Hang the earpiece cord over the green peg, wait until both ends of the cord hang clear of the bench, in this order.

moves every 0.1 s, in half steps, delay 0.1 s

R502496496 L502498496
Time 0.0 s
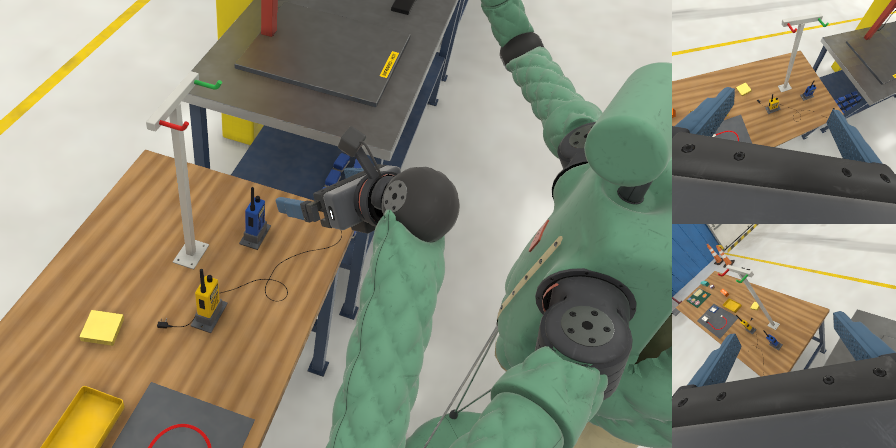C547 R539658635421547461459508591110e654733636 L510661418447556564579504561110e526713290

L502506502498502500500
L501522514496508502495
L497544528492514503500
L494564543486522503495
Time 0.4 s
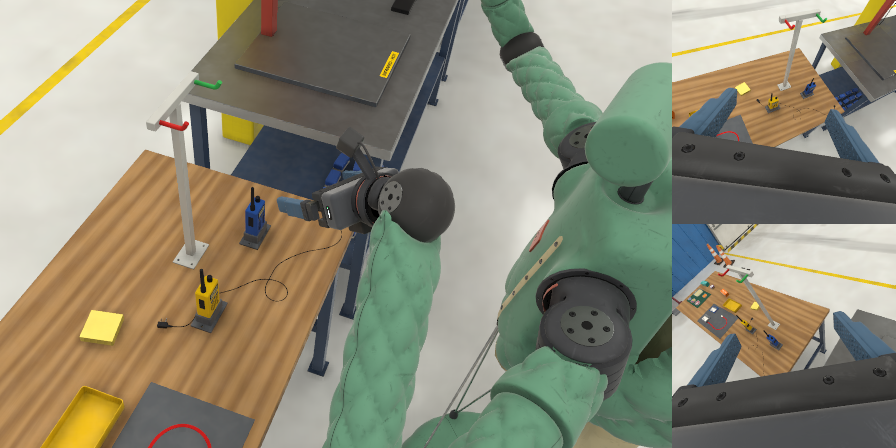C547 R539658635421547461459508591110e654733636 L510664421449557565581506558105e525714291

L495578553482526504500
L495586559482528504496
L493590559482528506500
L495588557482528506496
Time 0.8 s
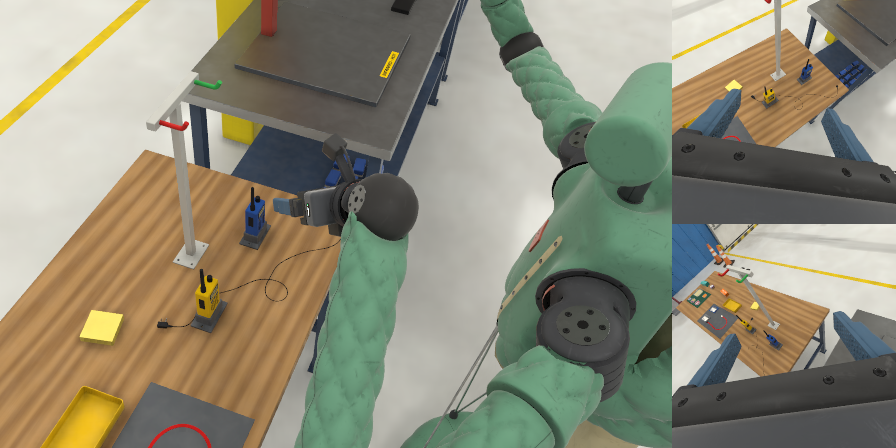C547 R538658635421547461459508591110e653733636 L508684435461565566591516538096e519724299

L495588559482530506500
L495586559482530504496
L493590559482528504500
L493590555480528504495
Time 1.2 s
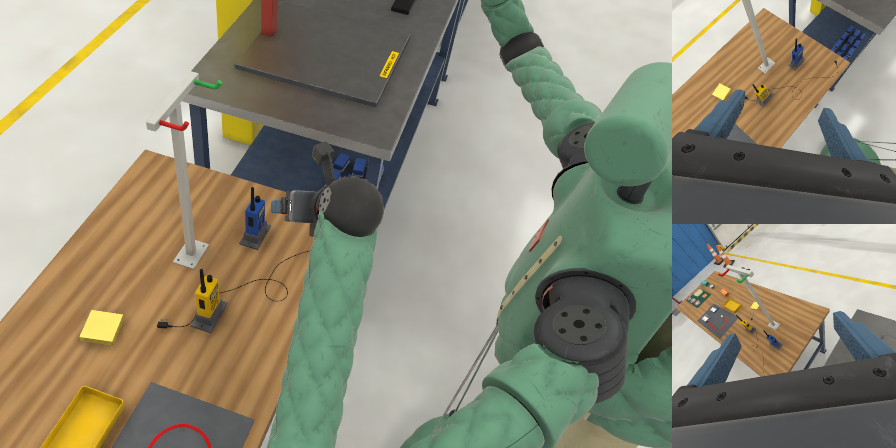C547 R539658635421547461459508591110e654733636 L507701446472571564596522518088e514731306

L493592555480530506500
L495588553480532506496
L497586549480532506500
L496584545480530506495
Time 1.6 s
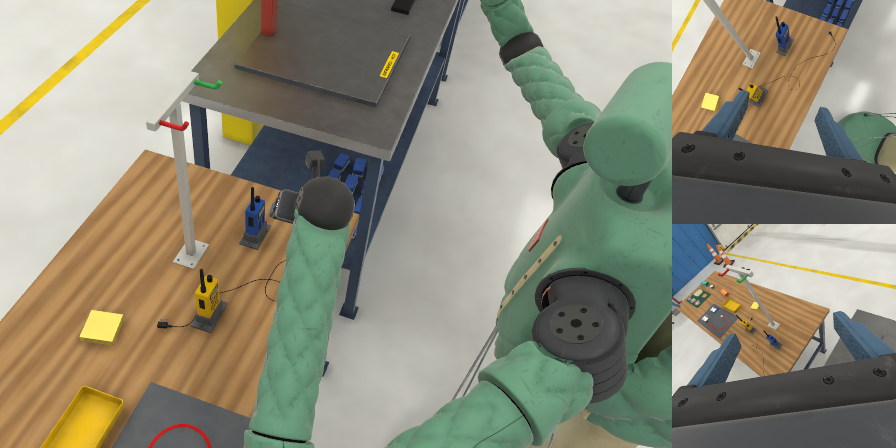C547 R538658635421547461459508591110e654733636 L505720459483580558596526492079e508740317

L496586543480530506500
L496586541480532504495
L496584539480532504500
L495584537480530506495
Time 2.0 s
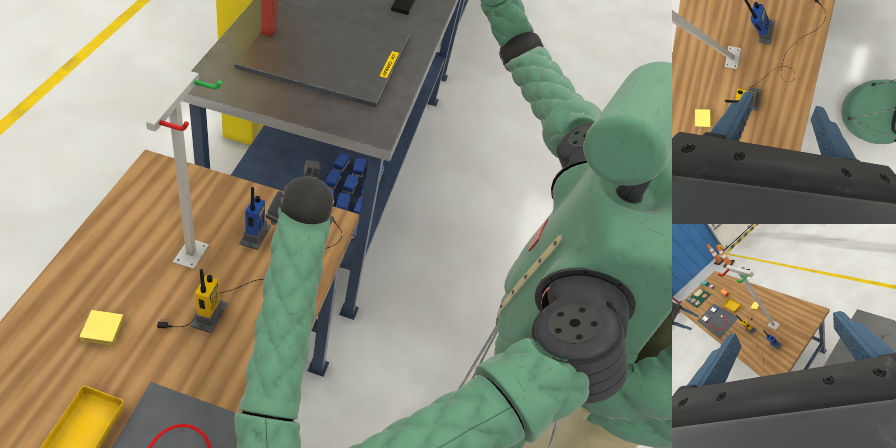C547 R539658635421547461459508591110e654733636 L503742469494588547589526463069e503749331

L495584535482528506500
R504496496 L495594537482528506494
L493596537482526506500
L495598537482526506493
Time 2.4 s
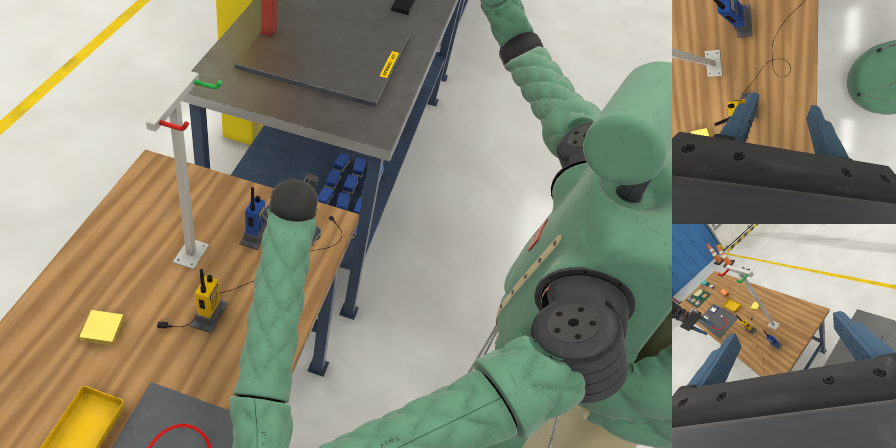C547 R539658635421547461459508591110e654733636 L502759477498593537580524444058e502753338

L495596535484526503500
L495600531482528504494
L495600529482528506500
L495600529482528506493
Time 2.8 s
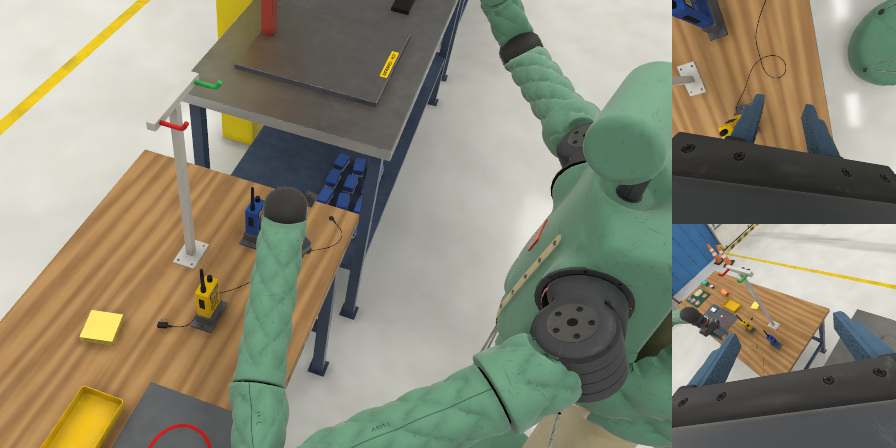C547 R539658635421547461459508591110e654733636 L501781485502597524566517427045e500759348

L494602527480530506500
L496600524480530506494
L496598520482530506500
L496594516482528506500
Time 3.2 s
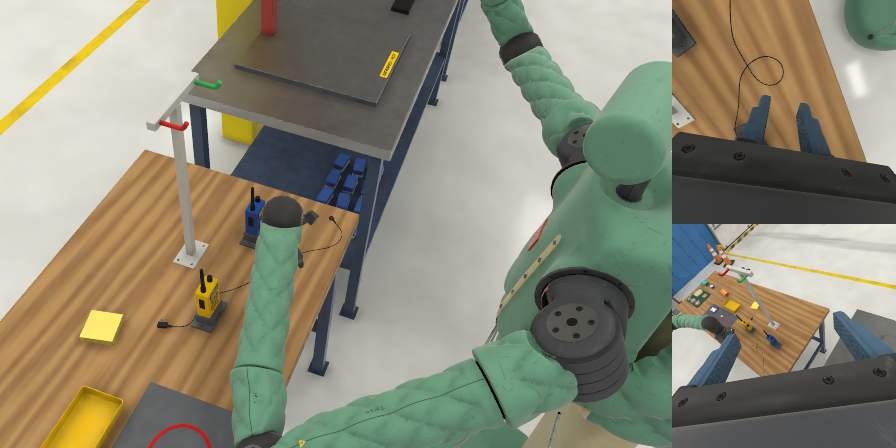C547 R539658635421547461459508591110e654733636 L499803491502599510548508413032e499764358

L497574512486524505500
L499550508490516503500
L500526504494508503500
L500508500498504502497
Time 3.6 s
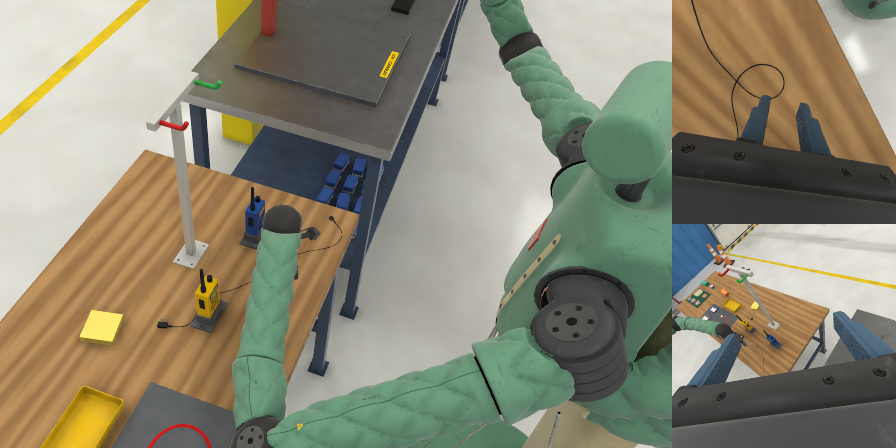C547 R539658635421547461459508591110e654733636 L498818494501600500534500406032e499767367

L500498498500502500497
hold
L502498498
hold
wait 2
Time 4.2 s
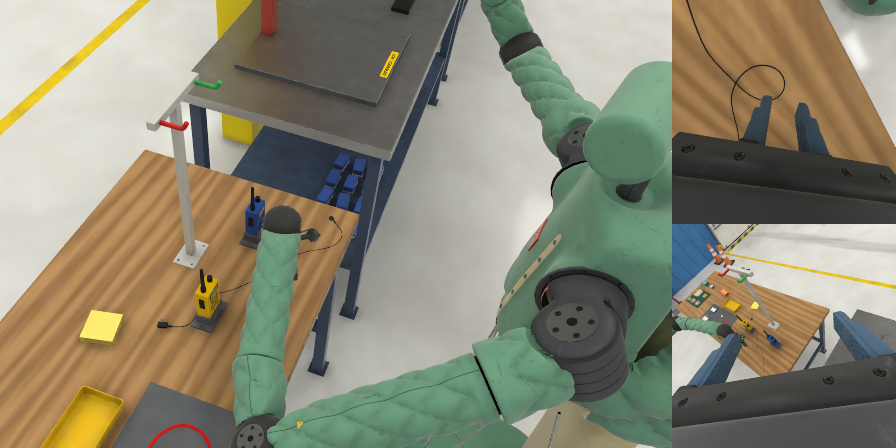C547 R539658635421547461459508591110e654733636 L498818494501600500533499406029e499767367

hold
hold
L502494496
hold
L502496496
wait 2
L502514498
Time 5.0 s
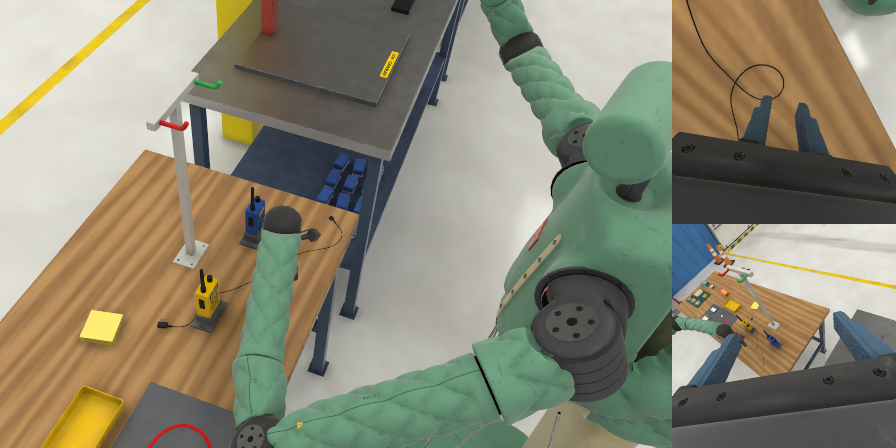C547 R539658635421547461459508591110e654733636 L498818493501600500533500406029e499767367

L502532496500502500500
L502546496
L500548496500504502500
L500540496
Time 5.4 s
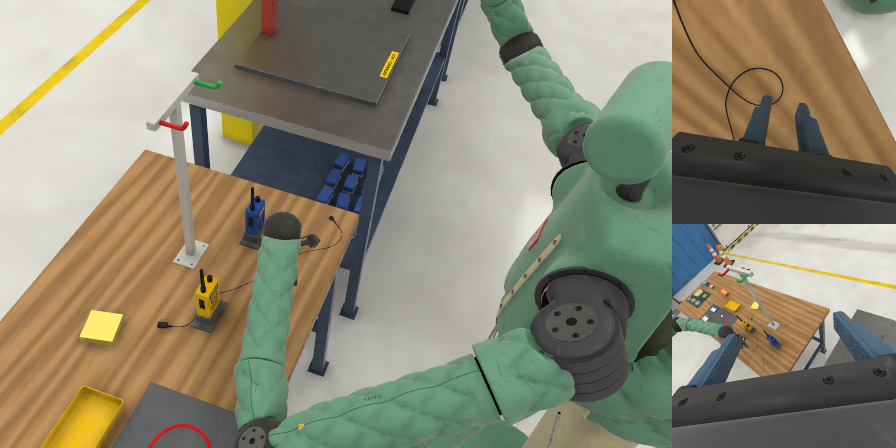C547 R539658635421547461459508591110e654733636 L499826493501600499532499405029e500770367

L502530496
L502524498
L502520498
L500510498
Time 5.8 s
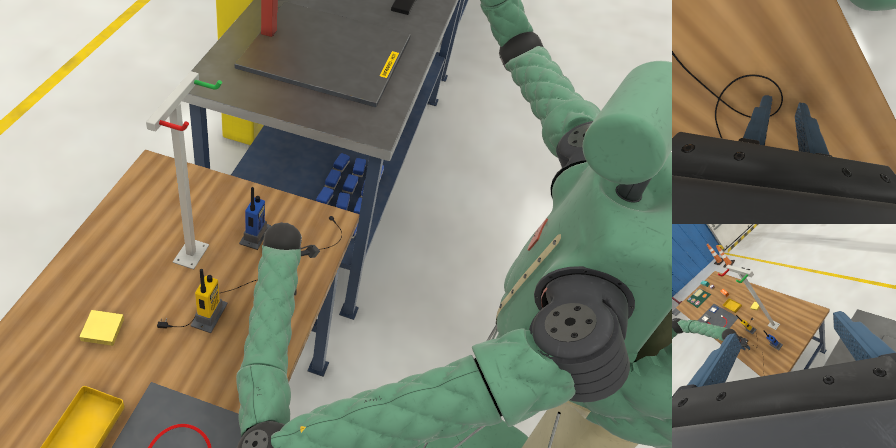C547 R539658635421547461459508591110e654733636 L498833493500600499530500405029e501772367

hold
L500500498
hold
L500500498500500500478
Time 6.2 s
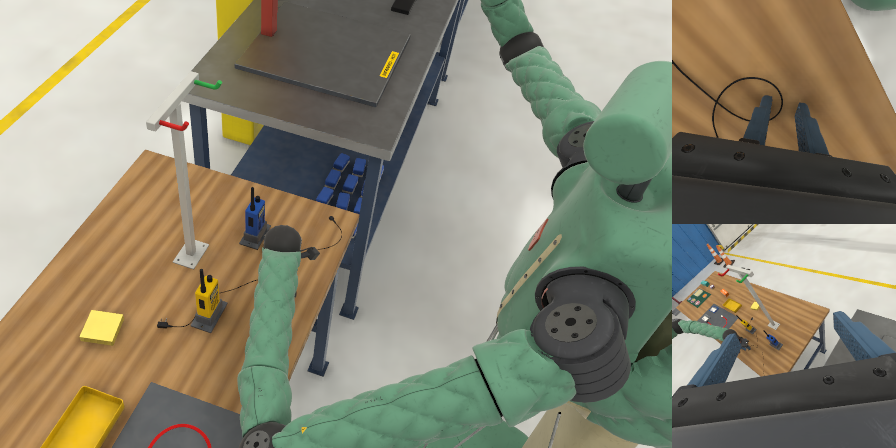C547 R539658635421547461459508591110e654733636 L498833493500600500530500405029e501773367

hold
hold
hold
L502500498500500500495
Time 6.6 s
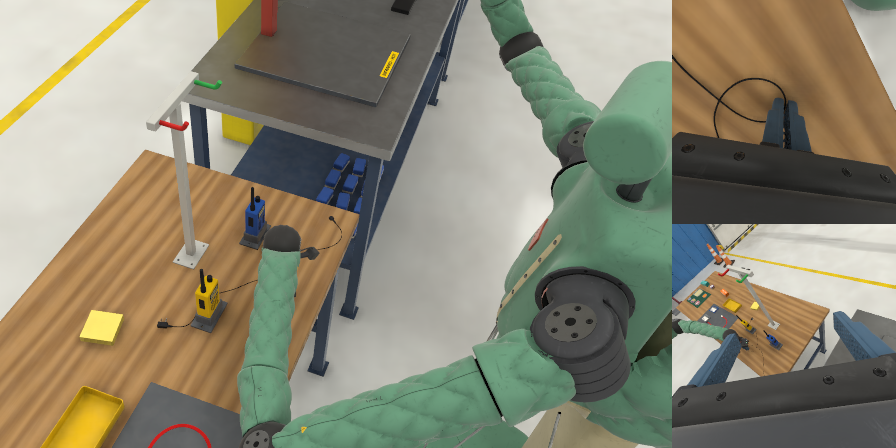C547 R539658635421547461459508591110e654733636 L498833493500600500530500405004e501773367

hold
L502498498
L502482498
L502462498
L498444502502498500500
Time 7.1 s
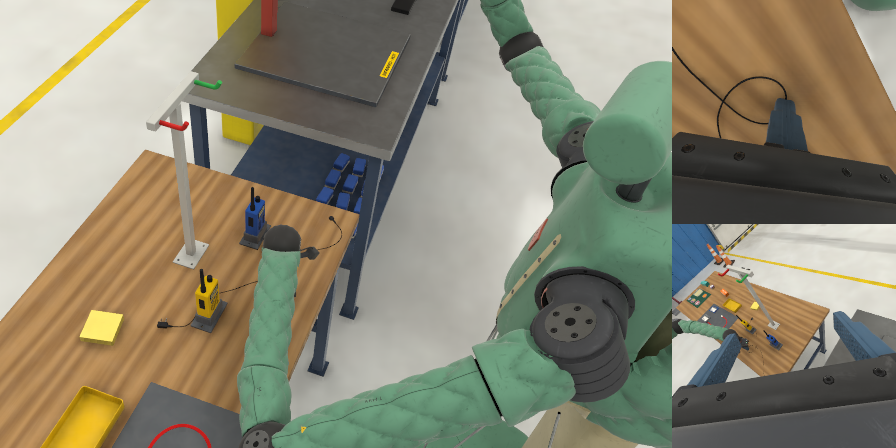C547 R539658635421547461459508591110e654733636 L498833493500600500530500405000e501772367

L497438506504496502500
L491426515509490507500
L486414521511482513500
L482402526515478515500
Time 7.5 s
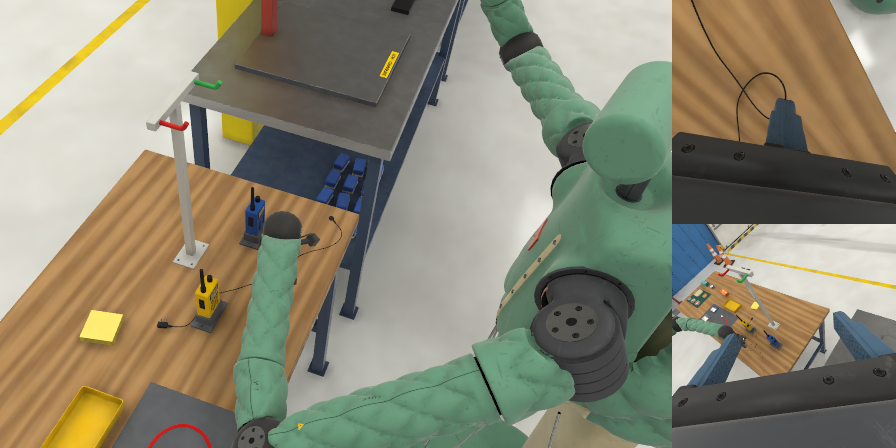C547 R539658635421547461459508591110e654733636 L497820495498600503534503406000e499768367

L481396528516480517500
L481390528516480517500e486476523
L481390530517478514500e487476529
L481390530518478516500
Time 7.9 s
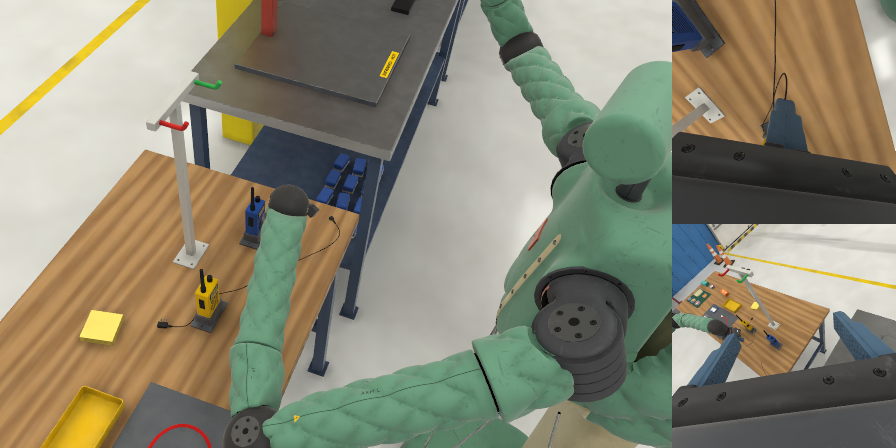C547 R539658635421547461459508591110e654733636 L493799501485598512546518413000e496761369

L479388530516478517500
L479388530516478517500
L481388530518478516500
L481390530518478516500
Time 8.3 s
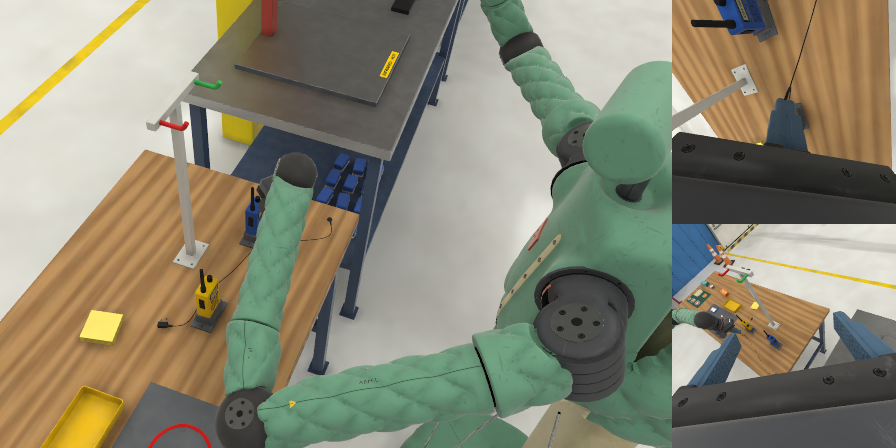C547 R539658635421547461459508591110e654733636 L488773509470593521558536426000e491751376

L479390530518478516500
L481398528515480515500e488466547
L483402528513484513500e491470551
L484408528511486511500
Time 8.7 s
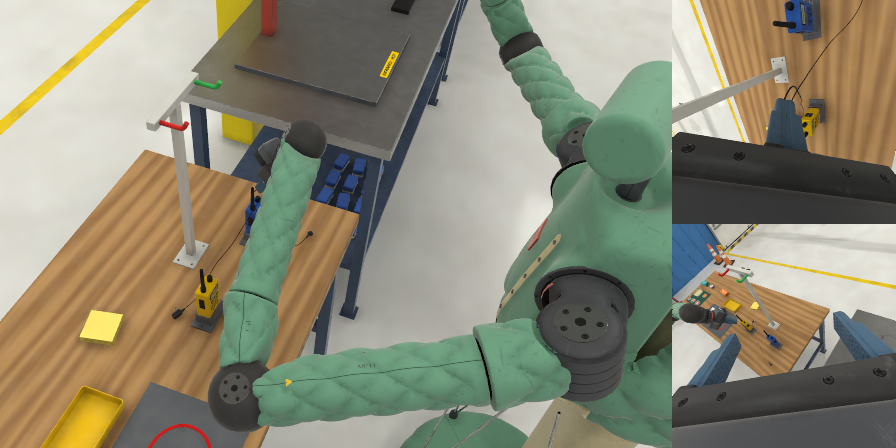C547 R539658635421547461459508591110e654733636 L484754515458587526563549439000e489744382

L486410525509488511500
L486412525509488511500
L484410526511486511500e490434539
L484410528511486511500e489416535
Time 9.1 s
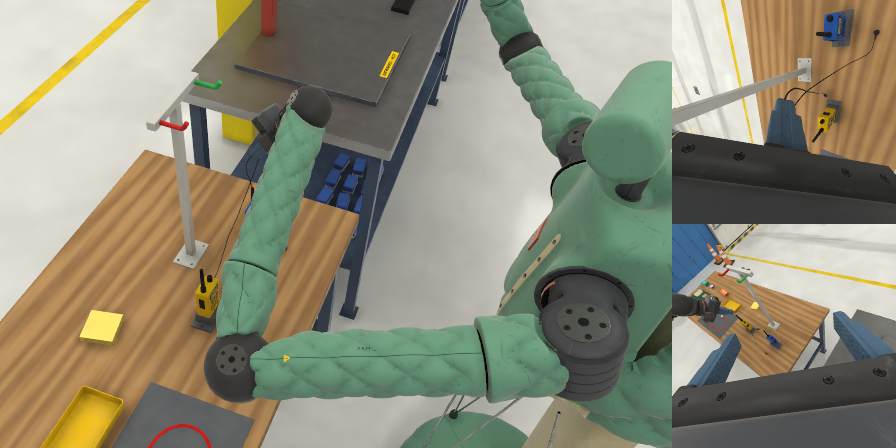C547 R539658635421547461459508591110e654733636 L480735521449581527564558449000e487735390

L484408528511486511500e494426541
L486412527511488509500e498448546
L486412527511488509500e497430536
Re486506499 L484410528511488511500e497412534
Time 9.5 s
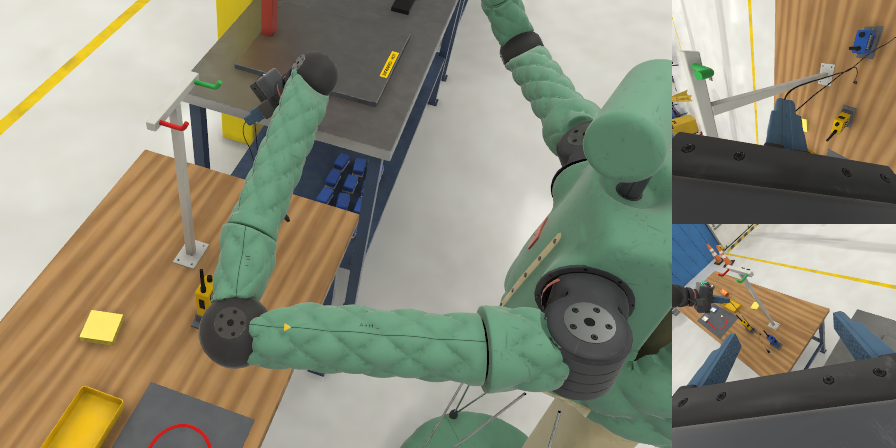C547 R539658635421547461459508591110e653733636 L476715528439575528564566462000e485716398

L484408526511486511500e504424538
L486410525511486511500e506444544
L488418525509488509500e508456547
L490430521507490507500e509444535
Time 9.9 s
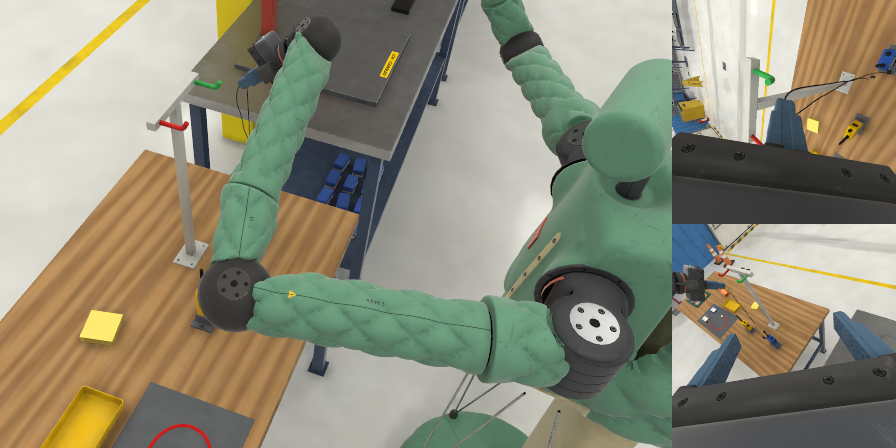C547 R539658635421547461459508591110e654733636 L473697535431568526562574473000e486701405

L493452513507492505500e507444515
L496474502e505468510
Le503490510
hold
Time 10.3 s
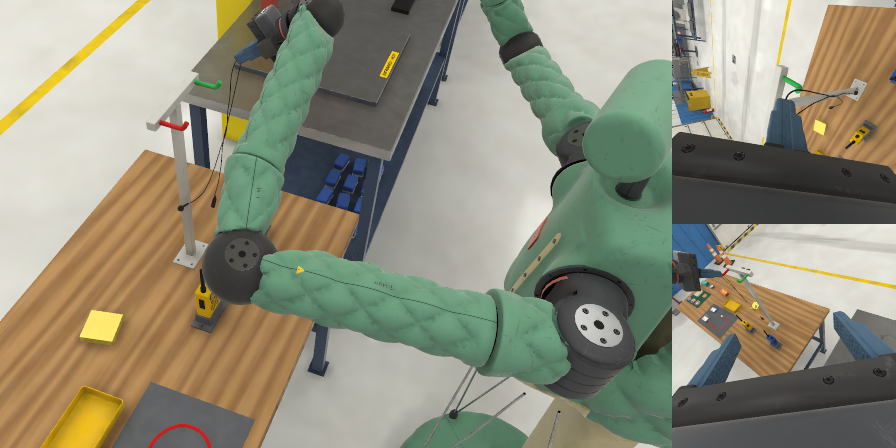C547 R539658635421547461459508591110e654732636 L471688538428565525561576479000e487692406

hold
hold
L504498498
hold
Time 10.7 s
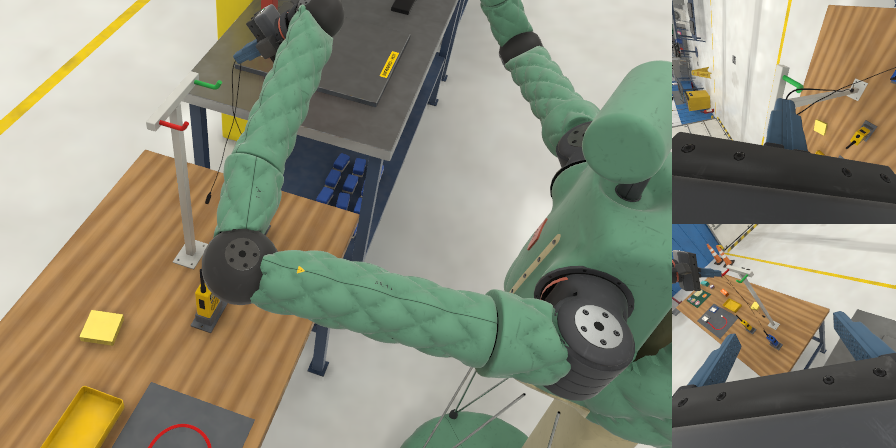C547 R539658635421547461459508591110e654733636 L471688538428565526561576479000e487692406

hold
L502496496
hold
hold
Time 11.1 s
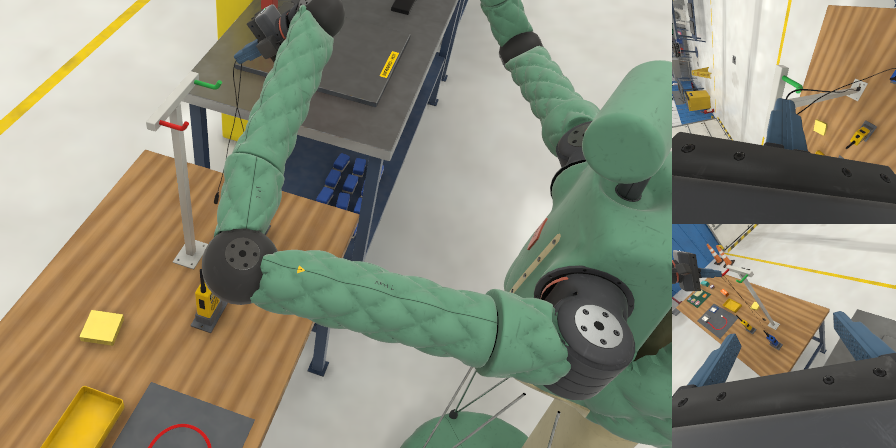C547 R539658635421547461459508591110e654732636 L471688538428565526561576479000e487692406

hold
hold
hold
hold
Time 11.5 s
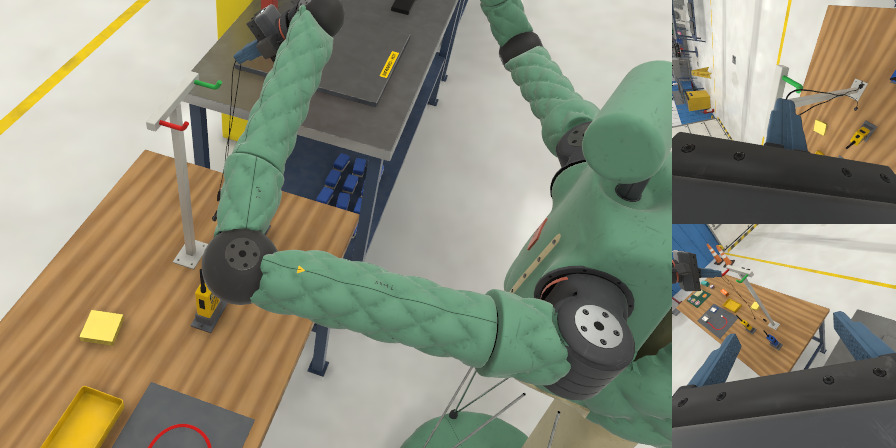C547 R539658635421547461459508591110e654733636 L471688538428565526561576479000e487692406

hold
hold
hold
hold
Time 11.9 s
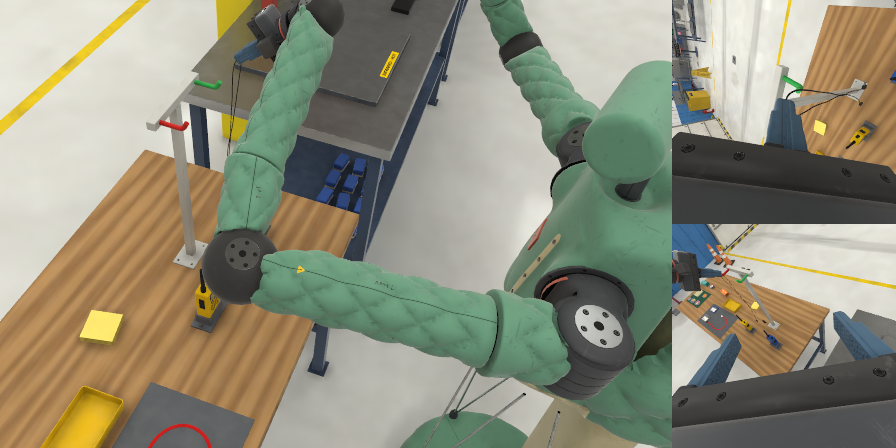C547 R539658635421547461459508591110e654733636 L471688538428565526561576479000e487692406

hold
hold
hold
hold
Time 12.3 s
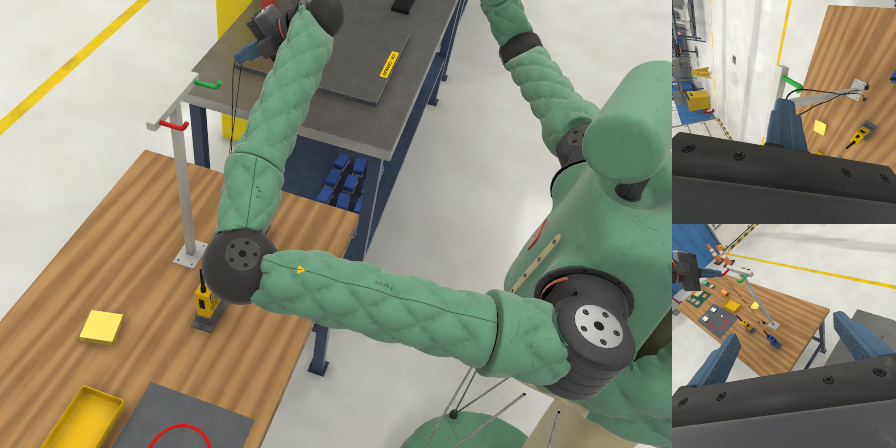C547 R539658635421547461459508591110e654733636 L471688538428565526561576479000e487692406

hold
hold
hold
hold
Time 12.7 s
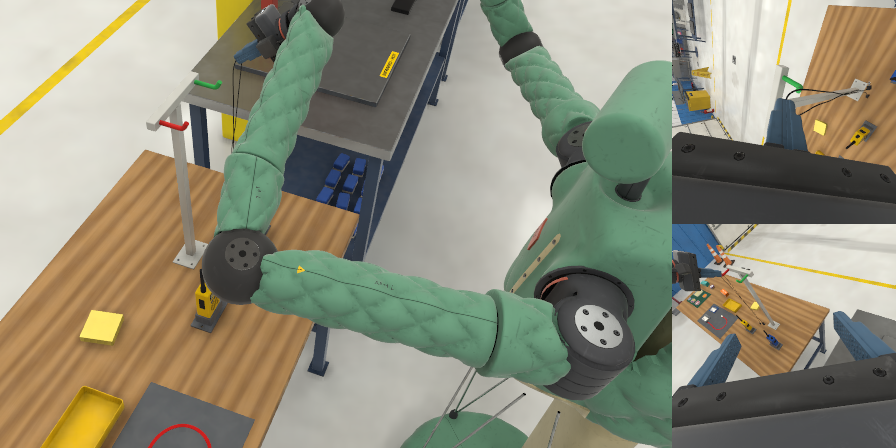C547 R539658635421547461459508591110e654733636 L471688538428565526561576479000e487692406

hold
hold
hold
hold
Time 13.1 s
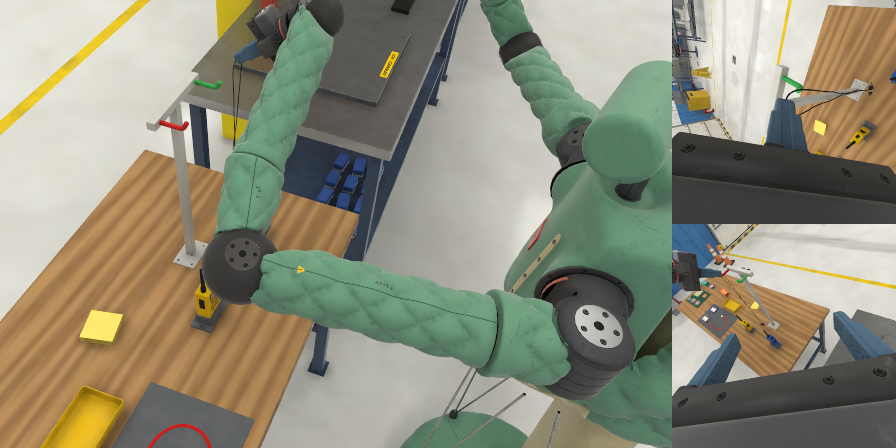C547 R539658635421547461459508591110e654733636 L471688538428565526561576479000e487692406

hold
hold
hold
hold
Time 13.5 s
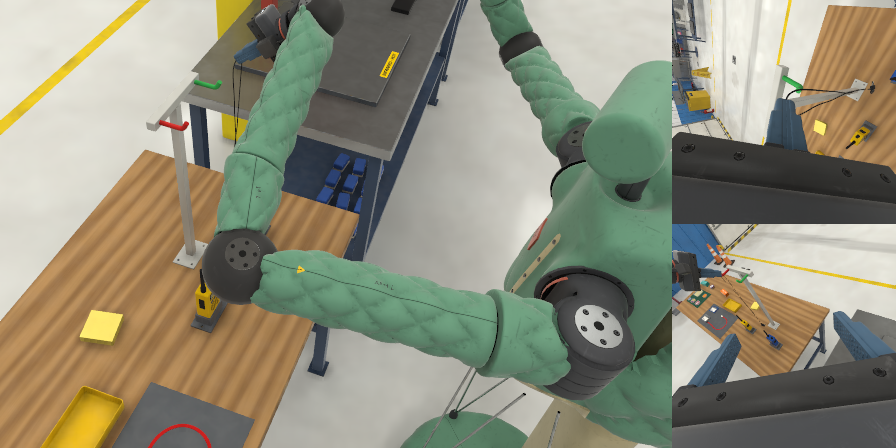C547 R539658635421547461459508591110e654733636 L471688538428565526561576479000e487692406

hold
hold
hold
hold
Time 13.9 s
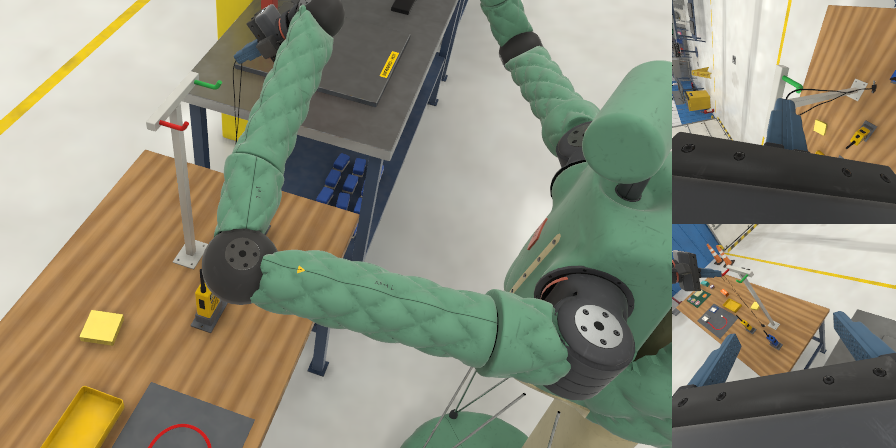C547 R539658635421547461459508591110e654733636 L471688538428565526561576479000e487692406

hold
hold
hold
hold
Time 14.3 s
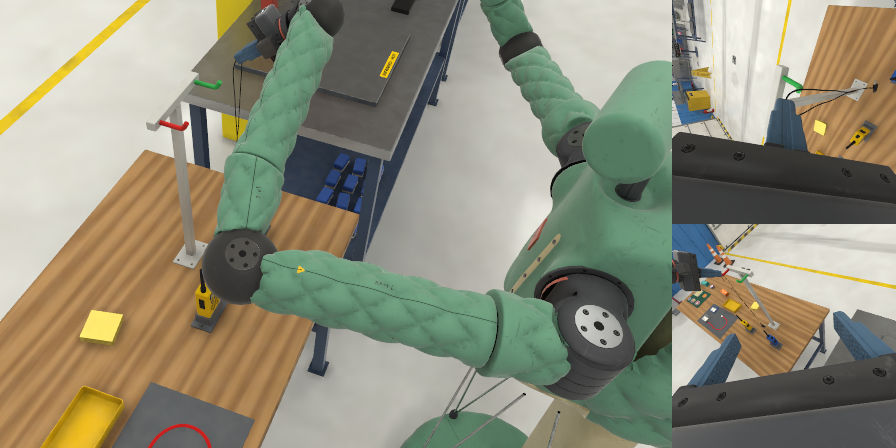C547 R539658635421547461459508591110e654733636 L471688538428565526561576479000e487692406

hold
L490504499
L478510500
L468514501
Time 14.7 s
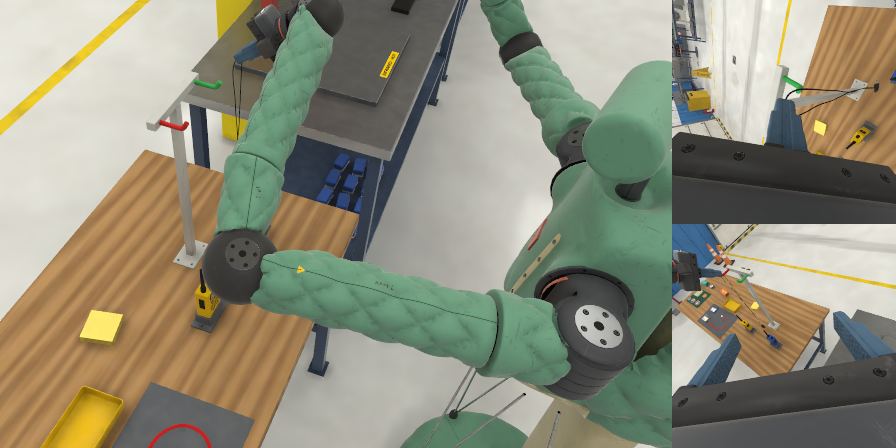C547 R539658635421547461459508591110e654733636 L469689538428565526561576479000e487693405

L464514503
L461512508500500496500
L461508508497498494500
L465508509497498492500
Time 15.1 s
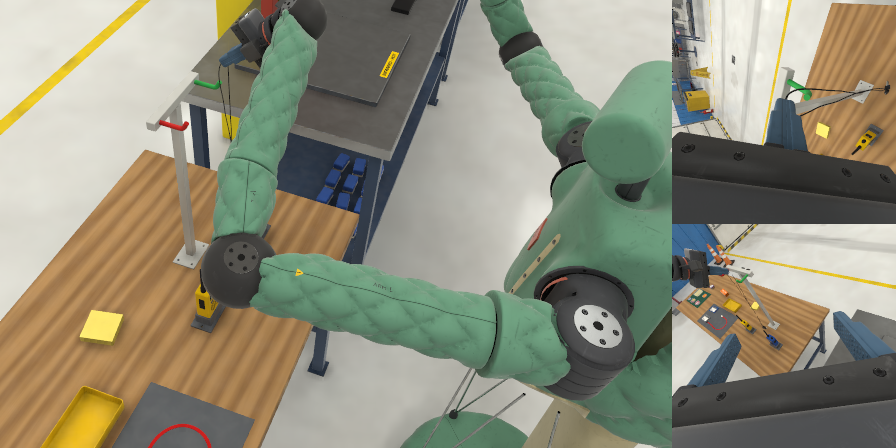C547 R539658635421547461459508591110e654733636 L462692539429565525562576478000e487694406

L469512509497500492500
L476518506
L482524502
L490526499
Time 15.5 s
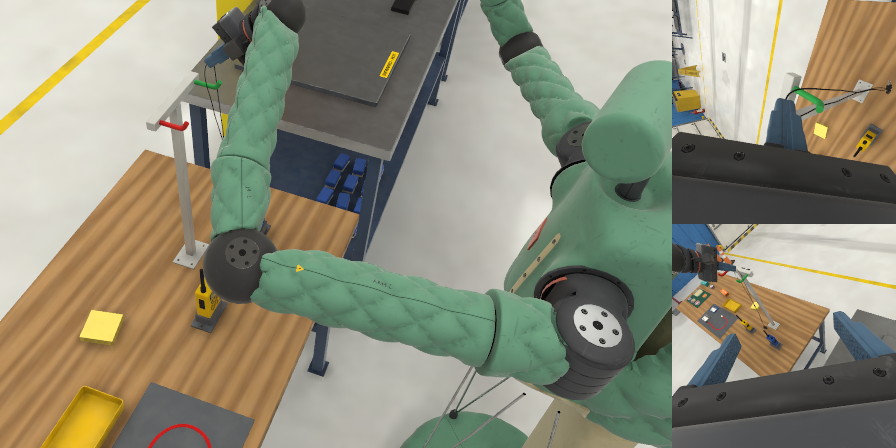C547 R539658635421547461459508591110e654732636 L455697542432570523566572477000e487696408

L496526496
L500526496
L500522498
L502514498
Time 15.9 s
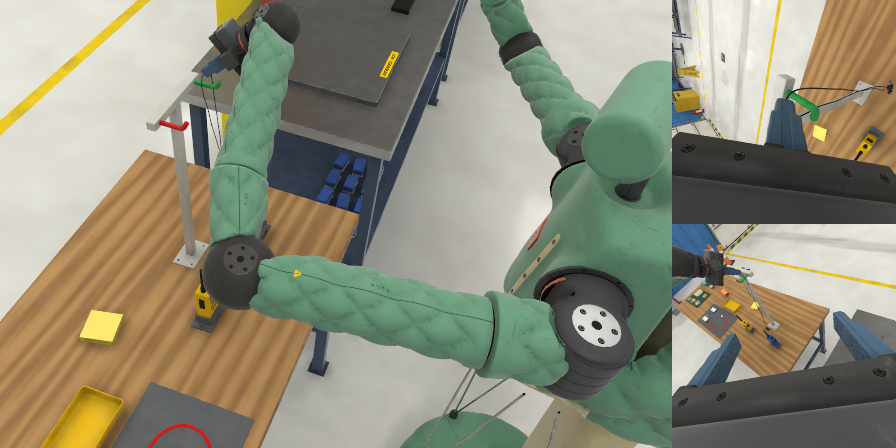C547 R539658635421547461459508591110e654732636 L453703542432569523565572477000e487699407

hold
hold
hold
hold
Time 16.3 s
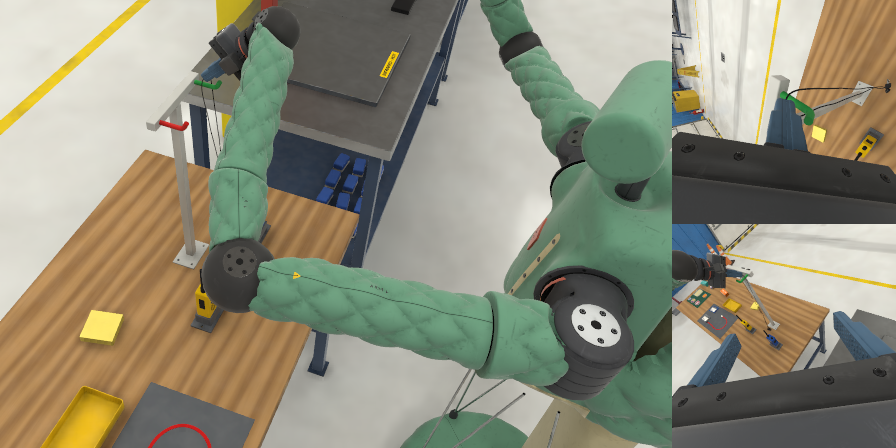C547 R539658635421547461459508591110e654732636 L453704542432569523565572477000e487700407

hold
hold
L502496498500500500514
hold
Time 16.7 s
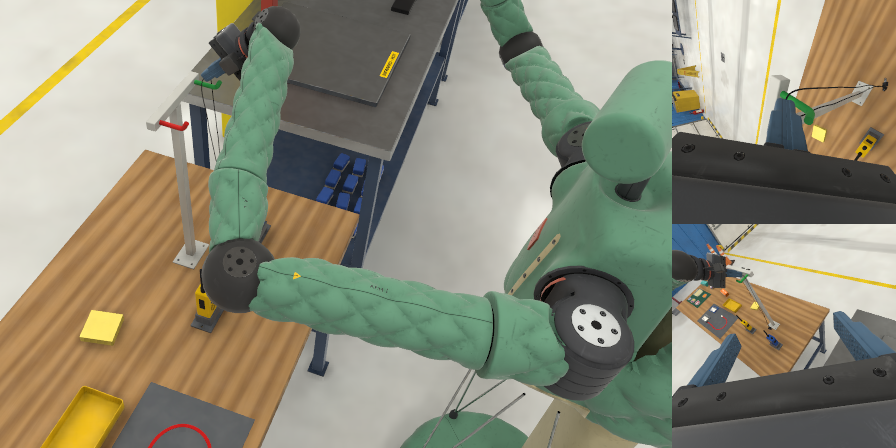C547 R539658635421547461459508591110e654732636 L453704542432569523565572477000e487700407

L502496496
hold
hold
hold
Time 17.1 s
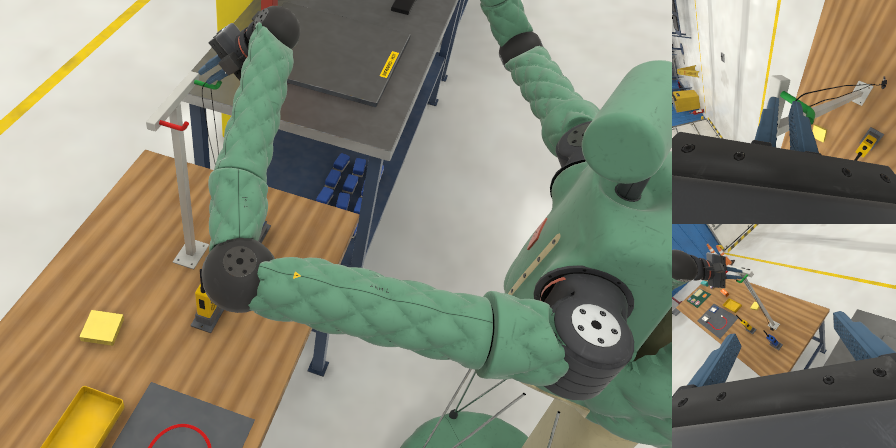C547 R539658635421547461459508591110e654732636 L453704542432569523565572477014e487700407

hold
hold
hold
hold
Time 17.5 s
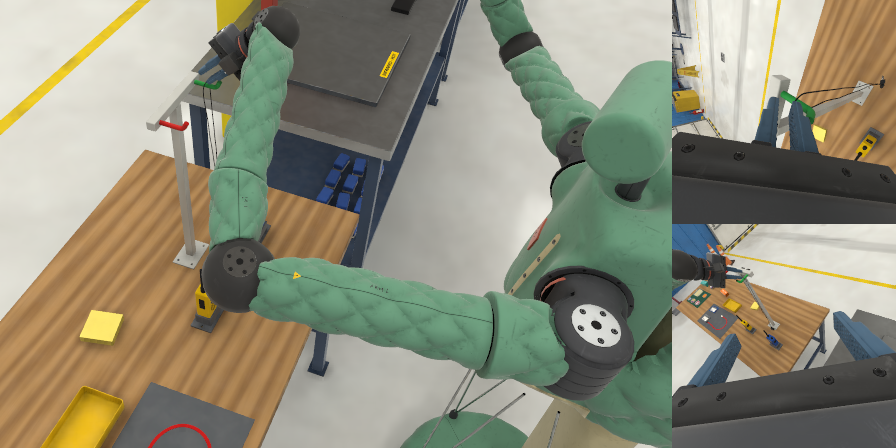C547 R539658635421547461459508591110e654732636 L453704542432569523565572477014e487700407

hold
hold
hold
hold
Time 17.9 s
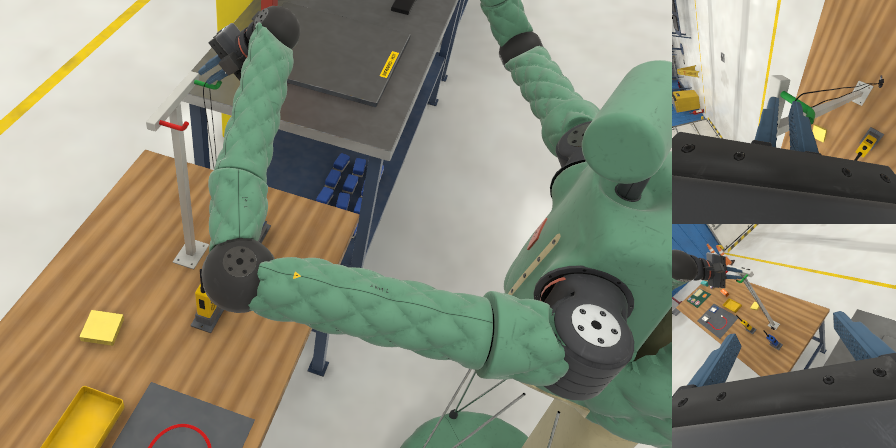C547 R539658635421547461459508591110e654732636 L453704542432569523565572477014e487700407

hold
hold
hold
hold
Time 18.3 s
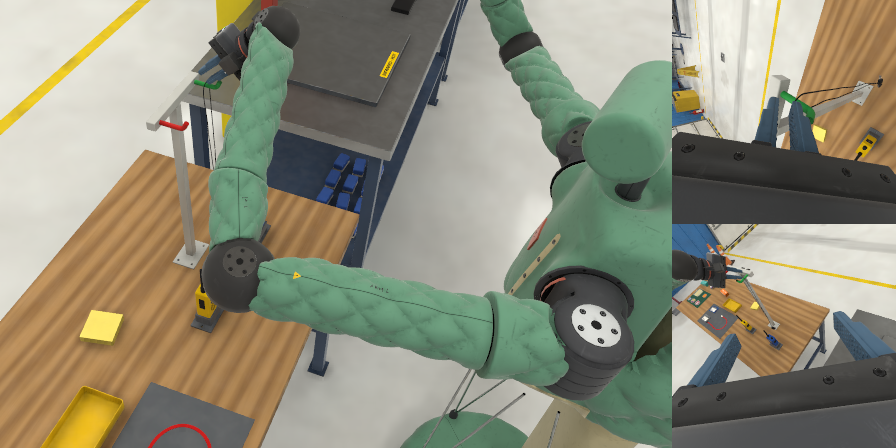C547 R539658635421547461459508591110e654732636 L453704542432569523565572477014e487700407

hold
hold
hold
hold
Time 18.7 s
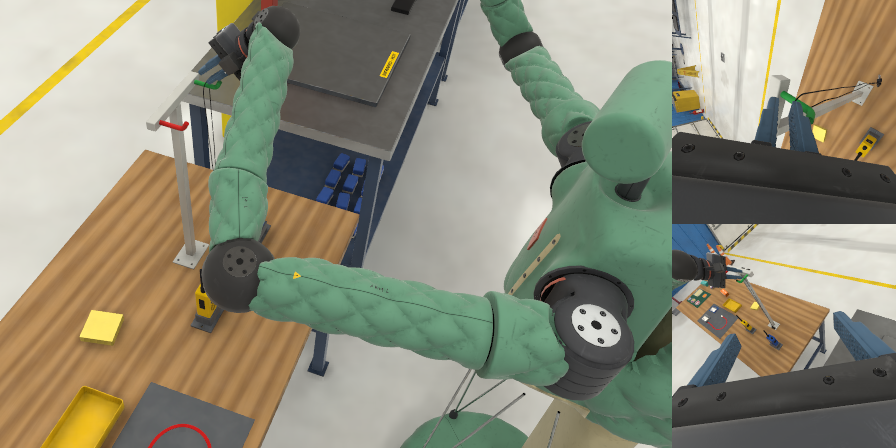C547 R539658635421547461459508591110e654732636 L453704542432569523565572477014e487700407

hold
hold
hold
hold
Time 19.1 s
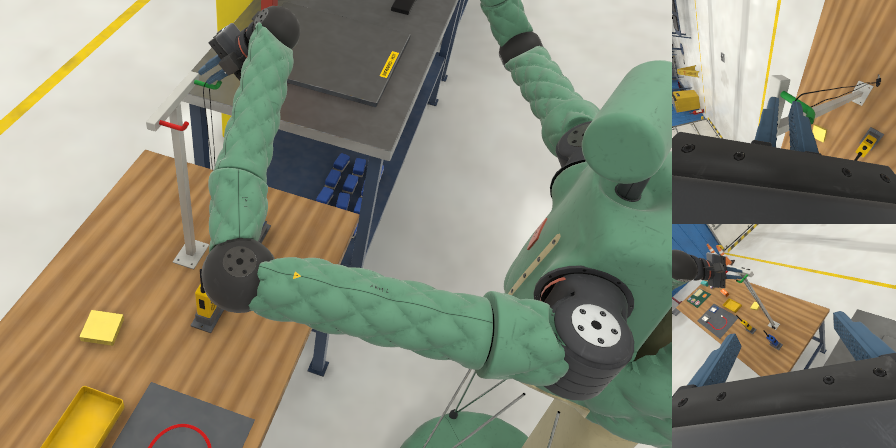C547 R539658635421547461459508591110e654732636 L453704542432569523565572477014e487700407

hold
hold
hold
L510484495
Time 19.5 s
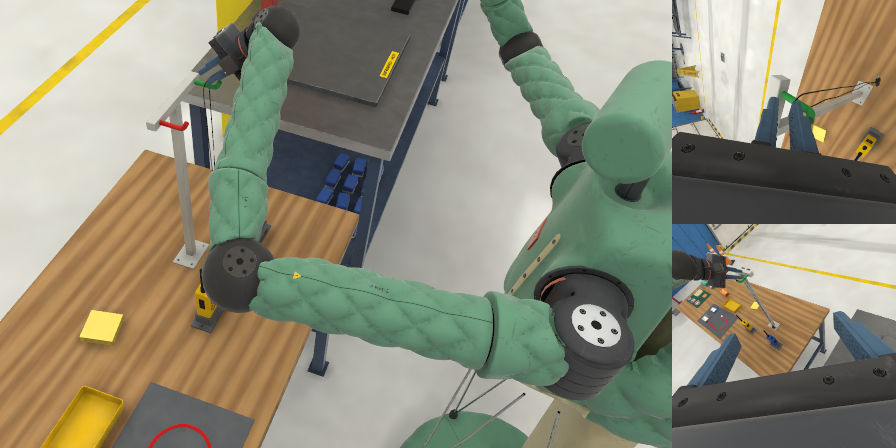C547 R539658635421547461459508591110e654732636 L453704542432569523565572477014e487700407

L517470492
L527460487
L535458485500500500518e503490514
L544456482502500502500e503490512
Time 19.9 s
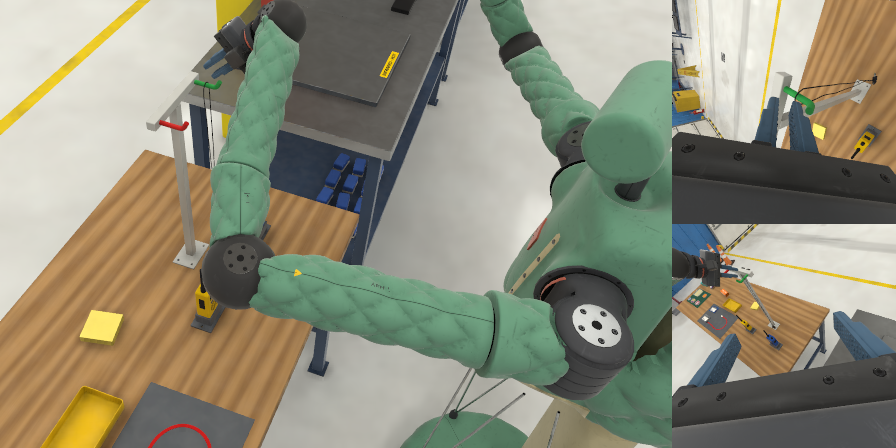C547 R539658635421547461459508591110e654733636 L458697541432569523565572477014e487696407

L556460479502500504540e503488508
L568460474502500504523e503484506
L578460471503500506520e503484506
L578460471e504470502
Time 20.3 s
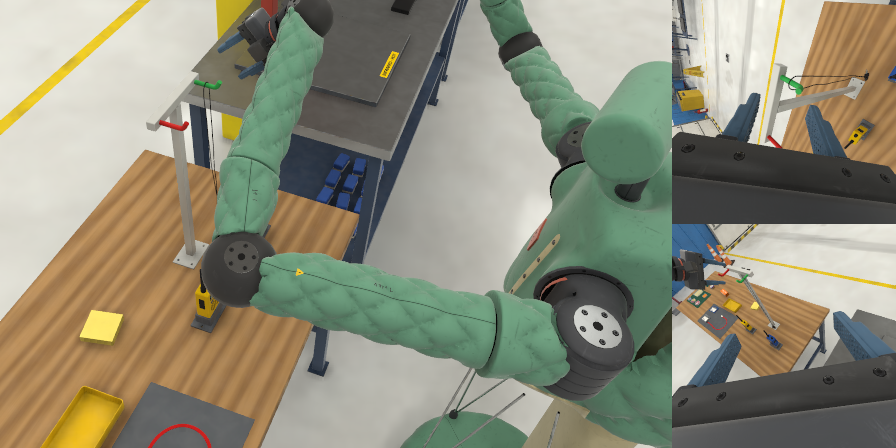C547 R539658635421547461459508591110e654733636 L469690537430567524564574478066e487693405

L570464473500500504507e508448495
L552472479500498504500e508452497
L535482485
L517490490
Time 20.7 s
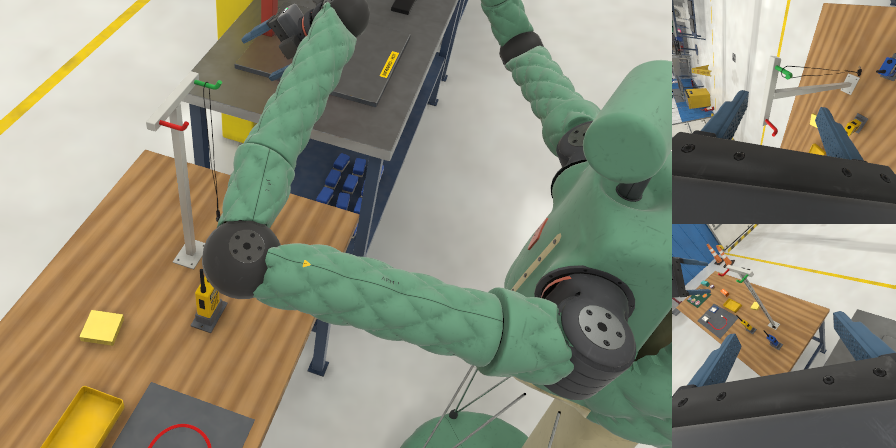C547 R539658635421547461459508591110e654732636 L483684532427564525561577479080e488683402

L504496496500500500500
L500498496
hold
hold
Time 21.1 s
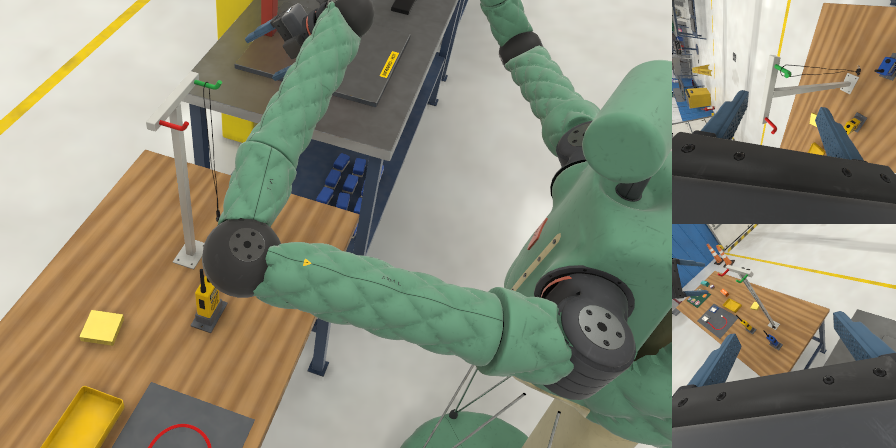C547 R538658635421547461459508591110e654732636 L483684532427564525561577479080e488683402

hold
L506496495
hold
L504496498
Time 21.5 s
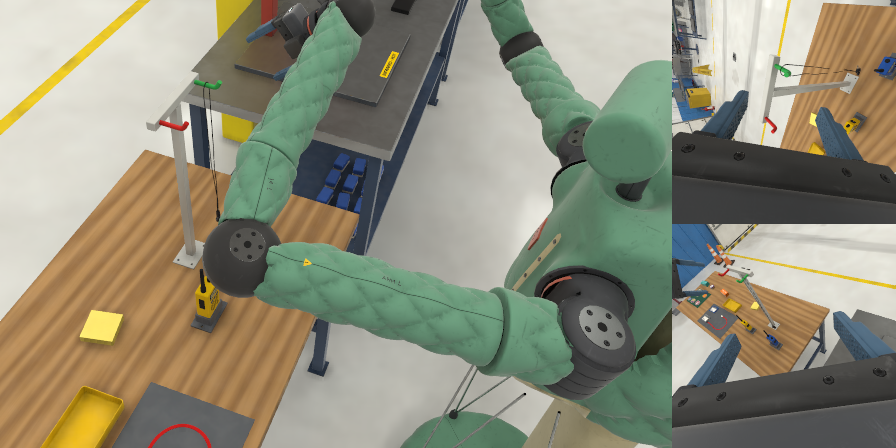C547 R539658635421547461459508591110e654732636 L484684532427564525561577479080e488683402

hold
L502496496
hold
hold
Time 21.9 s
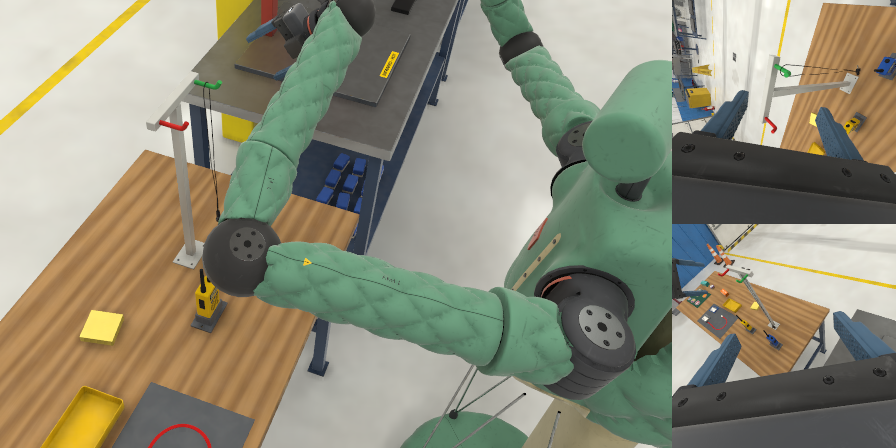C547 R539658635421547461459508591110e654732636 L484683532427564525561577479080e488683402

hold
hold
hold
hold
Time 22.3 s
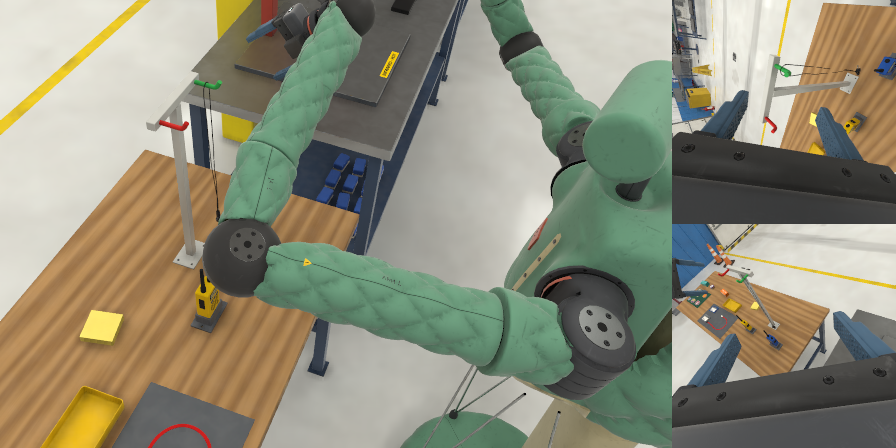C547 R539658635421547461459508591110e654732636 L484683532427564525561577479080e488683402

hold
hold
hold
hold
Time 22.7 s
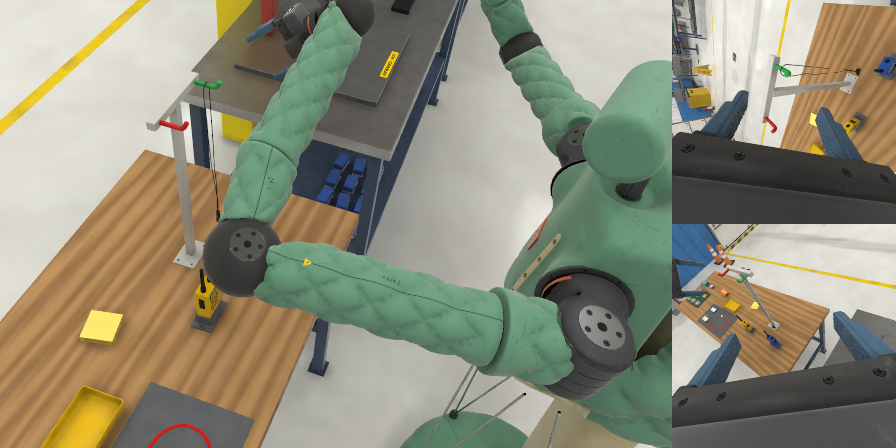C547 R539658635421547461459508591110e654732636 L484683532427564525561577479080e488683402

hold
hold
hold
hold
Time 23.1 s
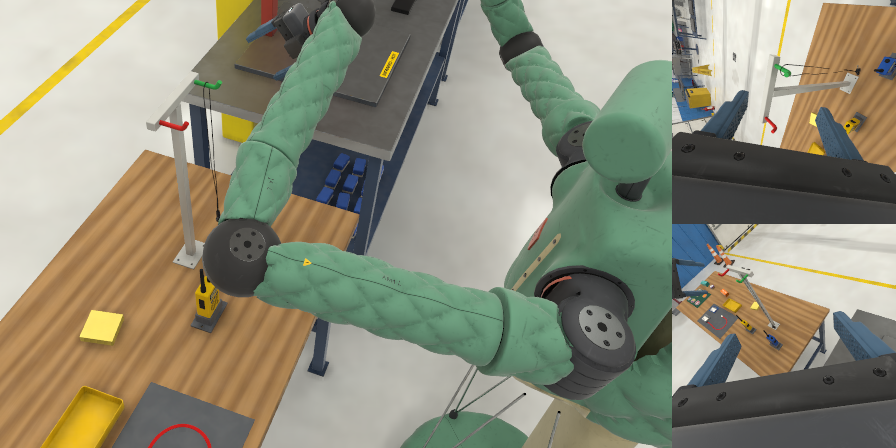C547 R539658635421547461459508591110e654732636 L484683532427564525561577479080e488683402

hold
hold
hold
hold
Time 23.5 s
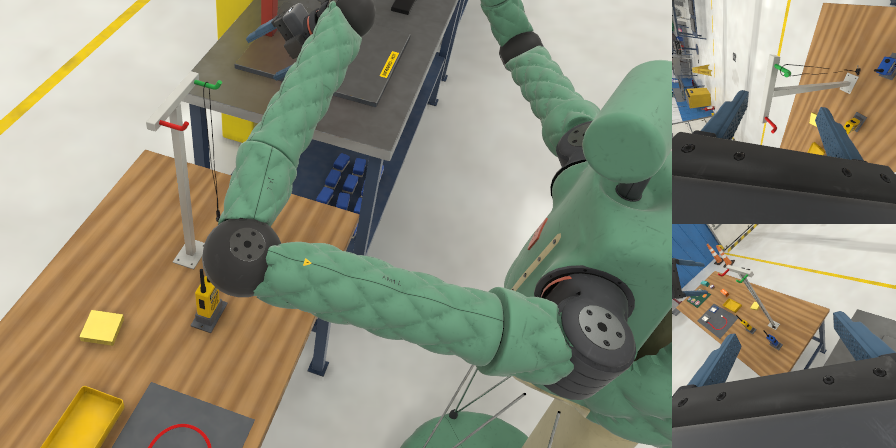C547 R539658635421547461459508591110e654732636 L484683532427564525561577479080e488683402

hold
hold
hold
hold
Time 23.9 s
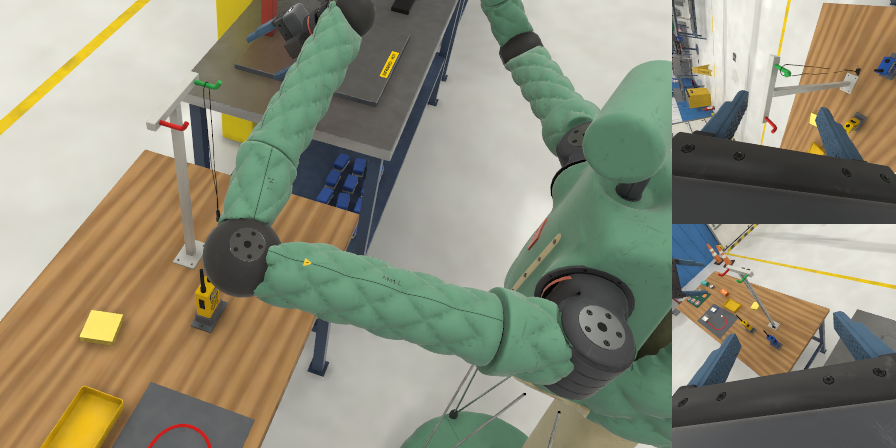C547 R539658635421547461459508591110e654732636 L484683532427564525561577479080e488683402

hold
hold
hold
hold
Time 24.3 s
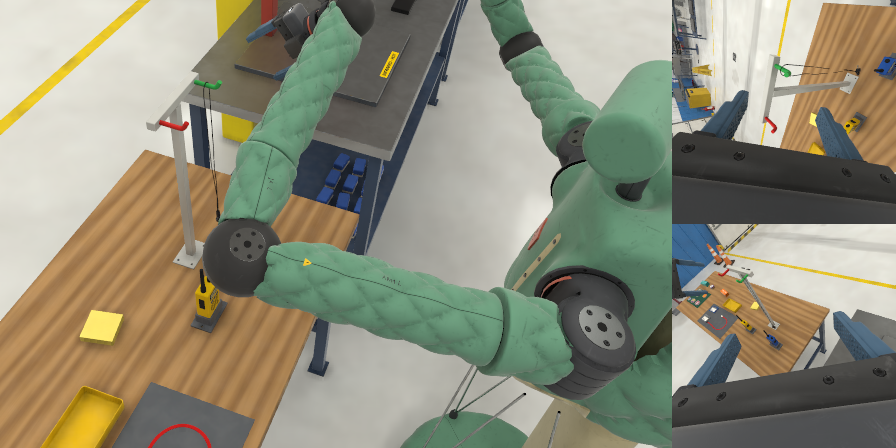C547 R539658635421547461459508591110e654732636 L484683532427564525561577479080e488683402

hold
hold
hold
hold
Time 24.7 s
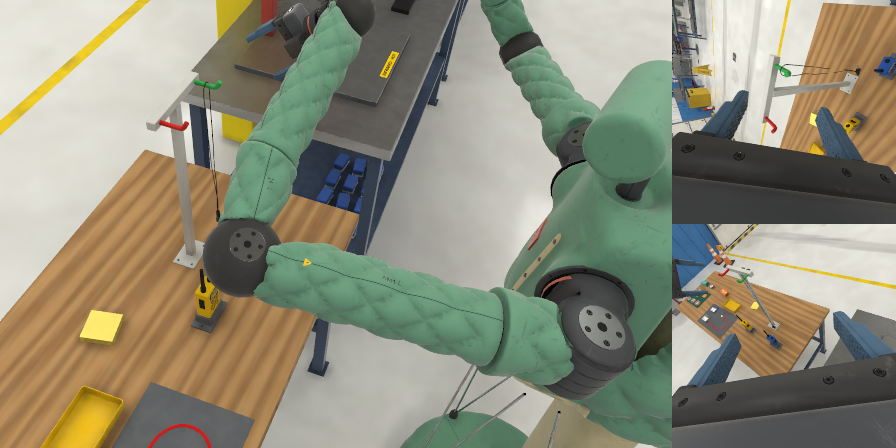C547 R539658635421547461459508591110e654732636 L484683532427564525561577479080e488683402

done
